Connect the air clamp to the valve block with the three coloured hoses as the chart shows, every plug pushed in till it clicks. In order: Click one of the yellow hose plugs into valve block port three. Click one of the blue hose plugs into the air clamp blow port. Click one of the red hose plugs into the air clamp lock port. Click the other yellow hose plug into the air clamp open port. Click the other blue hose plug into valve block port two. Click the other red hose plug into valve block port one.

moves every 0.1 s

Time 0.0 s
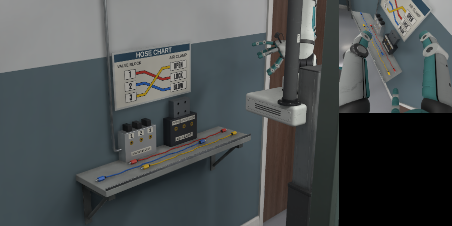C516 R620602835414550509529534589158t500410647i585472647m553573647r447573647l415472647e649507754

R500499499t500501500i498501500m499499500r501499500l502501500
Rt500504500i494502501m496495501r504495501l506502501
Rt500527507i482506505m489485505r511485505l518506505
Rt500530507i482506505m489485505r511485505l518506505
Rt500530505i482506504m489484504r511484504l518506504
Rt500534498i482506502m489484502r511484502l518506502
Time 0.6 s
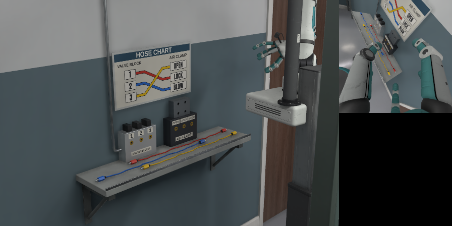C516 R620602835414550509529534589117t500441654i566479652m541557652r459557652l434479652e649507754

Rt500537493i482506501m489484501r511484501l518506501
Rt500536488i482506500m489485500r511485500l518506500
Rt500533482i482506498m489485498r511485498l518506498
Rt500529480i483505498m489485497r511485497l517505498
Rt500522484i485505498m489485496r511485496l515505498
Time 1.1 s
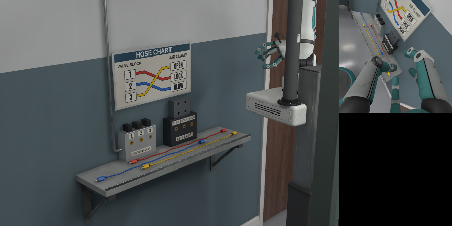C516 R620602835414550509529534589041t500497634i539487651m524533651r476533651l461487651e649507754

Rt500518487i487504499m490487496r510487496l513504499
Rt500515488i487504498l513504498
Rt500515481i487504497l513504497
Rt500514478i488504496l512504496
Rt500509485
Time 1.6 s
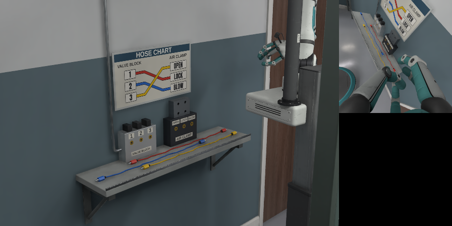C516 R620602835414550509529534589033t500524608i519494648m515520647r485520647l481494648e649507754

R501499499t500504491
hold
hold
hold
Rt500500501 B501504500
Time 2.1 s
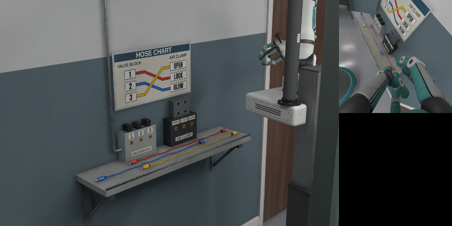C516 R620602835414550509529534589036t500528599i515495646m515520647r485520647l485495646e649507754

B502514500
R498499498 B504527500
B506539500
B508549500
B508556500
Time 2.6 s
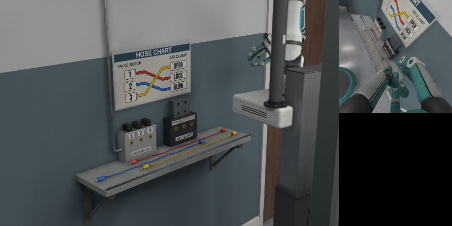C516 R602602827414550509529534589036t500528600i515495646m515520647r485520647l485495646e633506747

B509559500
B509559500
B509556500
B507549500
B506539500
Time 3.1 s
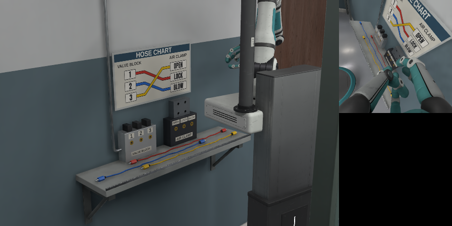C516 R573602814414550509529534589036t500528600i515495646m515520647r485520647l485495646e605507735

B504528500
B502515500
hold
hold
hold
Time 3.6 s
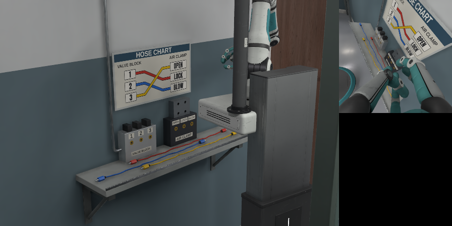C516 R570602813414550509529534589036t500528600i515495646m515520647r485520647l485495646e598507732

hold
hold
hold
hold
hold
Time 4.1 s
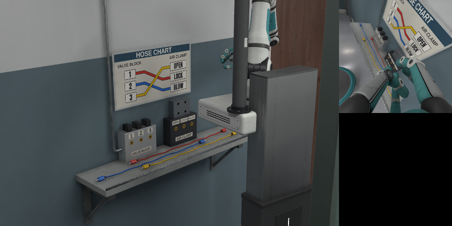C516 R569602812414550509529534589036t500528600i515495646m515520647r485520647l485495646e597507732

hold
R500500499
R498503499500499499500
R495506498499499497500
R492510497499498496500
R490513496499497495500
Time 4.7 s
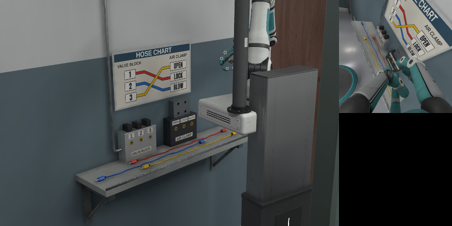C516 R567605812416553507529534590036t500528600i515495646m515520647r485520647l485495646e597507732

R488516496499497494500
R486519495499496493500
R484522494499495492500
R482525493499495490500
R481527491500494489500
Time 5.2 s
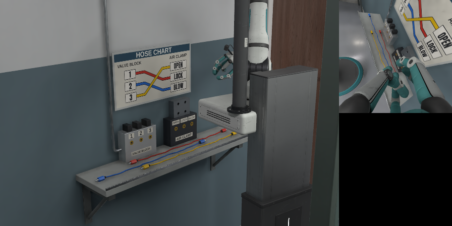C516 R558617809424565499526532591036t500528600i515495646m515520647r485520647l485495646e593508736

R481528490501493489500
R481529489501493488500
R481529489502492487500
R480529488504491487500
R480530487505490487500
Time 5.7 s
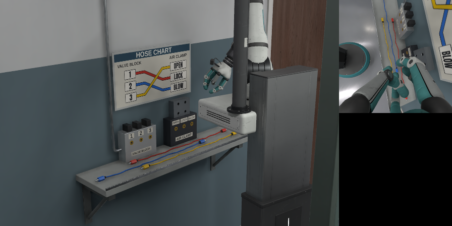C516 R548634804442581491518524595036t500528600i515495646m515520647r485520647l485495646e587509739

R480529487506489487500
R480528488508488487500
R479526488509488488500
R478524488510488489500
R478522488511487490500
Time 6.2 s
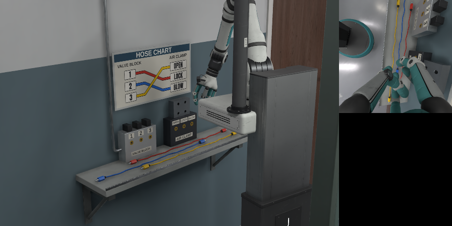C516 R536651797465594493499507600036t500528600i515495646m515520647r486520647l485495646e576511742

R477520488512486491500
R475519488513485492500
R474516488513485494500
R472513487513485496500
R471511485513485497500
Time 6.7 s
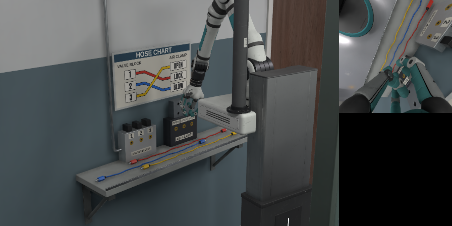C516 R522661791479597509471485594036t500528600i515495646m514520647r486520647l485495646e564513741

R470509484512485499500
R470508484512485500500
R471506482511485501500
R470504480510485502500
R470502479510486503500
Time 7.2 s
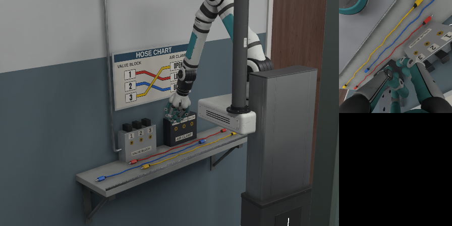C516 R504666783475594523445466577036t500528600i515495646m514520647r486520647l485495646e553516737

R471501478509487504500
R473500477507487504500
R476499477506488504500
R479499478506490504500
R482499479505491504500
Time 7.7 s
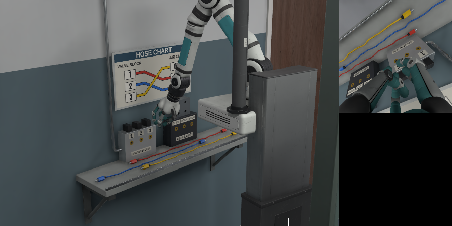C516 R489667771463588530432453556036t500528600i515495646m514520647r486520647l485495646e546517731

R485499481503491504500
R488499484502493504500
R492499488502495503500
R494498490502496502500
R497498494501497501500
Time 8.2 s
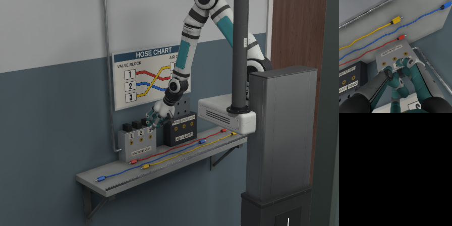C516 R482666763455584529429446545036t500528600i515495646m514520647r486520647l485495646e543518728

R499499497
hold
hold
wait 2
R502499500
R503498500
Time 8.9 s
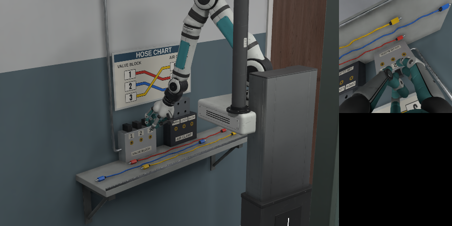C516 R481666762454584529428446544036t500528600i515495646m514520647r486520647l485495646e542518728

hold
R502499500
hold
hold
R498501492500498501500
R495503485500495501500
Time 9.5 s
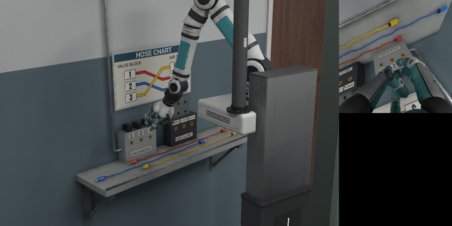C516 R480667760453584527428446543036t500528600i515495646m514520647r486520647l485495646e542518728

R493507485501488501500
R491511489501482502500
R493515493501478502500
R497517496501476502500
R499517498500476503500
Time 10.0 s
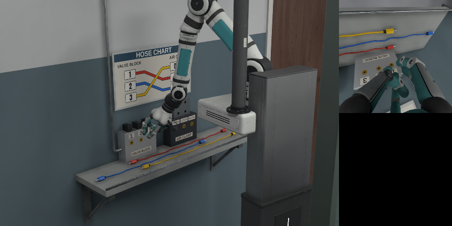C516 R476675755443582510419443512036t500528600i515495646m514520647r486520647l485495646e537524733

R500517499499475503500
R500517500500474503500
R500517500500475503500
R501517500499475502500
R501517500499475502500
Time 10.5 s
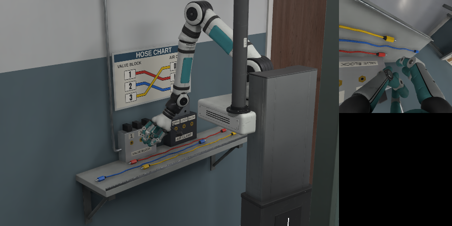C516 R475685755442579481425439475036t500528600i515495646m514520647r486520647l485495646e534536748

R501518501499475502500
R501519501499475502500
R502519501499478502500
R502518500499482502500
R501516500499488501500
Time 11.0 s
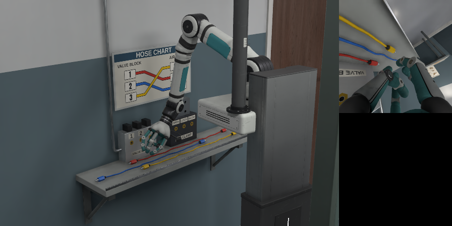C516 R475695754452576457443436449036t500528600i515495646m514520647r486520647l485495646e530550758

R501513500500494500500
R501507500500497500500
hold
R501499500
hold
R501500500
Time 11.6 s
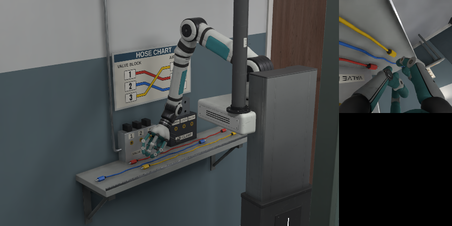C516 R475699754454576455445436447036t500528600i515495646m514520647r486520647l485495646e529554760

R501508500
R501518500
R501522500
R501519501
R502514500
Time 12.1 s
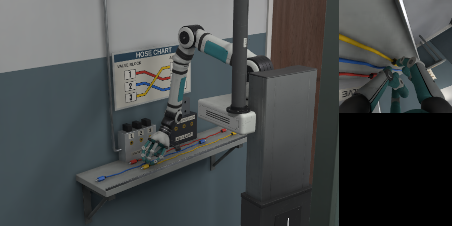C516 R475708755454576455445435447036t500528600i515495646m514520647r486520647l485495646e527562762

R501509499
R500505498
R499502498
R499500498
hold
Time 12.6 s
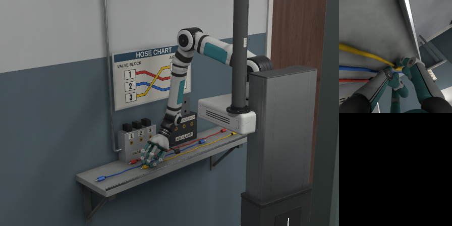C516 R474711754454576455445436447036t500528600i515495646m514520647r486520647l485495646e526565762

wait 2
Ri493503500l507503500
hold
Ri491503498l509503498
Ri489503495l511503495
Ri487503494l513503494
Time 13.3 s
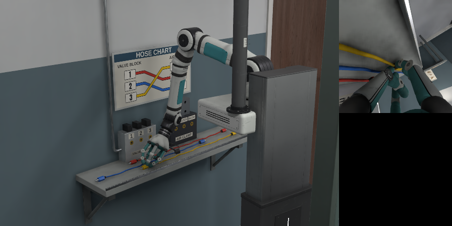C516 R474711754454576455445436447036t500528600i511498647m514520647r486520647l489498647e526565762

Ri488502494l512502494
hold
Ri489501494l511501494
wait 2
R501490500
R502480500500502500500
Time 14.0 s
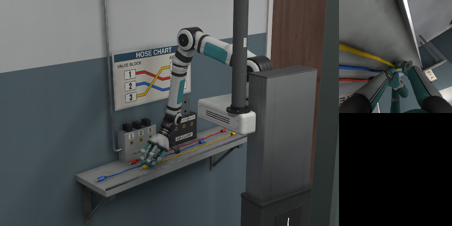C516 R474709754454576455445436447036t500528600i510498647m514520647r486520647l490498647e526564762

R504476502501509500500
R506476505501517500500
R508479508500523500500
R510483511500526499500
R511487512500527499500
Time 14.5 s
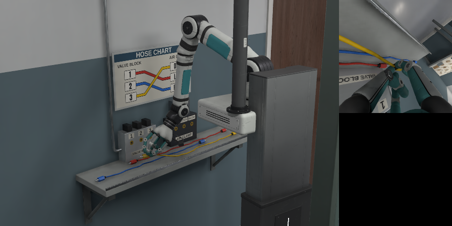C516 R477698758442577474430437467036t500528600i510498647m514520647r486520647l490498647e531550758

R510489511500527499500
R510490511500527499500
R510491512501527499500
R510492512501528499500
R509492512500528499500
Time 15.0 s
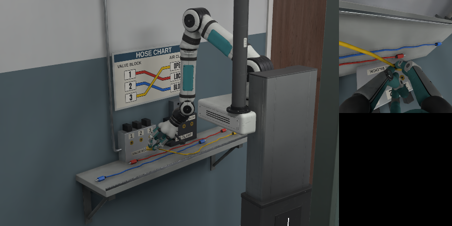C516 R482693766439579506422438507036t500528600i510498647m514520647r486520647l490498647e531542753

R510491512500527499500
R510490512500527499500
R510491513500528499500
R510491515499527499500
R509491516499523499500
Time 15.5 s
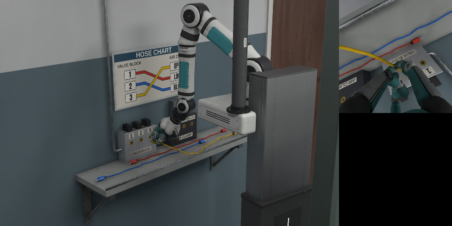C516 R488689774451580534435440547036t500528600i510498647m514520647r486520647l490498647e530537745

R507493516500519499500
R503498514500512500500
R499502512500506500500
R499502507
hold
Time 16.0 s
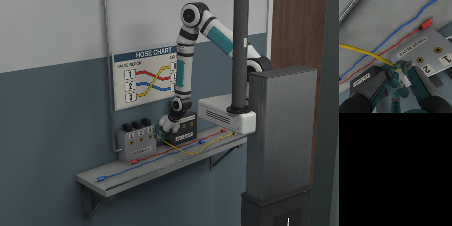C516 R489688781459581542445441559036t500528600i510498647m514520647r486520647l490498647e530537744

R501499499501500500500
hold
hold
R496501506499503499500
R492503511497505498500
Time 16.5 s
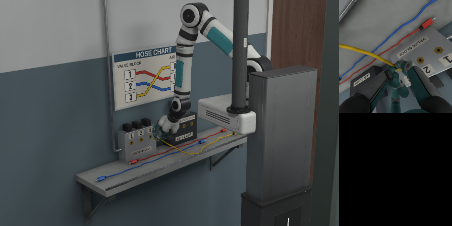C516 R488688782461581543445441560036t500528600i510498647m514520647r486520647l490498647e529537744

R492502509
R494500507499501499500
R496499505
R497498505
R495497506
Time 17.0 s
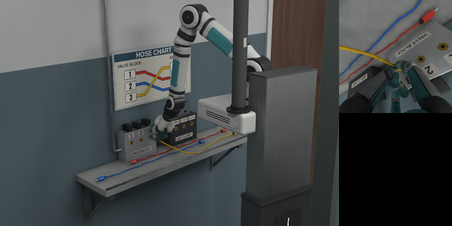C516 R484689786464583542446444563036t500528600i510498647m514520647r486520647l490498647e529539745

R494497507
R492496509
R490495510
R490496510
R488495512i490508494l511507494
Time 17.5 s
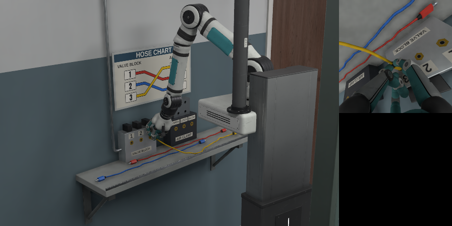C516 R481688789464584542446445563036t500528600i509490648m514520647r486520647l490492648e529539745

R487495514i490509494l511508494
R486495516
R487498513m500504501
R487499512m501508502
R489500513
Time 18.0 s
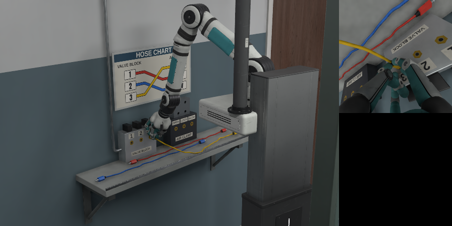C516 R480687790465584541445446564031t500528600i509487648m514515645r485517646l490488649e529539746

R491500513
R495501508
R500503502
R504504497
R507504495m501505502l511507494
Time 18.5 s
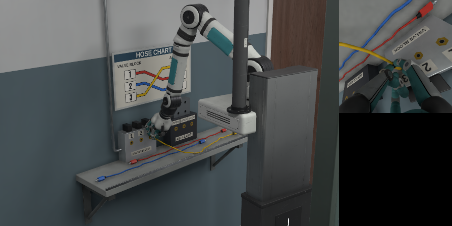C516 R481688789464583542446445563036t500528600i510494648m515522647r486520647l491495648e529539746

R505502496i489503494m500499500l510502495
R503501498i489500495l509498496
Ri489498495m499497499
hold
Ri505498500l495499500
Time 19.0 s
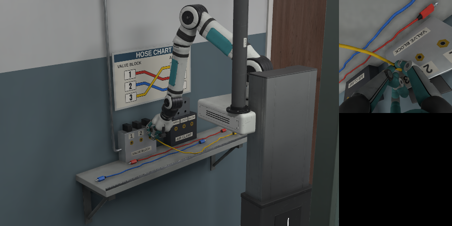C516 R482689788463583543446444563036t500528600i510497648m514521647r486520647l491497648e528539745

Ri508498501l492498501
hold
Ri506499501l495498501
Ri500500499l500499499
hold
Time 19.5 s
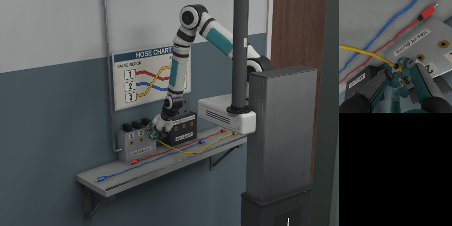C516 R482689788464583543446444563035t500528600i517495648m514521647r486520647l485495648e528539745

Ri498500499
Rl500500499
Ri499500499
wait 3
R506488499500502500500
R511479500500504501500
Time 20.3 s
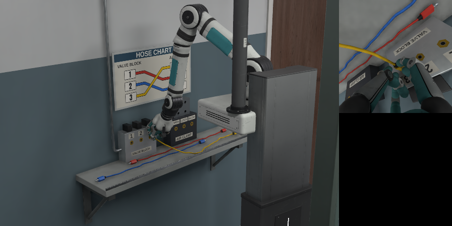C516 R483687788464583543447444564035t500528600i515495647m514521647r486520647l485495647e530537745

R522482510501510501500
R533491521501517500500
R537497527501522501500
R535500527502525501500
R533501525502526500500
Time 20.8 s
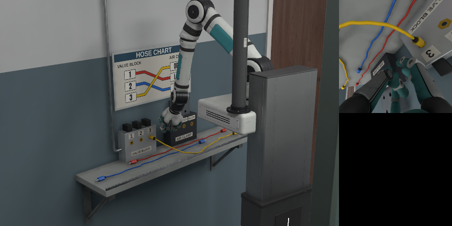C516 R499683799479582554471442576035t500528600i515495647m514520647r486520647l485495647e535534747

R530501524502526500500
R530501523502526500500
R529501523502526500500
R528501523502526500500
R529501523502526499500
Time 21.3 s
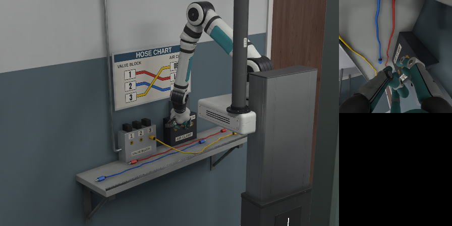C516 R516683812507580560511440579035t500528600i515495647m514520647r486520647l485495647e536537752

R530501524502525499500
R531502525502525499500
R533507526502526499500
R533513527502525499500
R527521521501520499500
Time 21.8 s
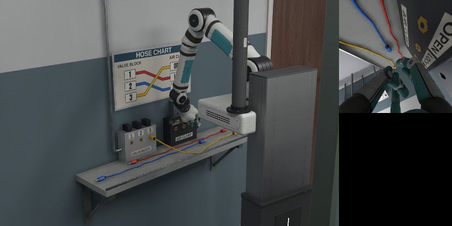C516 R534687826536577552545437563035t500528600i515495647m514520647r486520647l485495647e538545762

R518527514501514499500
R509525507501508500500
R503518501
R501509499
hold
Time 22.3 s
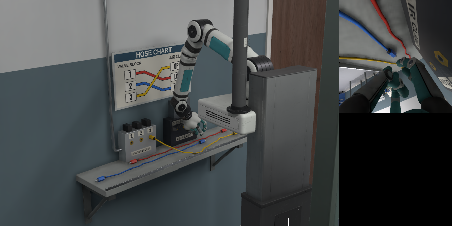C516 R538699830544577547553436556035t500528600i515495647m514520647r486520647l485495647e537557768

hold
hold
R501509500500499500500
R500520500
R500523499500499500500
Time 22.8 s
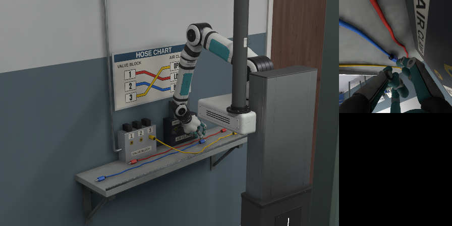C516 R538705830543577547552436556035t500528600i515495647m514520647r486520647l485495647e536561770

R500519499
R501514499500499500500
R502510499
R502505501
R503501503
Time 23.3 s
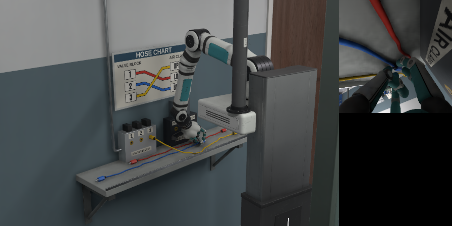C516 R538711830543577548551436557035t500528600i515495647m514520647r486520647l485495647e534567771

R503500502
hold
hold
hold
Ri492502499l508503499
hold
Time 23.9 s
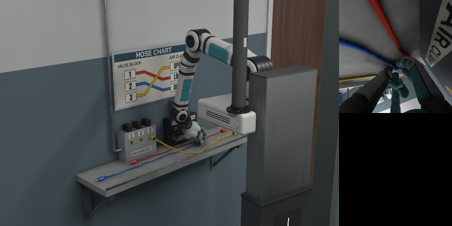C516 R538711830543577548551436557035t500528600i513496647m514520647r486520647l488496647e535568771

Ri491503498l509503498
Ri490503496l511503496
Ri488503495l512502494
hold
hold
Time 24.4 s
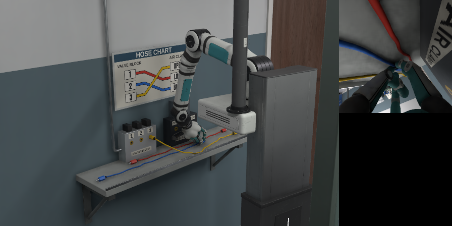C516 R538711830543577548551436557035t500528600i510498648m514520647r486520647l490498648e535568771

hold
Ri489501495
hold
hold
hold
R502491499
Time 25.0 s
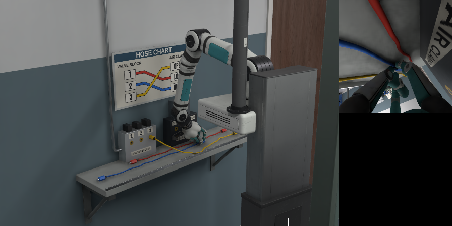C516 R538711830543577548551436557035t500528600i510498648m514520647r486520647l490498648e535568771

R502482499500499500500
R502480500500492501500
R503483500500484501500
R505485500500479500500
R505487499499476500500
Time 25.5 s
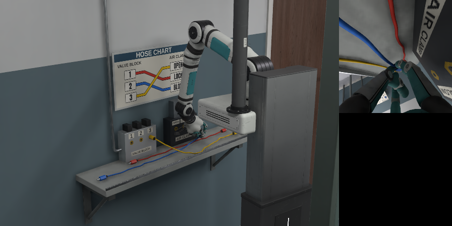C516 R539702831532577555538436567035t500528600i510498648m514520647r486520647l490498647e539557770

R505488499499475501500
R506489499499474501500
R505490499499474500500
R505490500499474500500
R506490500499474500500
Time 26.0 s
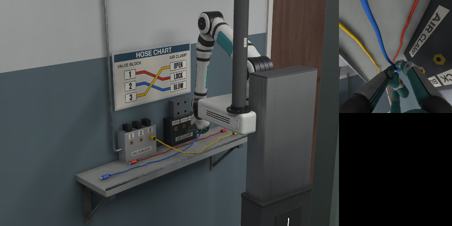C516 R540696830502579562502438578035t500528600i510498648m514520647r486520647l490498647e550547772

R506490500499475500500
R506490500499475500500
R507490500499474500500
R507489501499474500500
R507489501499476500500
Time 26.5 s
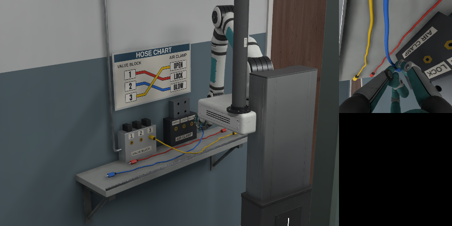C516 R543691830474580554465440572035t500528600i511498649m514520647r486520647l490498647e566542775

R506489502499479500500
R505491503499482500500
R502495504499487500500
R499499506500492500500
R498501504500496500500
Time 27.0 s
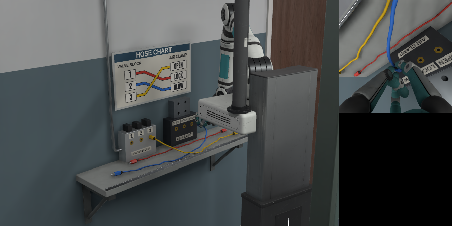C516 R544688832460581543445441559035t500528600i511498649m514520647r486520647l490498647e574540776

hold
hold
hold
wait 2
R500499499
R499499499
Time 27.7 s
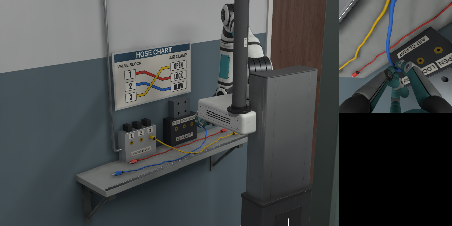C516 R543688833459581543445441559035t500528600i511498649m514520647r486520647l490498647e574540776

hold
hold
hold
R499500501500498500500
R498501503500495500500
R497501504500493500500
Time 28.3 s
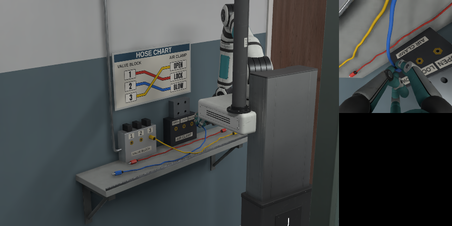C516 R542689833458581541443441557035t500528600i511498649m514520647r486520647l490498647e574541777

R497500505500493500500
R498500504500494500500
R498500503500495500500
hold
hold
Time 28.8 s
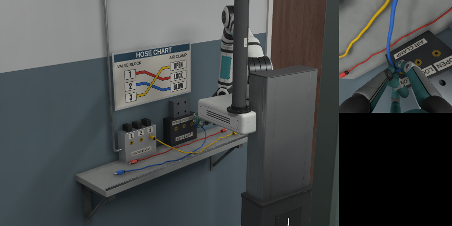C516 R540689835454581537437441551035t500528600i511499649m514520647r486520647l490498647e575543778

hold
hold
R499499501499502499500
R496498503498503498500
R495498504
R496499505
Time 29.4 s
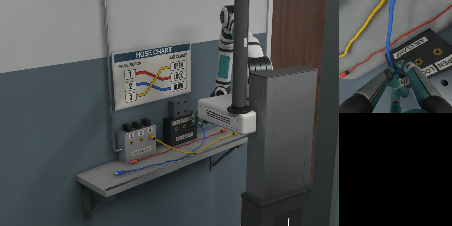C516 R539689837457582537437443554035t500528600i511499649m514520647r486520647l490498647e574542777

R495498506
R494497507
R492496508
R490496509
R490496510
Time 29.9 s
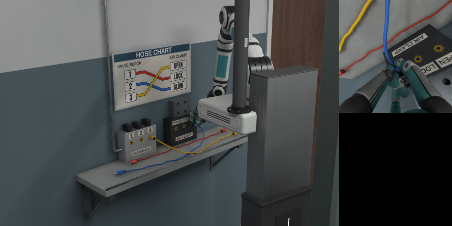C516 R536688840457583536437444554035t500528600i511493649m514520647r486520647l491492647e572543777

R490495512
R488495514
R487496514
R488498511r499506501
R489500510r498512503
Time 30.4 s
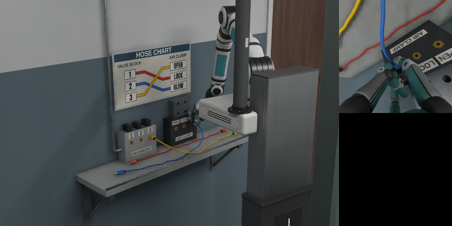C516 R534687842458583536437445555031t500528600i512487650m514519647r487513645l492487647e571543777

R490500511m501501500r498517504
R493500512
R496502506r498511504
R500503500r497516505
R503504495r496518505
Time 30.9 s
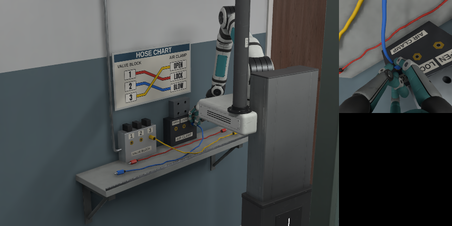C516 R535688841457583536438444555035t500528600i512492650m515520647r486519647l492491647e571543778

R506504493i488507494r496516504l509507494
R504502494i489502494r497510502l510502494
Ri490497496r498500500l511497495
hold
R502499498
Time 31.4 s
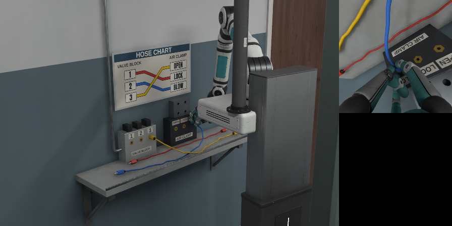C516 R536689840457582537438443554041t500528600i511498649m515520647r483528649l491497647e572543778

Rr500498500
Ri503499500r503492497l495499500
Ri504499500l492499501
Ri505498500l492499501
hold
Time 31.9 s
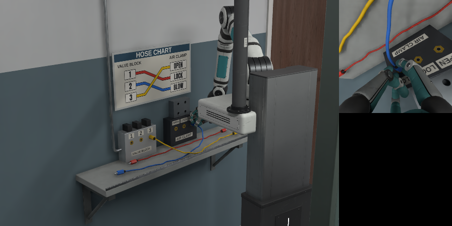C516 R537689839457582537438443554036t500528600i514497649m515520647r485521647l485496648e572543778

Ri501499499l499499500
Rr500499500l501500499
Ri500499498l501500499
hold
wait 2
R508493492500502500500
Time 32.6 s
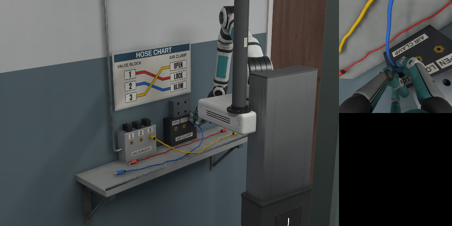C516 R537689839457583537438443554036t500528600i515495647m515520647r485520646l485495647e572543778

R515486485500505500500
R523483486501512501500
R530486492501520501500
R531492503501524501500
R529499513502525501500
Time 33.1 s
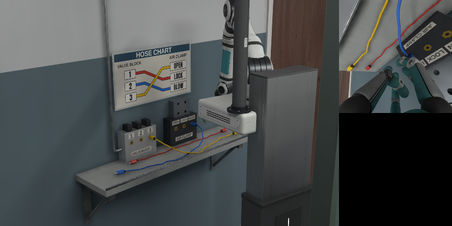C516 R552682836470581550459442570036t500528600i515495647m515520647r485520646l485495647e576535772

R526502517502526500500
R524502517501527500500
R522503518502527500500
R519505519502526500500
R516506520502525500500
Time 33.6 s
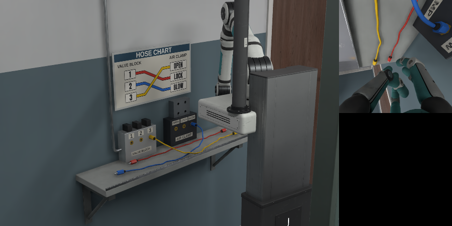C516 R565685847497579561498439579036t500528600i515495647m515520647r485520646l485495647e574538775

R514507520502525500500
R511508521502524499500
R508509522501523499500
R506510523501522499500
R504511524502521499500
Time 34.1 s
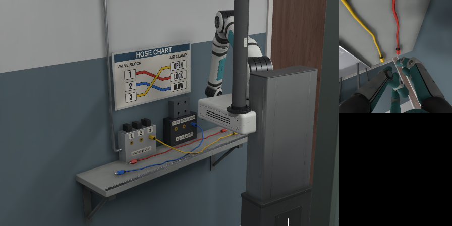C516 R571690859525578558530437572036t500528600i515495647m515520647r485520646l485495647e568548780

R504512525502521499500
R503513527501520500500
R502514527501518500500
R502512523501511500500
R502509517500504500500
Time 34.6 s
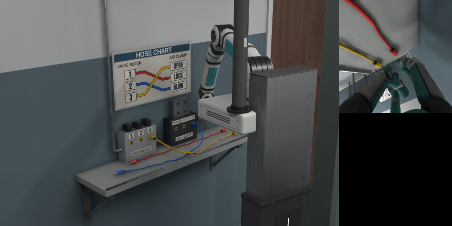C516 R572698873540577550549436559036t500528600i515495647m515520647r485520646l485495647e564564786

R501503510
hold
hold
hold
hold
hold
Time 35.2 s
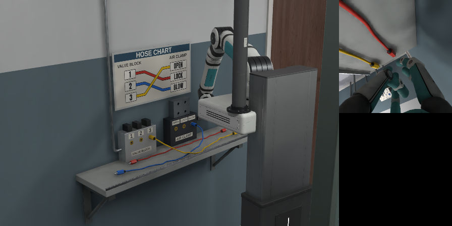C516 R572698875541577549549436559036t500528600i515495647m515520647r485520646l485495647e564567786

R500511500
R500521500500499500500
R500523499
R501519499501499500500
R501514499
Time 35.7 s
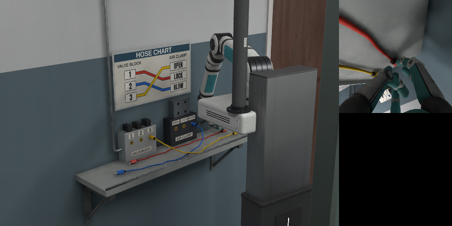C516 R572708875541577550549436559036t500528600i515495647m515520647r485520646l485495647e563575788

R501510499
R502505501
R503502502
hold
hold
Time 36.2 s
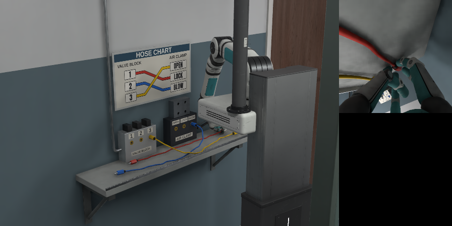C516 R573711876541576550548436559036t500528600i515495647m515520647r485520646l485495647e564579789

hold
Ri493503499l508502499
Ri492503498
R501499499i491503498l509503498
Ri490502497l511503496
Ri490502496l512503494
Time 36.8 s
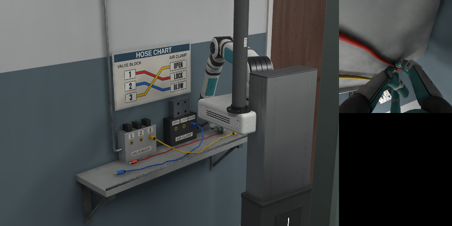C516 R573711876541576550548436559036t500528600i511497648m515520647r485520646l490497648e564578789

Ri488501495
hold
Rl511501495
hold
hold
hold
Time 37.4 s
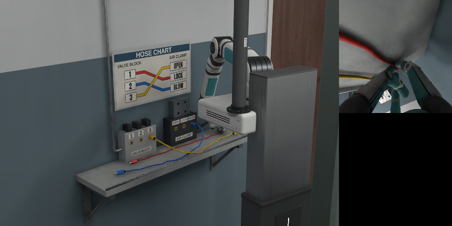C516 R573711876541576550548436559036t500528600i511498648m515520647r485520646l490498648e564578789

R502490498
R503480495500499500500
R502471488500493500500
R498466479499487500500
R490467472499482501500
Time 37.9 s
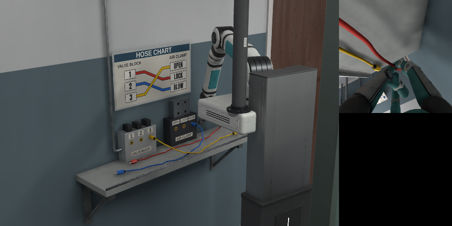C516 R573699871535577554542436564036t500528600i511498648m515520647r485520646l490498648e565564786

R484472467499478501500
R482477466499477500500
R483480468499477500500
R483482469498476500500
R484484470498476500500
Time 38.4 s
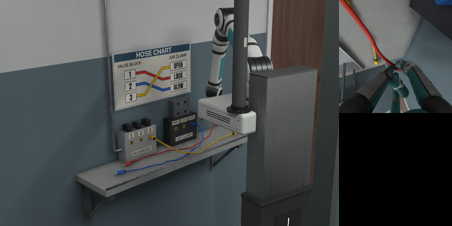C516 R562687853509578562511438577036t500528600i511498648m515520647r485520646l490498648e567543777

R484486470499476500500
R482489469499475500500
R480491467498473500500
R478494465498473500500
R476497463499473500500
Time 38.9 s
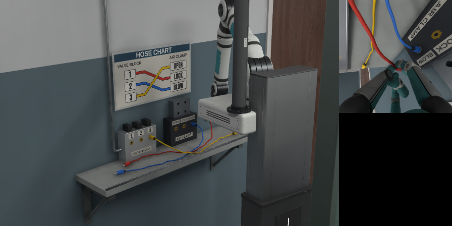C516 R550681835480580557472440575036t500528600i511498648m515520647r485520646l490498648e571534770

R473500460499473500500
R472502463499475500500
R473509478499481500500
R475516494499488501500
R483516504500494501500
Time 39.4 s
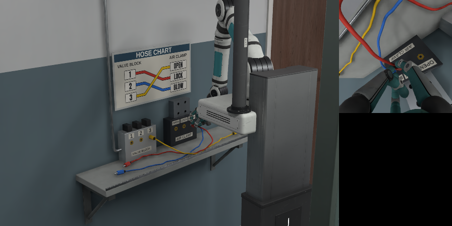C516 R535685820461581544445441560036t500528600i511497648m515520647r485520646l490498648e567535770

R491511506
R497504503
R500500501
hold
hold
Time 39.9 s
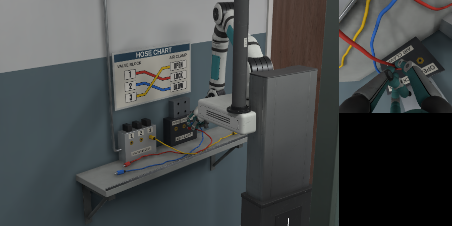C516 R532688822460581543445441559036t500528600i511497648m515520647r485520646l490498648e565538772

hold
hold
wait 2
R500500501501501501500
R498501503502503502500
R496501504503504503500
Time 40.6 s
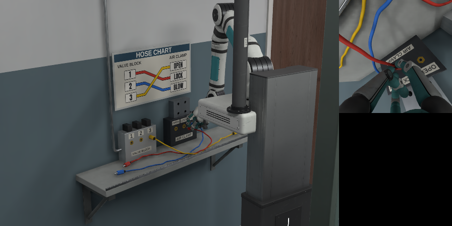C516 R531689823460579546448439559036t500528600i511497648m515520647r485520646l490498648e565540773

R496500504503504503500
R497500503503503503500
R498500501502502502500
R500500501501502501500
hold
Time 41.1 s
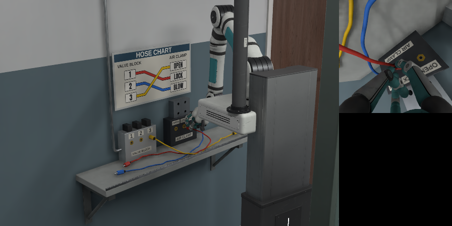C516 R530689825459576551453435560036t500528600i511497648m515520647r485520646l490498648e563542774

hold
hold
R498499502501503501500
R495499504502505502500
R495499504
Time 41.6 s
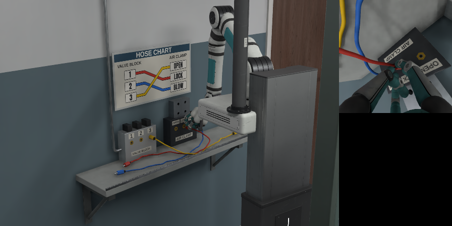C516 R528689826460574554456433560036t500528600i510497648m515520647r485520646l490498648e561542774

R496499504500501500500
R495497505
R492496508
R490496510
R488495513i489507494l512507493
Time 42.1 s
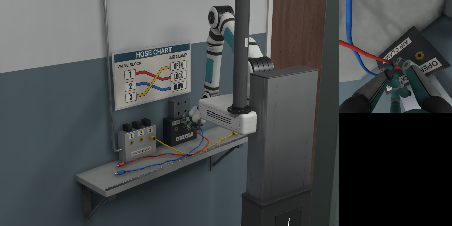C516 R526689828461576553456435562036t500528600i510489649m515520647r485520646l490490649e560542773

R487495515502500501500i490508494l511508493
R485494517
R483494519
R483494521l511516494
R485495520
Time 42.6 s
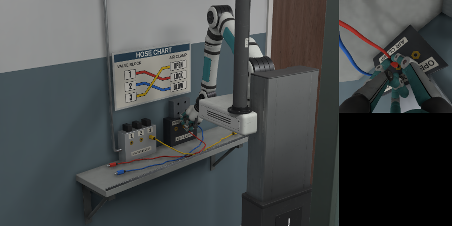C516 R523688829462577551455436563036t500528600i514478650m515520647r485520646l493477647e558542772

R488497519
R495500514m499506502
R499501510m500520507r500506503
R503502505m500521507r498511504
R507503499m500522507r497514505
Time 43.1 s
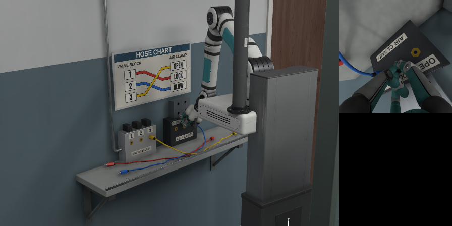C516 R522688831460574554456433560032t500528600i508497647m515514646r487520647l496498646e558543773

R509503494i492501496m500522505r495515504
R510503492m499521503r494510503
R508501494m500514501r498499500
Rm501502499r502491498
Rm502492498r503490497
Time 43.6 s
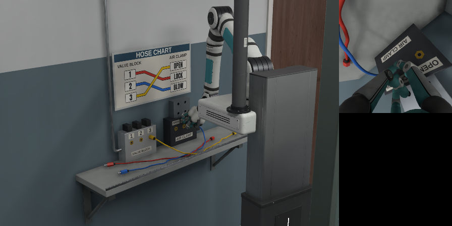C516 R526689829461574554457433560047t500528600i507497647m514533649r484525649l496498646e559543774

hold
hold
Ri508498501m500495499r501498499l493498501
Rm499494499
Ri508498501l492498501
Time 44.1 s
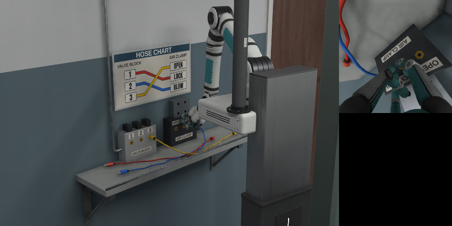C516 R526689829461574554457433561037t500528600i513496648m515522647r485520647l491497646e559543774

Ri504499499m499496500l493498501
hold
Rm500499500
hold
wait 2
R507491494500501500500
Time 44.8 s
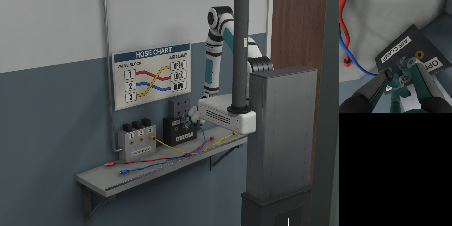C516 R526689829461574554457433561035t500528600i515495646m514520647r485520647l485495647e559543774

R515483489500504500500
R525483492501511501500
R533488498501518501500
R535495504501523500500
R534500509501525500500
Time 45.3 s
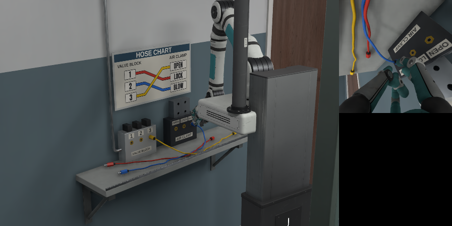C516 R540682827475574563474432569035t500528600i515495646m514520647r485520647l485495647e563536770

R532504511501526500500
R531506513501526500500
R527511516501526499500
R522518518501525499500
R510524518501522500500
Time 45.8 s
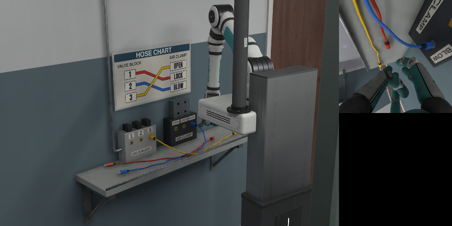C516 R556688835507573568508431572035t500528600i515495646m514520647r485520647l485495647e560543773

R499526517501517500500
R493522512501511499500
R493516507
R496507504500501500500
hold
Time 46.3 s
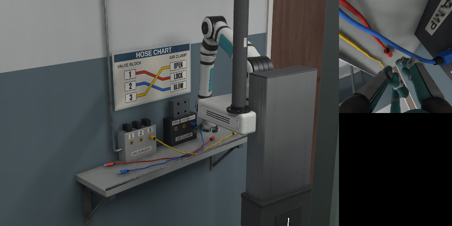C516 R555698841520572567520431569035t500528600i514495646m514520647r485520647l485495647e553554777

hold
R500500501
R500502501500502500500
R499510498500505500500
R499519495500508500500
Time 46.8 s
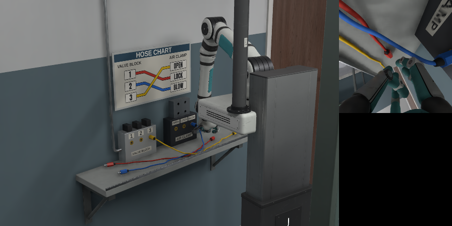C516 R555700841521572566523431568035t500528600i514496646m514520647r485520647l485495647e552556778

R499523495500508499500
R500523496500506499500
R500518498
R501511499
R502506501500501499500
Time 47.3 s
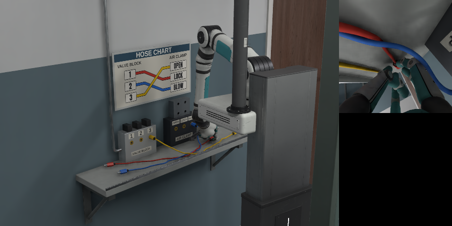C516 R554710839526572564529431566035t500528600i514497646m514520647r485520647l485495647e548565779

R502503502i502496502
R502502502500500499500i503494503
Ri504492503
hold
Ri503496501
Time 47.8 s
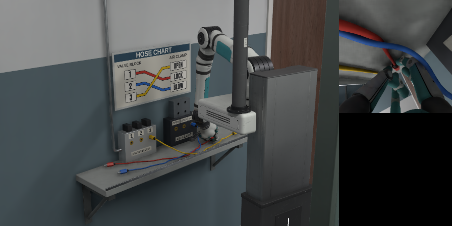C516 R555711840527572564529431566035t500528600i516493648m514520647r485520647l485495647e549566780

Ri505498500l509503498
Ri492504499
Ri492504499l509503497
Rl510503496
Rl511503495
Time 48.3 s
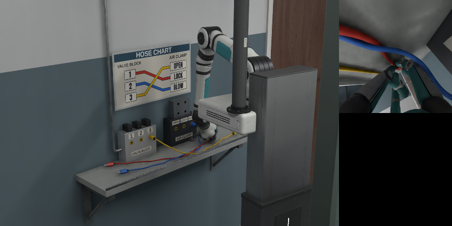C516 R555711840527572564529431566035t500528600i514496649m514520647r485520647l492499646e548566780

Rl512502495
Rl514501492
Rl515500491
Rl512498492
hold
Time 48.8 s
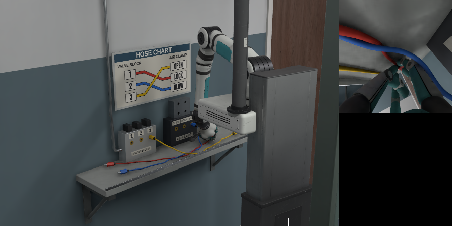C516 R555711840527572564529431566035t500528600i517496650m514520647r485520647l499499643e548566780

Rl495499501
Rl492499502
Rl491500502
hold
Ri498499499l497500502
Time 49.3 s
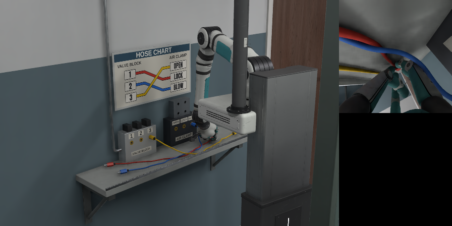C516 R555711840527572564529431566035t500528600i511498647m514520647r485520647l490498645e548566780

Ri486503491l511503494
Ri484503490l512502495
Ri484502490l513501493
Ri483500489l515499492
Ri483499489l517498490
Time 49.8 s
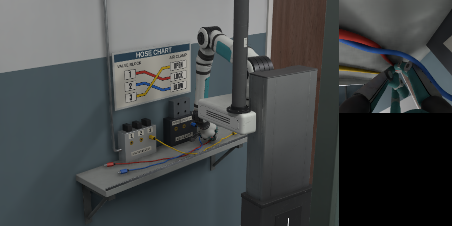C516 R555711840527572564529431566035t500528600i506499645m514520647r485520647l491499646e548566780

Ri483498489l518497489
Ri483497489l518496489
Ri482497489l518496489
hold
hold
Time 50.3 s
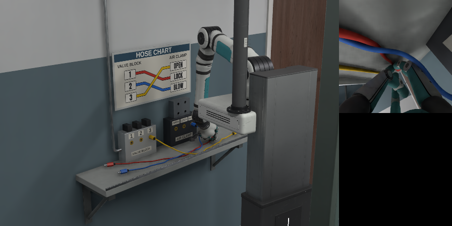C516 R555710840527572564529431566035t500528600i506497645m514520647r485520647l492496646e548566780

R501492499
R500482499500499499500
R498471498500491500500
R495464495499483500500
R492463492499477500500
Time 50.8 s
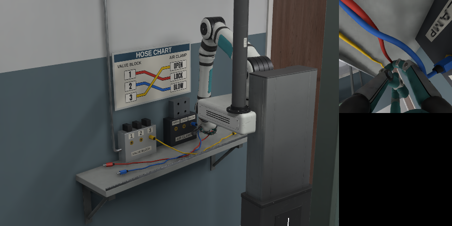C516 R553698838516572567515431571035t500528600i506493646m514520647r485520647l493491646e552555777

R489467491498474501500
R488472489498473501500
R488475487498473500500i496506496
R488479486498473500500
R492488490499483500500
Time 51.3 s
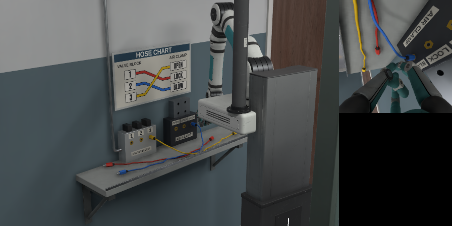C516 R545685832483575564480434572035t500528600i506501644m514520647r485520647l502490640e562539772

R498496496
hold
Ri503495503l498507501
R501499499i508493503l485507506
Ri508493503
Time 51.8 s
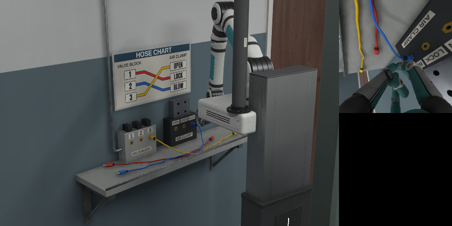C516 R544685831482575564478434572035t500528600i510499645m514520647r485520647l497494643e563538771

Ri507494502l487504505
Rl491499503
hold
hold
hold
hold
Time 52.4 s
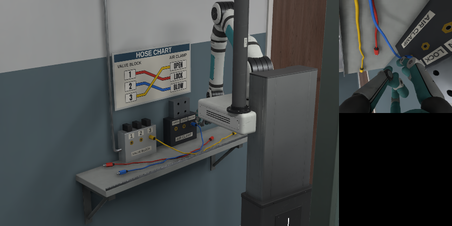C516 R544685831482575564478434572035t500528600i515495647m514520647r485520647l485495646e563538771

hold
R506499504500505500500
R512500508501511500500
R514501510501517500500
R514503511502521501500
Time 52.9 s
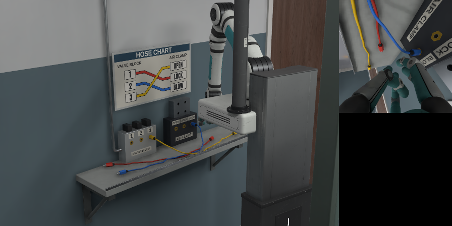C516 R549685835494574567493433574035t500528600i516495647m514520647r485520647l485495646e562539772

R513508511502524501500
R512514510502526500500
R508519506501523499500
R504521502501518500500
R502520500501510500500
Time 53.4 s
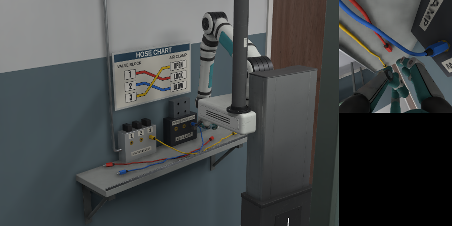C516 R554695839521572566522431569035t500528600i516495647m514520647r485520647l485495646e553549775

R502518500
R501510500
R501503499500500500500
hold
hold
R500511499
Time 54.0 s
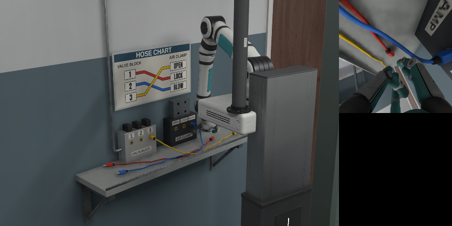C516 R554698839521572566523431568035t500528600i516497647m514520647r485520647l485495646e552554777

R499521498500501499500
R499524498
R500521499
R501516499
R501511500
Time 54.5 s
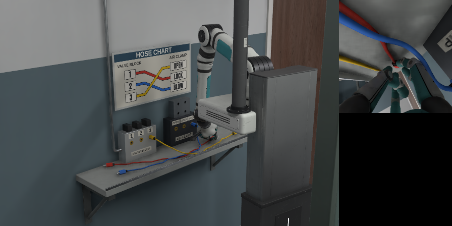C516 R554709839522572566523431568035t500528600i515496647m514520647r485520647l485495646e549564780

R501506501500501500500
R502502503
Ri501498500
Ri501499500
hold
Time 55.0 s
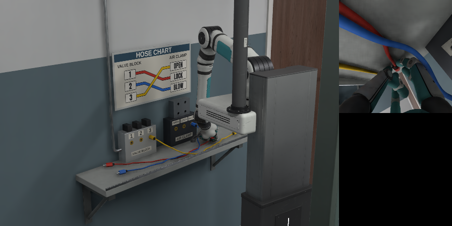C516 R554711839523572565524431568035t500528600i515495646m514520647r485520647l485495646e549566780

hold
R501500501500506500500
R501500502499511500500
R500500503498513500500
R500499503498513501500
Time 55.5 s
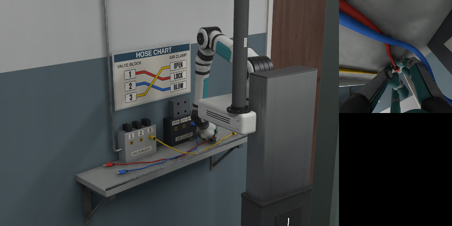C516 R555711840530573561533432565035t500528600i515495646m514520647r485520647l485495646e548566780

R500499502498508501500
R500499501499503500500i501500501
Rl499499501
Ri503500502
hold
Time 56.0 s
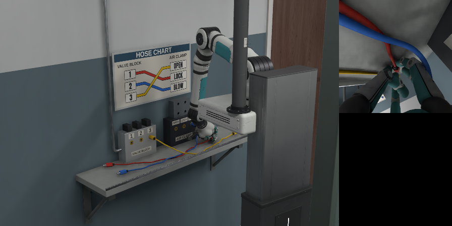C516 R554711840534574558538433564035t500528600i515495647m514520647r485520647l485495647e547566779

Ri504500501
hold
hold
Ri503499500l499500500
Ri502499500
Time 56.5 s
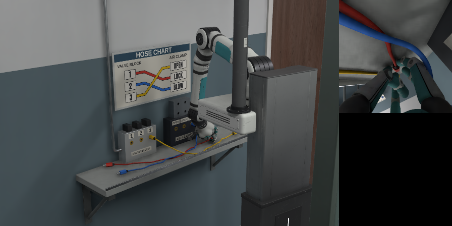C516 R554711840534574558538433564035t500528600i517495647m514520647r485520647l485495647e547566779

Ri500498500
Ri499499500
Ri497499500l501500500
Ri497499500l501500500
R502499502500500501500i498500501
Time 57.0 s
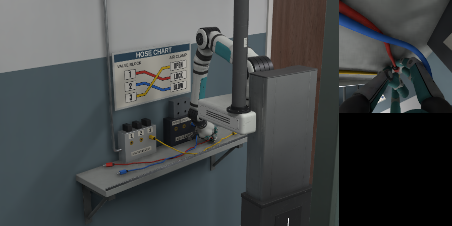C516 R554711840534574558538433564035t500528600i514494646m514520647r485520647l484495647e547566779

R504498503501500503500
R507498505501500504500i502501501
R509498506501500504500i503502500
R510499506501500503500i502501500
R510499506501500503500
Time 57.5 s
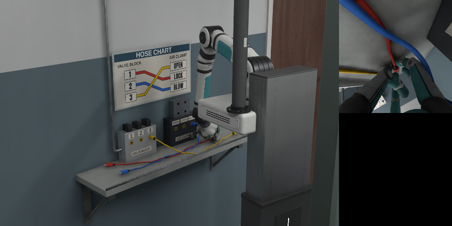C516 R557711843529575560541434563035t500528600i515494647m514520647r485520647l485495647e551565781

R509499506
R507499505500500501500
R504499502500500501500
R501499500
R499499499
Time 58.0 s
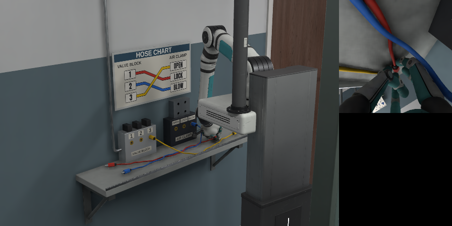C516 R560711845527575560542434563035t500528600i515494647m514520647r485520647l485495647e554565782

R499499498
hold
hold
hold
R502499502
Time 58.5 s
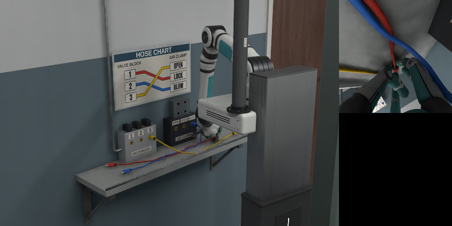C516 R559711844527575560542434563035t500528600i515494647m514520647r485520647l485495647e553565782

R505499504
R509499507500502500500
R512499510500505500500
R512500511499507500500
R510500510499508500500i500501499
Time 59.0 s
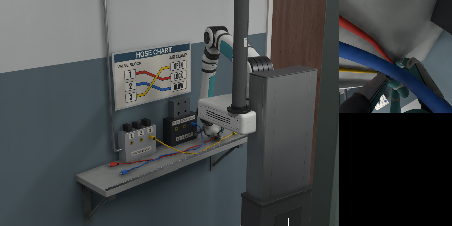C516 R564710849531575559546434560035t500528600i515494647m514520647r485520647l485495647e556566783

R509500507499508499500i500502498
R507499505499507499500
R504499503499505499500i501502499
R501499501499503499500i501501500
R499499499499502499500i501500501
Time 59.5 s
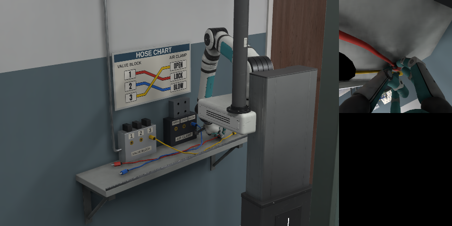C516 R566711851538575553551435556035t500528600i516496646m514520647r485520647l485495647e556568784

R499499498i500499502
hold
Ri499499500
hold
Ri499500499
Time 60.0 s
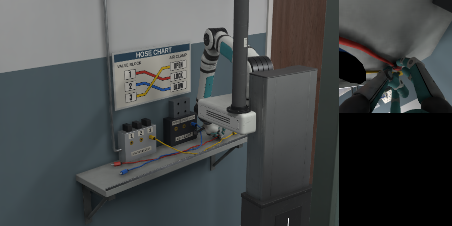C516 R566711851539576553551435556035t500528600i516495647m514520647r485520647l485495647e556568784

hold
hold
R500500498500500499500
R499500497499499498500
R499500497
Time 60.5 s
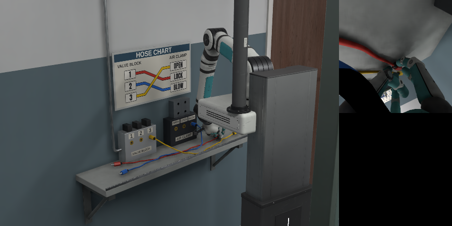C516 R566711850539575553549434557035t500528600i516495647m514520647r485520647l485495647e555568784

R500500499499500499500
hold
hold
hold
Ri493502499l508503498
Ri492503499
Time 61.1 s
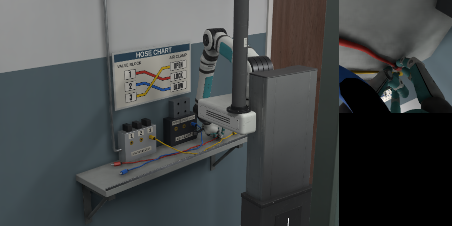C516 R565711850540575552549434558035t500528600i515495647m514520647r485520647l486496647e555568784

Ri492503498l509503498
Ri490503497l509503497
Ri489502496l510502497
Ri489502495l512501495
Rl515501492
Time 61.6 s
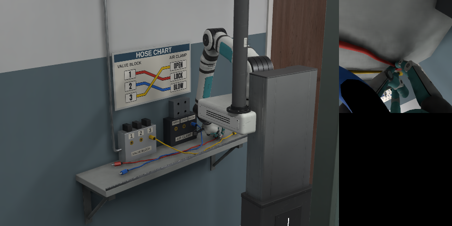C516 R565711850540575552549434558035t500528600i511498648m514520647r485520647l491499648e555568784

Rl517500490
Rl518499490
hold
hold
R505493493500496500500
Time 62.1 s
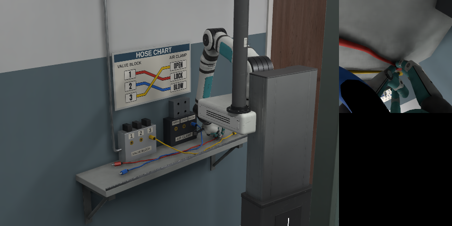C516 R565711850540575552549434558035t500528600i512498648m514520647r485520647l493498647e555568784

R508486486500491500500
R508479481500486500500
R505474478499481500500
R498471479498476500500
R491471481498473500500
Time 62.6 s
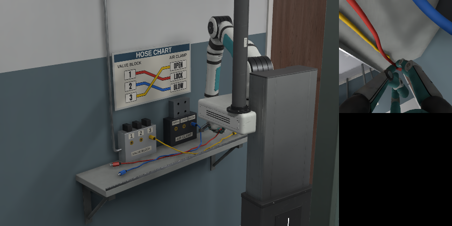C516 R566699841522576561528435571035t500528600i513498649m514520647r485520647l493497647e561552780

R487472483498473500500
R486474485499473500500
R485477486499472500500
R483479485498472500500
R481483482498472500500
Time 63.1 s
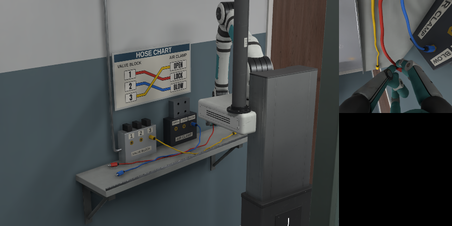C516 R557686832489578562488437577035t500528600i513498649m514520647r485520647l494498647e569537773

R478487480499472499500
R474493479499472499500
R470498477499473500500
R466503473499477500500
R463507473499482500500
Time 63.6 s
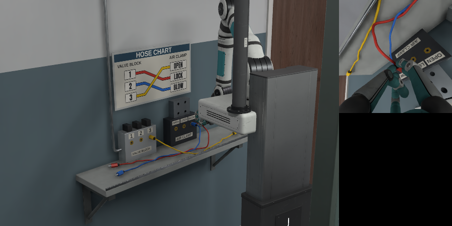C516 R541683819463580548451440563035t500528600i513498649m514520647r485520647l494498646e569533769

R470510490500489500500
R483512509
R495509516
R502505514
R503501508
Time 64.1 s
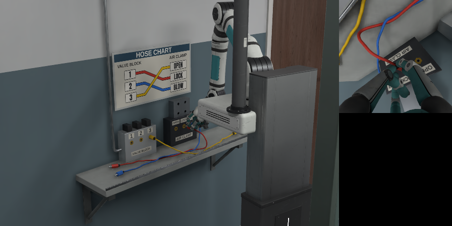C516 R532688821459580544445440558035t500528600i513497649m514520647r485520647l494498646e565539772

R502500502
hold
hold
R499500502498501498500
R497500505496501496500
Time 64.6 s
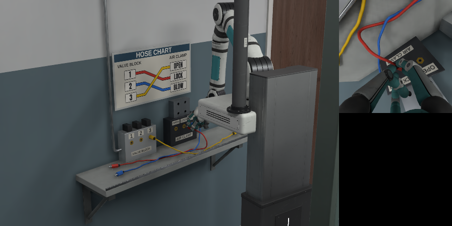C516 R532689822460581543445441559035t500528600i513497649m514520647r485520647l494498646e565539773

R496499507495502495500
R496499507494503494500
R496499505495502495500
R498499504496502497500
R499499502
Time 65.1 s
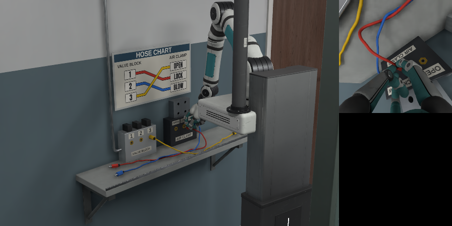C516 R530689826469588537443452566035t500528600i513497649m514520647r485520647l494498646e562538771

hold
hold
hold
R500499501501498501500
R499500502502496501500
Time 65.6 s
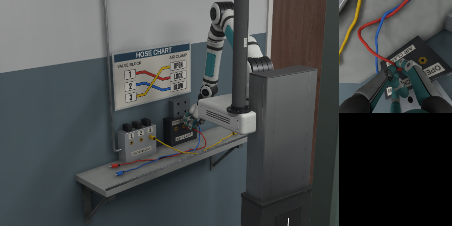C516 R529689826468587537442451565035t500528600i513497649m514520647r485520647l494498646e562538771

R498500503
R497499504501499501500
R495498506501500502500
R493497506502500502500
R491496508503500503500
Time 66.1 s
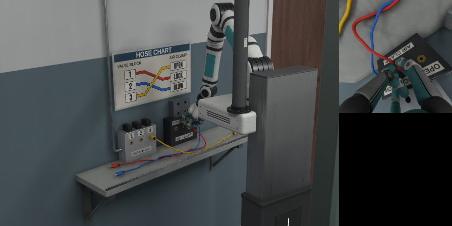C516 R527689829465586538442448563035t500528600i513494649m514520647r485520647l496494646e562539772

R490496509504500504500
R490496510503500503500l498508498
R487495512l496512499
R485495514502500502500l497512498
R485495516l505515495
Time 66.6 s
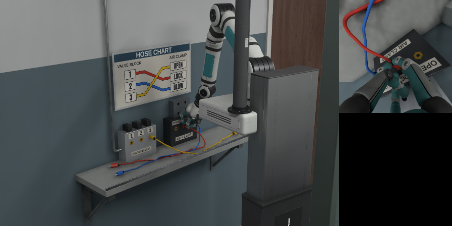C516 R524687831464584540443446562033t500528600i509487648m514517646r485518646l490489647e561540772

R486496515l512517491
R488499512m501506502r501505501l513514491
R490499513
R492499513
R496501508
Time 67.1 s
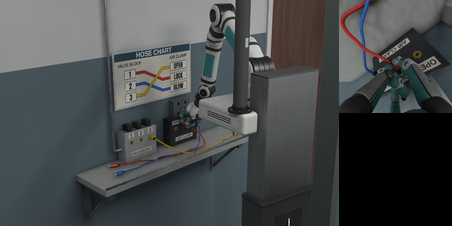C516 R524687831463584540444445562031t500528600i510488648m514516646r486517645l490490647e560540772

R500502502
R504503497m500504501r499503501
R507503495l512512491
R505501496i490503495l512508491
Ri489498495m500499500r500499500l512505492
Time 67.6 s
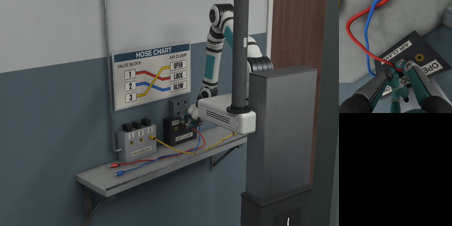C516 R525689830462583541444444561036t500528600i510498648m514521647r485520647l490500646e561540773

Rl512506492
Rl512507492
Ri505498500l495499500
Ri507498501l493497501
R502499499i507498501l493495501
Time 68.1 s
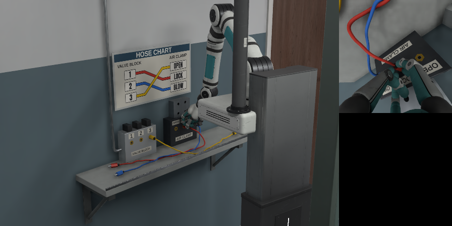C516 R526689829462583541444444561035t500528600i514497648m514520647r486520647l486499646e562540772

Ri505498500l494496500
Ri501499499l499498500
Ri499499499l501499500
hold
Rl501499500
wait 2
R506488498500502500500
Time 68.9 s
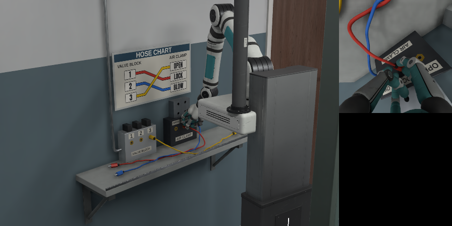C516 R526689829462583541444444561035t500528600i516495647m514520647r486520647l484495646e562540773

R513479499501505500500
R527483507501512501500
R539492515501519501500
R543498520502523501500
R542501520502526501500
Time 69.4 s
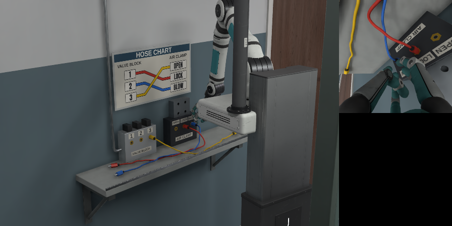C516 R542683835474582551463442573035t500528600i516495647m514520647r486520647l484495646e568535771

R539502518502528501500
R537501517502528500500
R535502517502528499500
R535503518503528499500
R534506519503528500500
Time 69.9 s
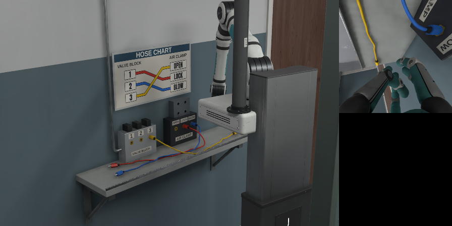C516 R563684845503579561504439579035t500528600i516495647m514520647r486520647l484495646e570538774

R534509521502528500500
R535514524502528499500
R535518526502527498500
R531521525502523498500
R526521522501517499500
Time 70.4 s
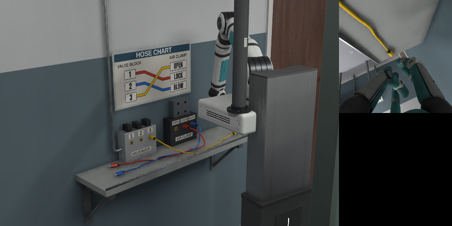C516 R582693858533577554540436566035t500528600i516495647m514520647r486520647l484495646e571551782

R520517517501510499500
R514511512
R507505506
R502501501
hold
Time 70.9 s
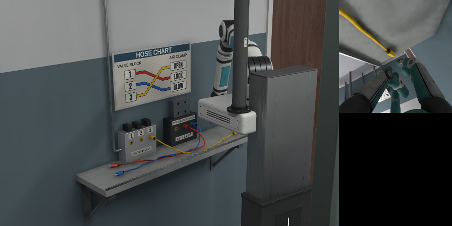C516 R589698864539576552545436562035t500528600i516495647m514520647r486520647l484495646e573559786

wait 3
R500499499
hold
hold
R499509497500501501500
R499520496500502501500
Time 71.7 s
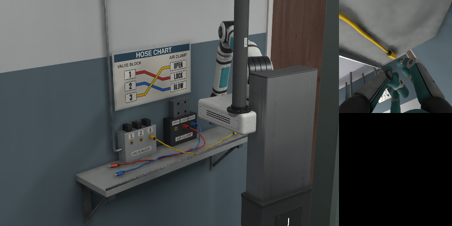C516 R588701863538577551546436561035t500528600i516495647m514520647r486520647l484495646e572560786

R499523497500502500500
R499519498
R500514498500501500500
R501510498
R502505500
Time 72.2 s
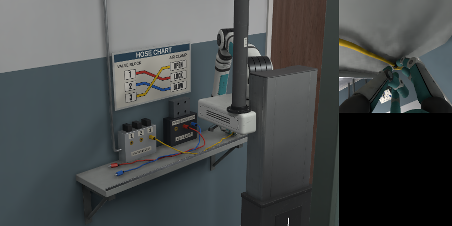C516 R588710863540577550547436560035t500528600i516495647m514520647r486520647l484495646e571569789

R502502502
hold
R501499500
hold
hold
Ri492502499l508502499
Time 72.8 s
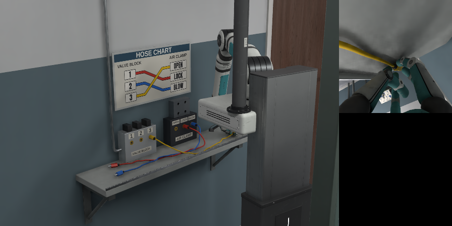C516 R588711864540577550547436560035t500528600i516495647m514520647r486520647l485495646e572570789

hold
Ri491503497l508503498
Ri489504495l510503497
Ri488503494
Rl512502495
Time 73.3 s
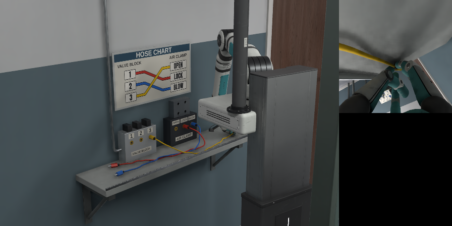C516 R588711864540577550547436560035t500528600i510498647m514520647r486520647l489498648e572570789

Rl515502492
hold
hold
R501490499
R500480498500499500500
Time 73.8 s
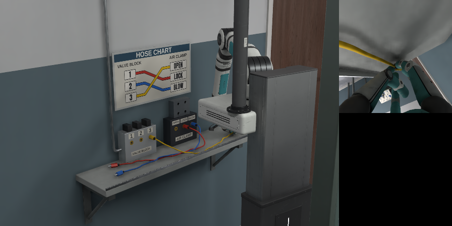C516 R588708864540577550547436560035t500528600i511499647m514520647r486520647l490498648e572569789

R495471494500495500500
R488467488500491500500
R478468480500486500500
R470472474499481501500
R466474472499478501500
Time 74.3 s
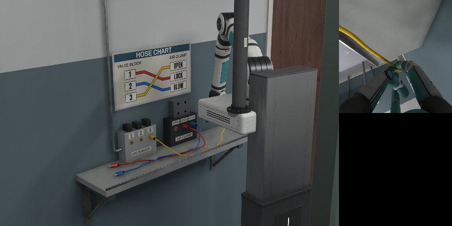C516 R576692854525577558530437571035t500528600i511499647m514520647r486520647l490498648e570550781

R466476471499476500500
R466479471498474500500
R467482471498474501500
R467486470499474501500
R467490470499474500500
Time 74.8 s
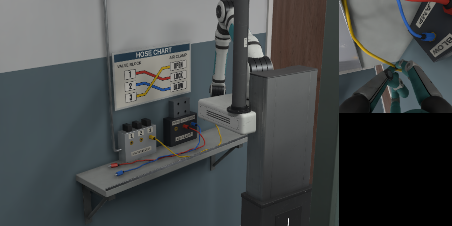C516 R556682839495579562493438578035t500528600i511499647m514520647r486520647l490499648e568536771

R466494469499474500500
R466497468498474500500
R465499466498474500500
R464500466499475500500
R463501466499478500500
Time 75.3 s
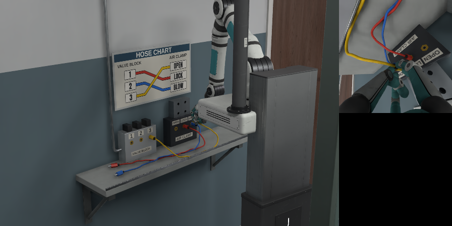C516 R535681820469580551456440567035t500528600i511499647m514520647r486520647l490499648e565532766

R464502468499481500500
R470507476499486500500
R477513486499491501500
R485515495
R493513501
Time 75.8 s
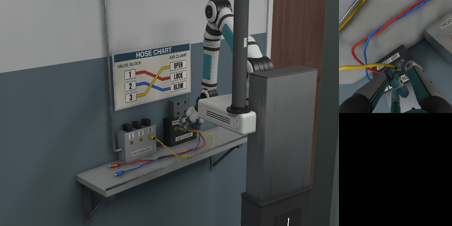C516 R521687811460581543445441559035t500528600i511499647m514520647r486520647l490499648e556535766

R499507502
R501502500
hold
hold
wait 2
R502499500
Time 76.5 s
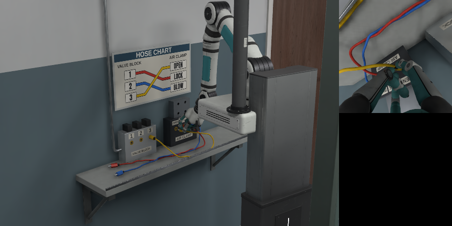C516 R521688812460581543445441559035t500528600i511499647m514520647r486520647l490499648e555537767

R503499500
hold
hold
hold
R498500502501503500500
R496501504501507501500
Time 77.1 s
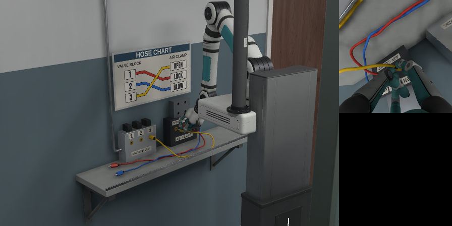C516 R521688812460581544446441560035t500528600i511499647m514520647r486520647l490499648e555538767

R495502504501509501500
R495502504501510501500
R496501503501509501500
R498501502501506501500
R500500502
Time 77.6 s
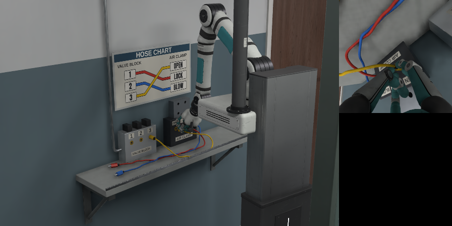C516 R518690815466579551457439566035t500528600i511499647m514520647r486520647l490499648e550540766

hold
hold
R501499499
hold
hold
R499498499
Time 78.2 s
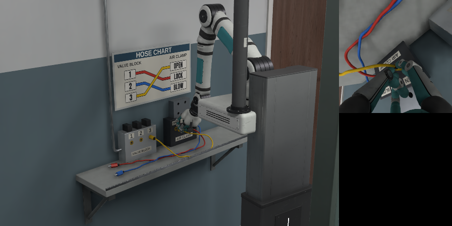C516 R518690815467579551457439566035t500528600i511499647m514520647r486520647l490499648e550540766

R497498499
R497498501
R497499503
R498499504501499501500
R500499504501497501500
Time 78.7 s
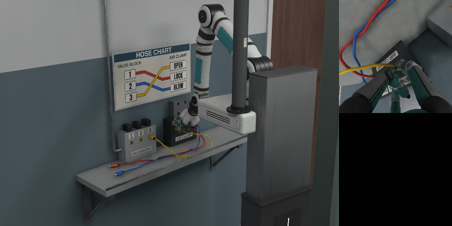C516 R516689816465579551456438565035t500528600i511498647m514520647r486520647l490499648e549540766

hold
R501499501
hold
hold
hold
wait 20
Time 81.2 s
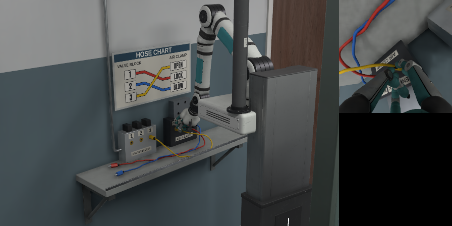C516 R516689817465579551456438565035t500528600i511498647m514520647r486520647l490499648e550540767

hold
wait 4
R499499503501498501500
R497498506501496501500
R494496509
R492495510
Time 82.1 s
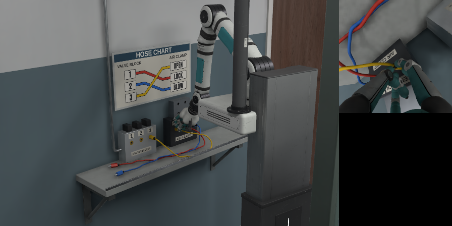C516 R515689818463578550454438563035t500528600i511494648m514520647r486520647l490496648e550541767

R490496510
R489496512l514506492
R487495514l514507492
R486495516
R487497512l515509491
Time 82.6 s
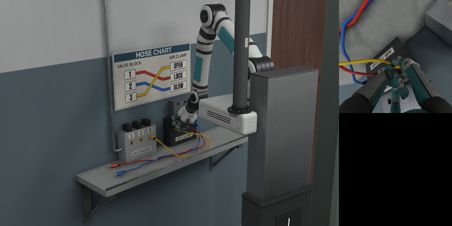C516 R512688820463579549453439564033t500528600i509487648m514517646r486520647l489489649e550540767

R488499511m501503500
R490499512m502506501
R492500512
R496501507
R500502501
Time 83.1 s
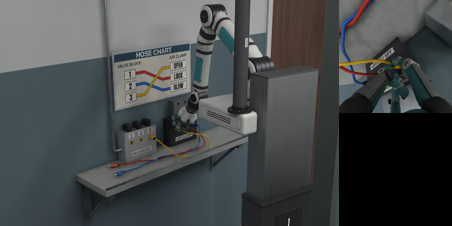C516 R513688820463579549453438563035t500528600i509489648m514520646r486520647l489491649e550540767

R505503496m500502501
R507503494i490509494l516507491
R506502495i489504494l515502492
Ri488501494m500499500l514498493
R503499497
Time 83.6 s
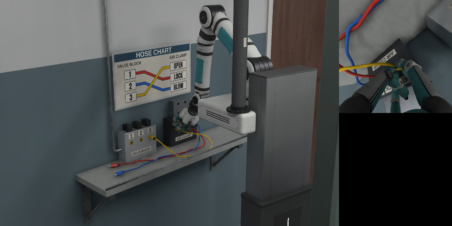C516 R514689819462578550454437562035t500528600i511497648m514520647r486520647l490498648e550541768

Ri487499493
Ri503499500l496498500
Ri504499500l492498501
Ri506499500
Ri504499500l492498500
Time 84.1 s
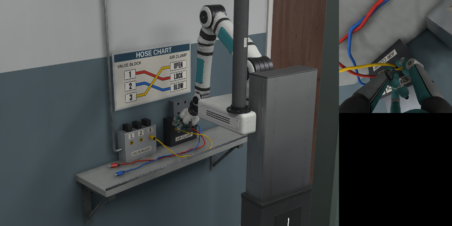C516 R515689818462578550454437563035t500528600i515496647m515520647r486520647l483496649e550541767

Ri501499500l493497500
Rl493497500
Ri499500499l494497499
Ri500500499
hold
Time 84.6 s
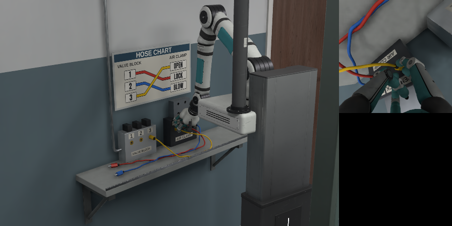C516 R515689818462578550454437563035t500528600i515495646m515520647r486520647l475492647e550541767

hold
hold
R502488496500499500500
R501479490500497500500
R489481478500491500500
R476489467500485500500
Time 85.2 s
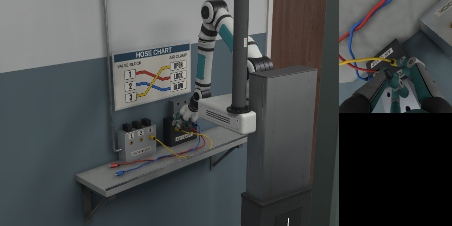C516 R513683813459578548450437559035t500528600i515495646m515520647r486520647l475492647e551535763

R468496460500479500500
R465500458500476501500
R467501460500474501500
R469501463500474500500
R471500465500474501500
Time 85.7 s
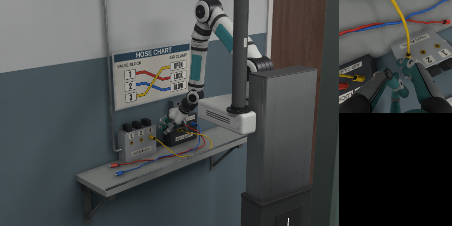C516 R494683791443578526429437532035t500528600i515495647m515520647r486520647l475492647e544534757

R472500466500473501500
R472501467499473501500
R472501468499474500500
R472501468500474500500
R472500467500473501500
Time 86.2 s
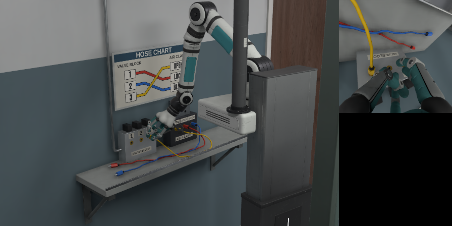C516 R477683772437578496423437494035t500528600i515495647m515520647r486520647l475492647e538537754

R471500467499473501500
R470500466499474501500
R469500464500474500500
R467501462500474500500
R464506460499475501500
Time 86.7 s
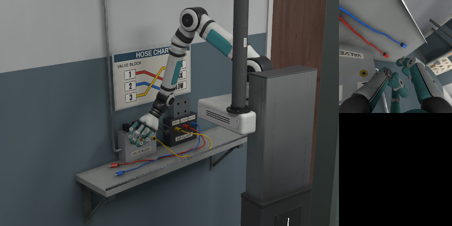C516 R459684752447577465435437457035t500528600i515495647m515520647r486520647l475492647e527543748

R465512460499478501500
R474521469500483500500
R485527481500489500500
R494524492
R499517497
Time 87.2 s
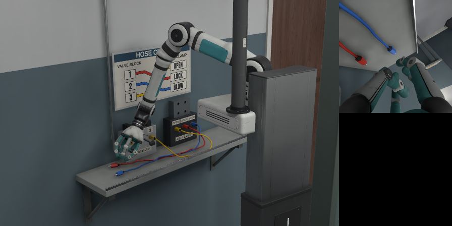C516 R446696738459577452449436442035t500528600i515495647m515520647r486520647l475492647e516558744

R501509499500500501500
hold
hold
hold
Rl508502500
hold
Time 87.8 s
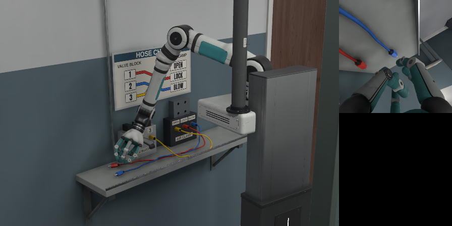C516 R446699737458577452450436442035t500528600i515495647m515520647r486520647l476492647e515560745

Rl509503499
Rl505502499
hold
hold
hold
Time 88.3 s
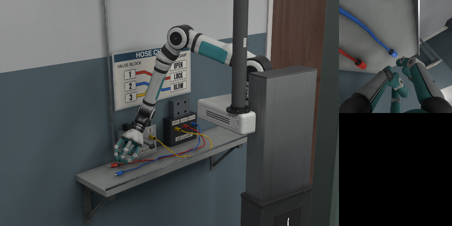C516 R446699737458577452450436442035t500528600i515495647m515520647r486520647l484495646e515560745

hold
hold
R502509499500502500500
R502519497500504500500
R502522497500504501500
R501519498
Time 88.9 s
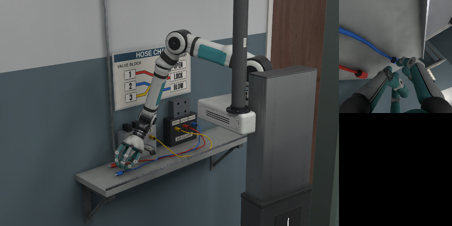C516 R446707737456577453447436444035t500528600i515495647m515520647r486520647l484495646e513565745

R502514499500501500500
R502509499
R500504498
R499501497
R499500498
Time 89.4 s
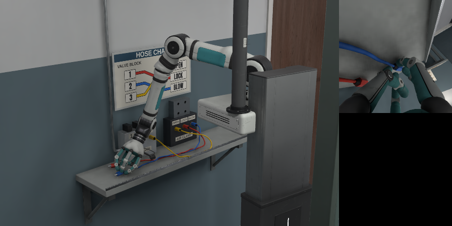C516 R446711736456577454447436445035t500528600i515495647m515520647r486520647l484495646e512570745

hold
hold
hold
Ri492503499l508502499
hold
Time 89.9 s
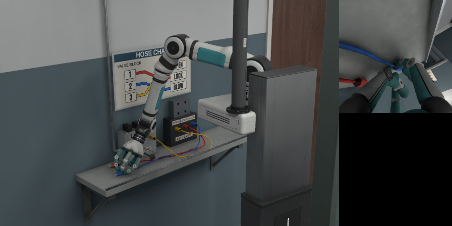C516 R445711736456577454447436445035t500528600i513496647m515520647r486520647l487496647e512570745

Ri491503498l508503498
Ri490503496l509503497
Ri488502495l510503496
Rl511502496
Rl512501495
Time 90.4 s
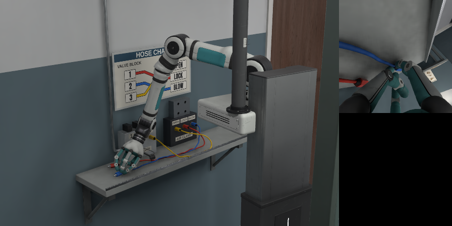C516 R445711736456577454447436445035t500528600i510498648m515520647r486520647l489498648e512570745

Ri489501494l512501494
hold
hold
R502489500
R503479500500502500500
R507473504500510500500
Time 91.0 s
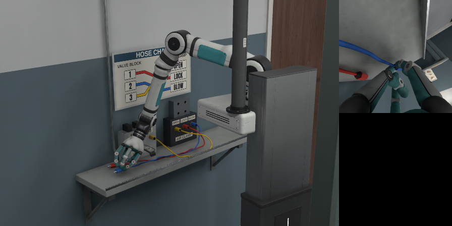C516 R446705736454577455445436446035t500528600i510498648m515520647r486520647l489498648e513566744

R512472509501518500500
R518476514501524500500
R521484517500527499500
R521489517500528499500
R520491516500528499500
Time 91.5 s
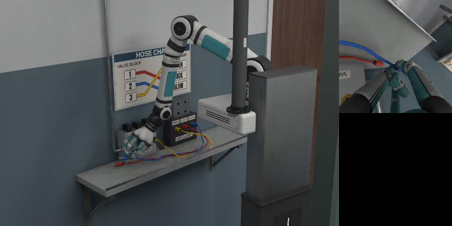C516 R455695745440578482425437478035t500528600i510498648m515520647r486520647l489498648e519550742

R520492515501528499500
R519492515501528499500
R518492515500528499500
R518492515500528499500
R518491516500528499500
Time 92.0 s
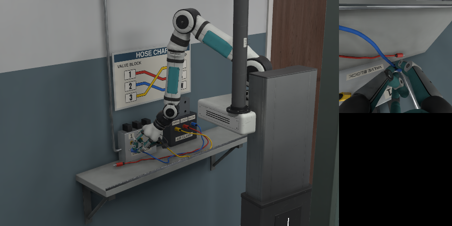C516 R465692755441579515423439519035t500528600i510499648m515520647r486520647l490498648e521542737

R519491517500529499500
R520491518500529499500
R521491519500528499500
R520491520500524499500
R518493520500519499500
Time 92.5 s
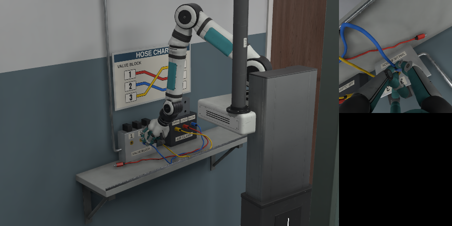C516 R476687766456581540441441554035t500528600i510499648m515520647r486520647l490498648e523537732

R510498518500512499500
R502503513500505500500
R500503507
hold
hold
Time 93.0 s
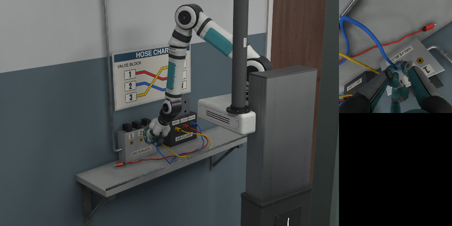C516 R478688771459581543445441559035t500528600i510499648m515520647r486520647l490498648e523538735

hold
R499500502501499500500
R497501504502497501500
R496501506502496502500
R497501506502496503500
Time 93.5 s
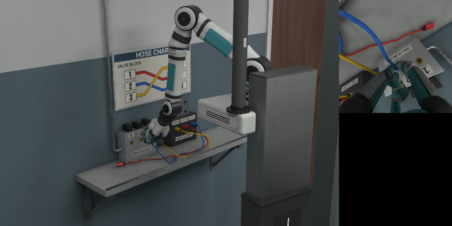C516 R476689773456579543443439555035t500528600i510499648m515520647r486520647l490498648e523539736

R497501504502496503500
R498500503
hold
hold
hold
hold
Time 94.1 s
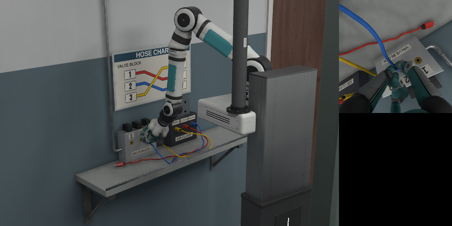C516 R475689774454577543443437553035t500528600i510499648m515520647r486520647l490497648e523541738

R501500501500499500500
R499500503
R498499504500499500500
R497498504
R495497505
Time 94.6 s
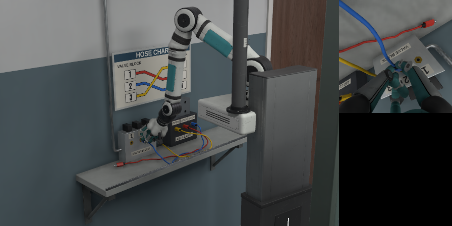C516 R473689776453578542442437552035t500528600i510499648m515520647r486520647l490497648e523541739

R494497507
R493496509
R491495510
R491495511
R489495512
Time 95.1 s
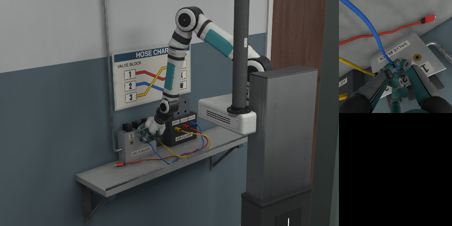C516 R471688779454579541441438552035t500528600i511491649m515520647r486520647l491489648e524541740

R488495514i488508493l510510493
R486495515i488509493l510510494
R487497512i488509493
R488499511r500502501
R490500511r500505502
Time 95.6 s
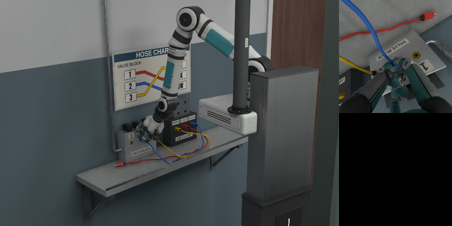C516 R469687780455579541441439553034t500528600i511488649m515520647r486517646l491486648e524541740

R492500512
R496502506
R500503500
R504504495r500501499
R507504493i488506493r500499499l510507494
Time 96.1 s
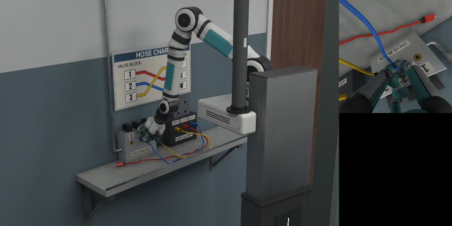C516 R471689778454578542442437552036t500528600i511497648m515520647r486521647l490495648e523541740

R506502495i489501494l511502494
Ri490497496l511498495
hold
hold
Ri503499500l493498501
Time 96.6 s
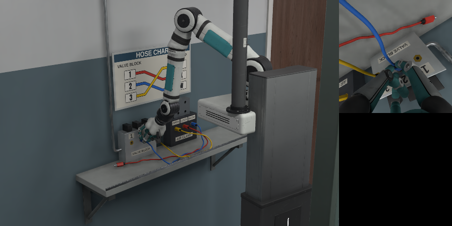C516 R471689778453577543442437552036t500528600i510498648m515520647r486520647l490496648e523542739

Ri505499500
Ri507498501l492498501
Ri504499500l492498500
Ri501499499l492498500
Rl492498500
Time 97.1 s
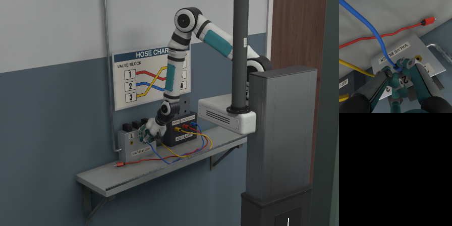C516 R472689777453578542442437552036t500528600i515496647m515520647r486520647l479493648e523542739

Rl495498499
hold
Ri500499500l499500499
Rl499500499
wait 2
R505490495500499500500
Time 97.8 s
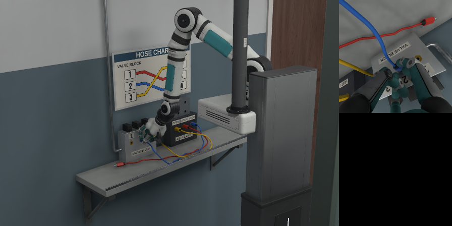C516 R472689777453578542442437552036t500528600i515495647m515520647r486520647l475492647e523542739

R506482489501498500500
R496483479502494500500
R482489471504488501500
R471496468505483502500
R466503469506480502500
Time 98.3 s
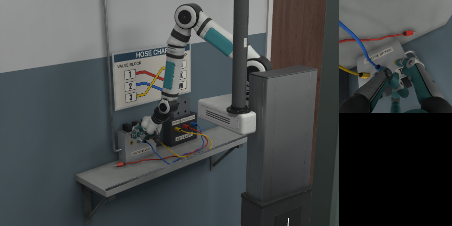C516 R462683763444574536434433534036t500528600i515495647m515520647r486520647l475492647e523537732

R464511472506479502500
R465517476505480503500
R473523485504484503500
R483526495503489502500
R492523502502494502500
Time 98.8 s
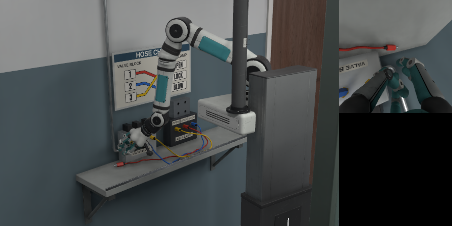C516 R447695755432569525430429508036t500528600i515495647m515520647r486520647l475492647e513551731

R497516504500497501500
R500507502
hold
hold
R499510502
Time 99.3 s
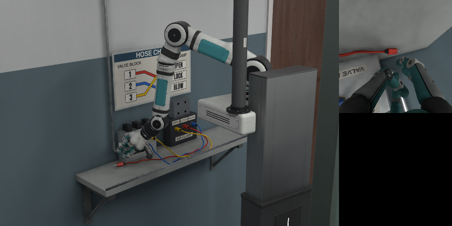C516 R446698756432569523430429507036t500528600i515495647m515520647r486520647l475492647e512555733

R497521504
R498523504
R499519502501500501500
R500514501
R502510499
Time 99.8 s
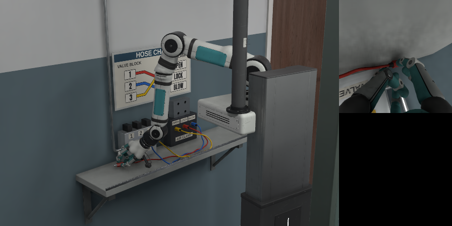C516 R444710757431569524431428507036t500528600i515495647m515520647r486520647l475492647e508566735

R506505495500501500500
R509500491500502500500
R511498489500502500500
R510499490500502500500
R507499494
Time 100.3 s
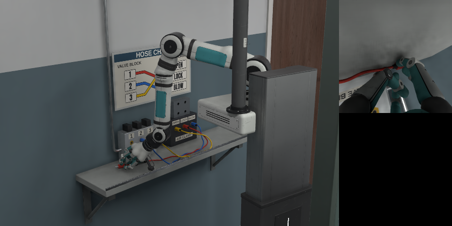C516 R448711753432569526431429509036t500528600i515495647m515520647r486520647l475492647e507567732

hold
hold
hold
Rl507502501
hold
Rl508503500
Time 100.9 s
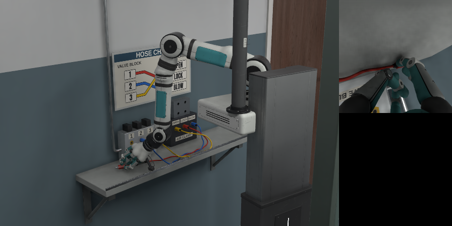C516 R449711753432569526431429509036t500528600i515495647m515520647r486520647l479493648e507567731

Rl506502499
hold
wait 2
Ri500500499
hold
hold
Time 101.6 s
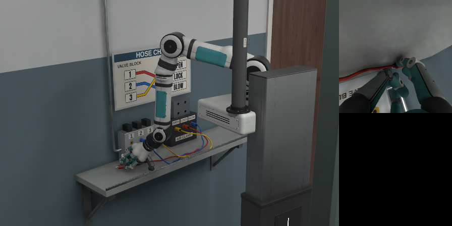C516 R449711753432569526431429509036t500528600i515495646m515520647r486520647l484495647e507567731

hold
R502499500498491499500
R503498501496482497500
R503498503495479496500
R502499503495478495500
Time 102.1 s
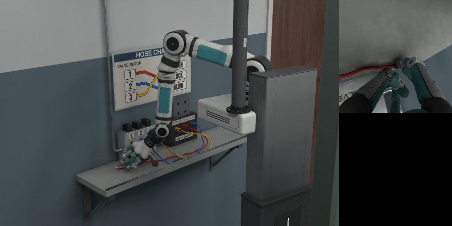C516 R449711752432573504427432495036t500528600i515495646m515520647r486520647l484495647e511565739

R501498503496479496500
R500498503496481496500
R498499503497484497500
R497500504498489498500
R497500502498494499500
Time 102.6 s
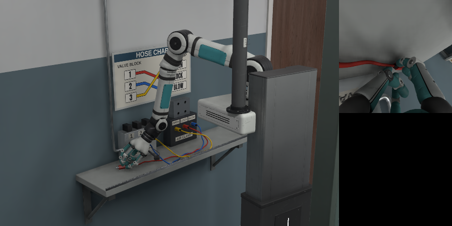C516 R448711754438576482427435477036t500528600i515495646m515520647r486520647l484495647e515566748

hold
R501499500500499500500i500500501
hold
hold
Ri493502499l509502498
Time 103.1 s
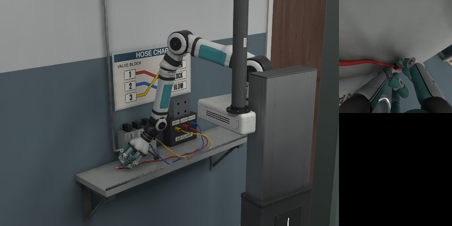C516 R447711754439576480427436476036t500528600i515495647m515520647r486520647l485495647e515567749

Ri492502499
Rl509503498
Rl509503497
Rl510503496
Rl512503494
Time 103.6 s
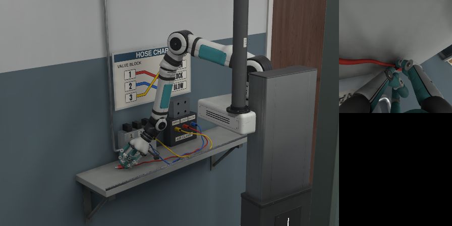C516 R447711754439576480427436477036t500528600i513497648m515520647r486520647l491498647e515566749

Rl515503492
Rl516503490
Rl516501490
hold
hold
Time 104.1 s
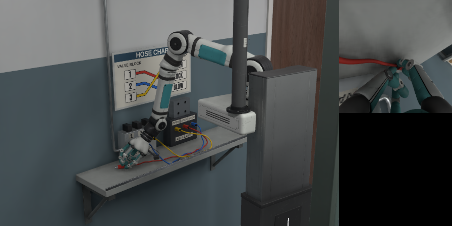C516 R447711754439576480427435477036t500528600i515497649m515520647r486520647l495499645e515566749

hold
R501491499
R502482499500502500500
R504476500500509499500
R508474500500516499500
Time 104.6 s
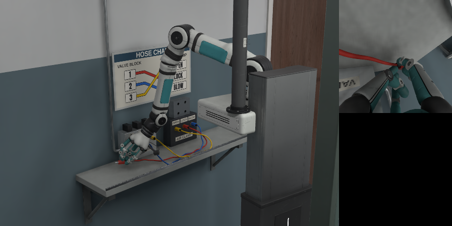C516 R448703754438577486425436484036t500528600i517495650m515520647r486520647l499500643e516560747

R511476500501522499500
R514481501501525499500
R515485501500526499500
R516487501500527498500
R516488502500527498500
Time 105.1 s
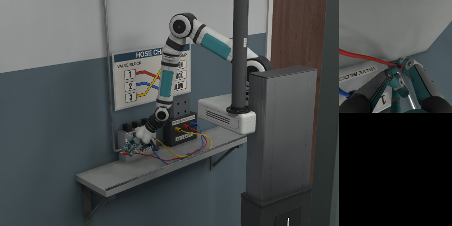C516 R456694755441579516424438521036t500528600i517495650m515520647r486520647l499500643e517547736

R517488502499526498500
R518488502499526499500
R518488503500526499500
R517489503500523498500
R515490504500518499500
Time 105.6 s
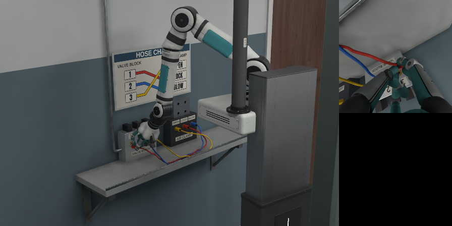C516 R465688757456581539440441554036t500528600i517495650m515520647r486520647l499500643e519540726

R510495507500512500500
R504500508500506499500
R502502506500503499500
R501500502
hold
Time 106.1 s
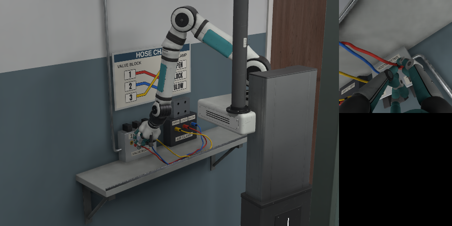C516 R467688760460581543444441559036t500528600i517495650m515520647r486520647l499500643e519539725

hold
R500499502501500501500
R499500505501501502500
R499501507502502502500
R499502507502502502500
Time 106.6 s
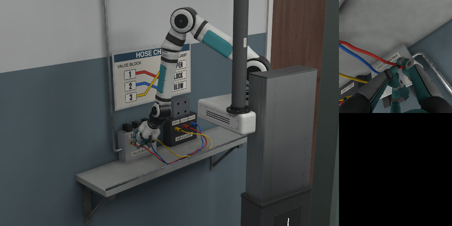C516 R466689763459579546447439559036t500528600i517495650m515520647r486520647l499500643e518541726

R499501506
R499500505501501501500
R500499502501501501500
R501499500
hold
hold
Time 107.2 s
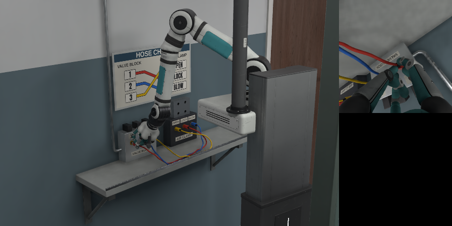C516 R465689765459578547449437559036t500528600i517495650m515520647r486520647l499500643e517542727

R502500502
R502500504
R500500503500501500500
R498499502499502499500
R497498501498503499500
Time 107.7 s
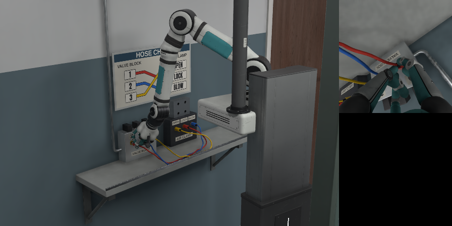C516 R464690766460579547449438560036t500528600i517495650m515520647r486520647l499500643e517543728

R496497502499503499500
R495497504
R493496506l496499501
R490495507l493499502
R488495508l492502502
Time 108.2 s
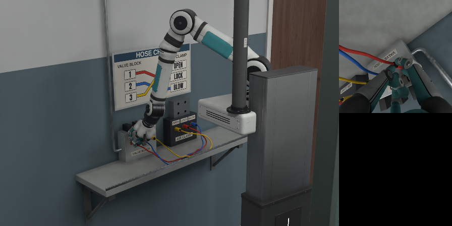C516 R461689768462580547450440562036t500528600i513491649m515520647r486520647l492495645e517543728

R489496508l496505500
R487495510l502509498
R486495512l506514496
R486496514
R487497512l509509496
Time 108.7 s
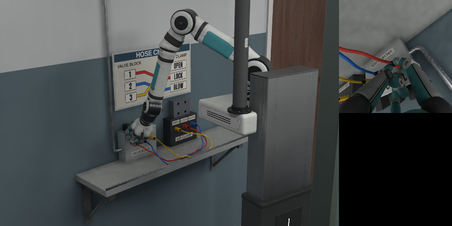C516 R458688769463581546449441562034t500528600i511487649m515517646r486520647l490491647e517543728

R487499510m500504501l507513496
R489500511m500507502l506516496
R491500511m500511503
R495501507m500514503
R500503501m500515503
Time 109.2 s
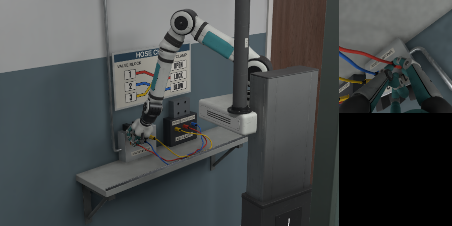C516 R459688769463580547449440562036t500528600i512490649m514522647r486520647l491494647e517543728

R503504496
R506503494
R505501496i495501498m501486497l506508496
Rm500487497
Ri496498499m500491498l506504497
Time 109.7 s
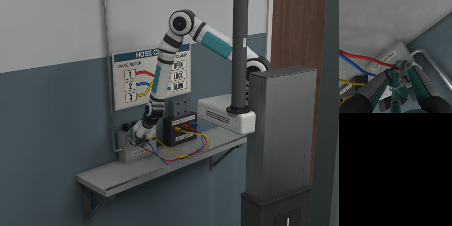C516 R460689767462579548450439562035t500528600i511497648m515519647r486520647l491504646e517543727

Rl506504497
Ri503499500m500501500l494498501
Ri504499500l493497501
Ri506499500l493496501
Ri503499500l493495501
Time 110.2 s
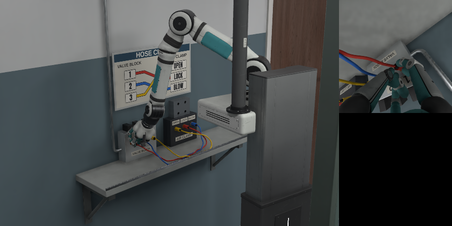C516 R460689767462579548450439562035t500528600i515496648m515520646r486520647l485502647e517543727

Ri501499499l497495500
Rl499495500
Rl501497500
Rl501498500
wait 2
R504487497t500471538i501499500m495494500r504494500l499499500
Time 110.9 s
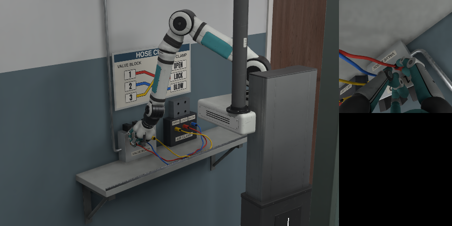C516 R460689767462579548450439562035t500528600i515495647m515520646r486520647l484496647e517543727

R508474493t500455545i504498500m497497500r502497500l496498500
R514466487499498499500t500458534i508497500m500501500r499500500l493497500
R519465483498497498500t500469513i510497500m504506500r496505500l490497500
R522469479497497498500t500480504i511497500m506508500r494508500l489496500
R524474476497497498500t500484502i511497500m507509500r493509500l489496500
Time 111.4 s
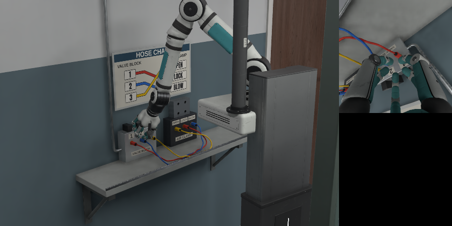C516 R468673759462581544447442561035t500475646i525492647m515521647r485521647l475492646e528527721

R524479477498497498500t500487501i511496500m507510500r493510500l489496500
R521483480498497498500t500489500i511496500m507509500r494509500l490497500
R516487485l493498500
R511491490i504499500
R506496494
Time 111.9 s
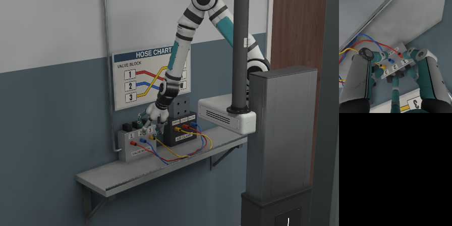C516 R477665749462584540443445561064t500460646i538487647m524532647r477532647l462488646e539518716

R503498498
hold
hold
hold
hold
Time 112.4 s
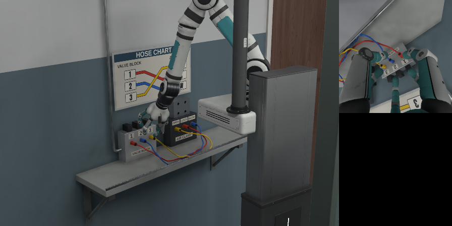C516 R478664749462584540443445561065t500460646i539488647m524533647r476533647l462488646e539517715

hold
hold
hold
hold
hold
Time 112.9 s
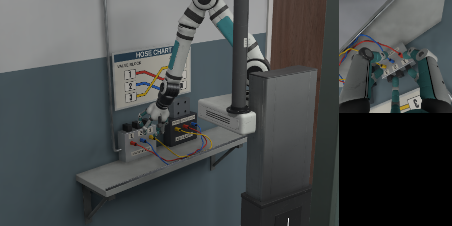C516 R478664749462584540443445561065t500460646i539488647m524533647r476533647l462488646e539517715

done
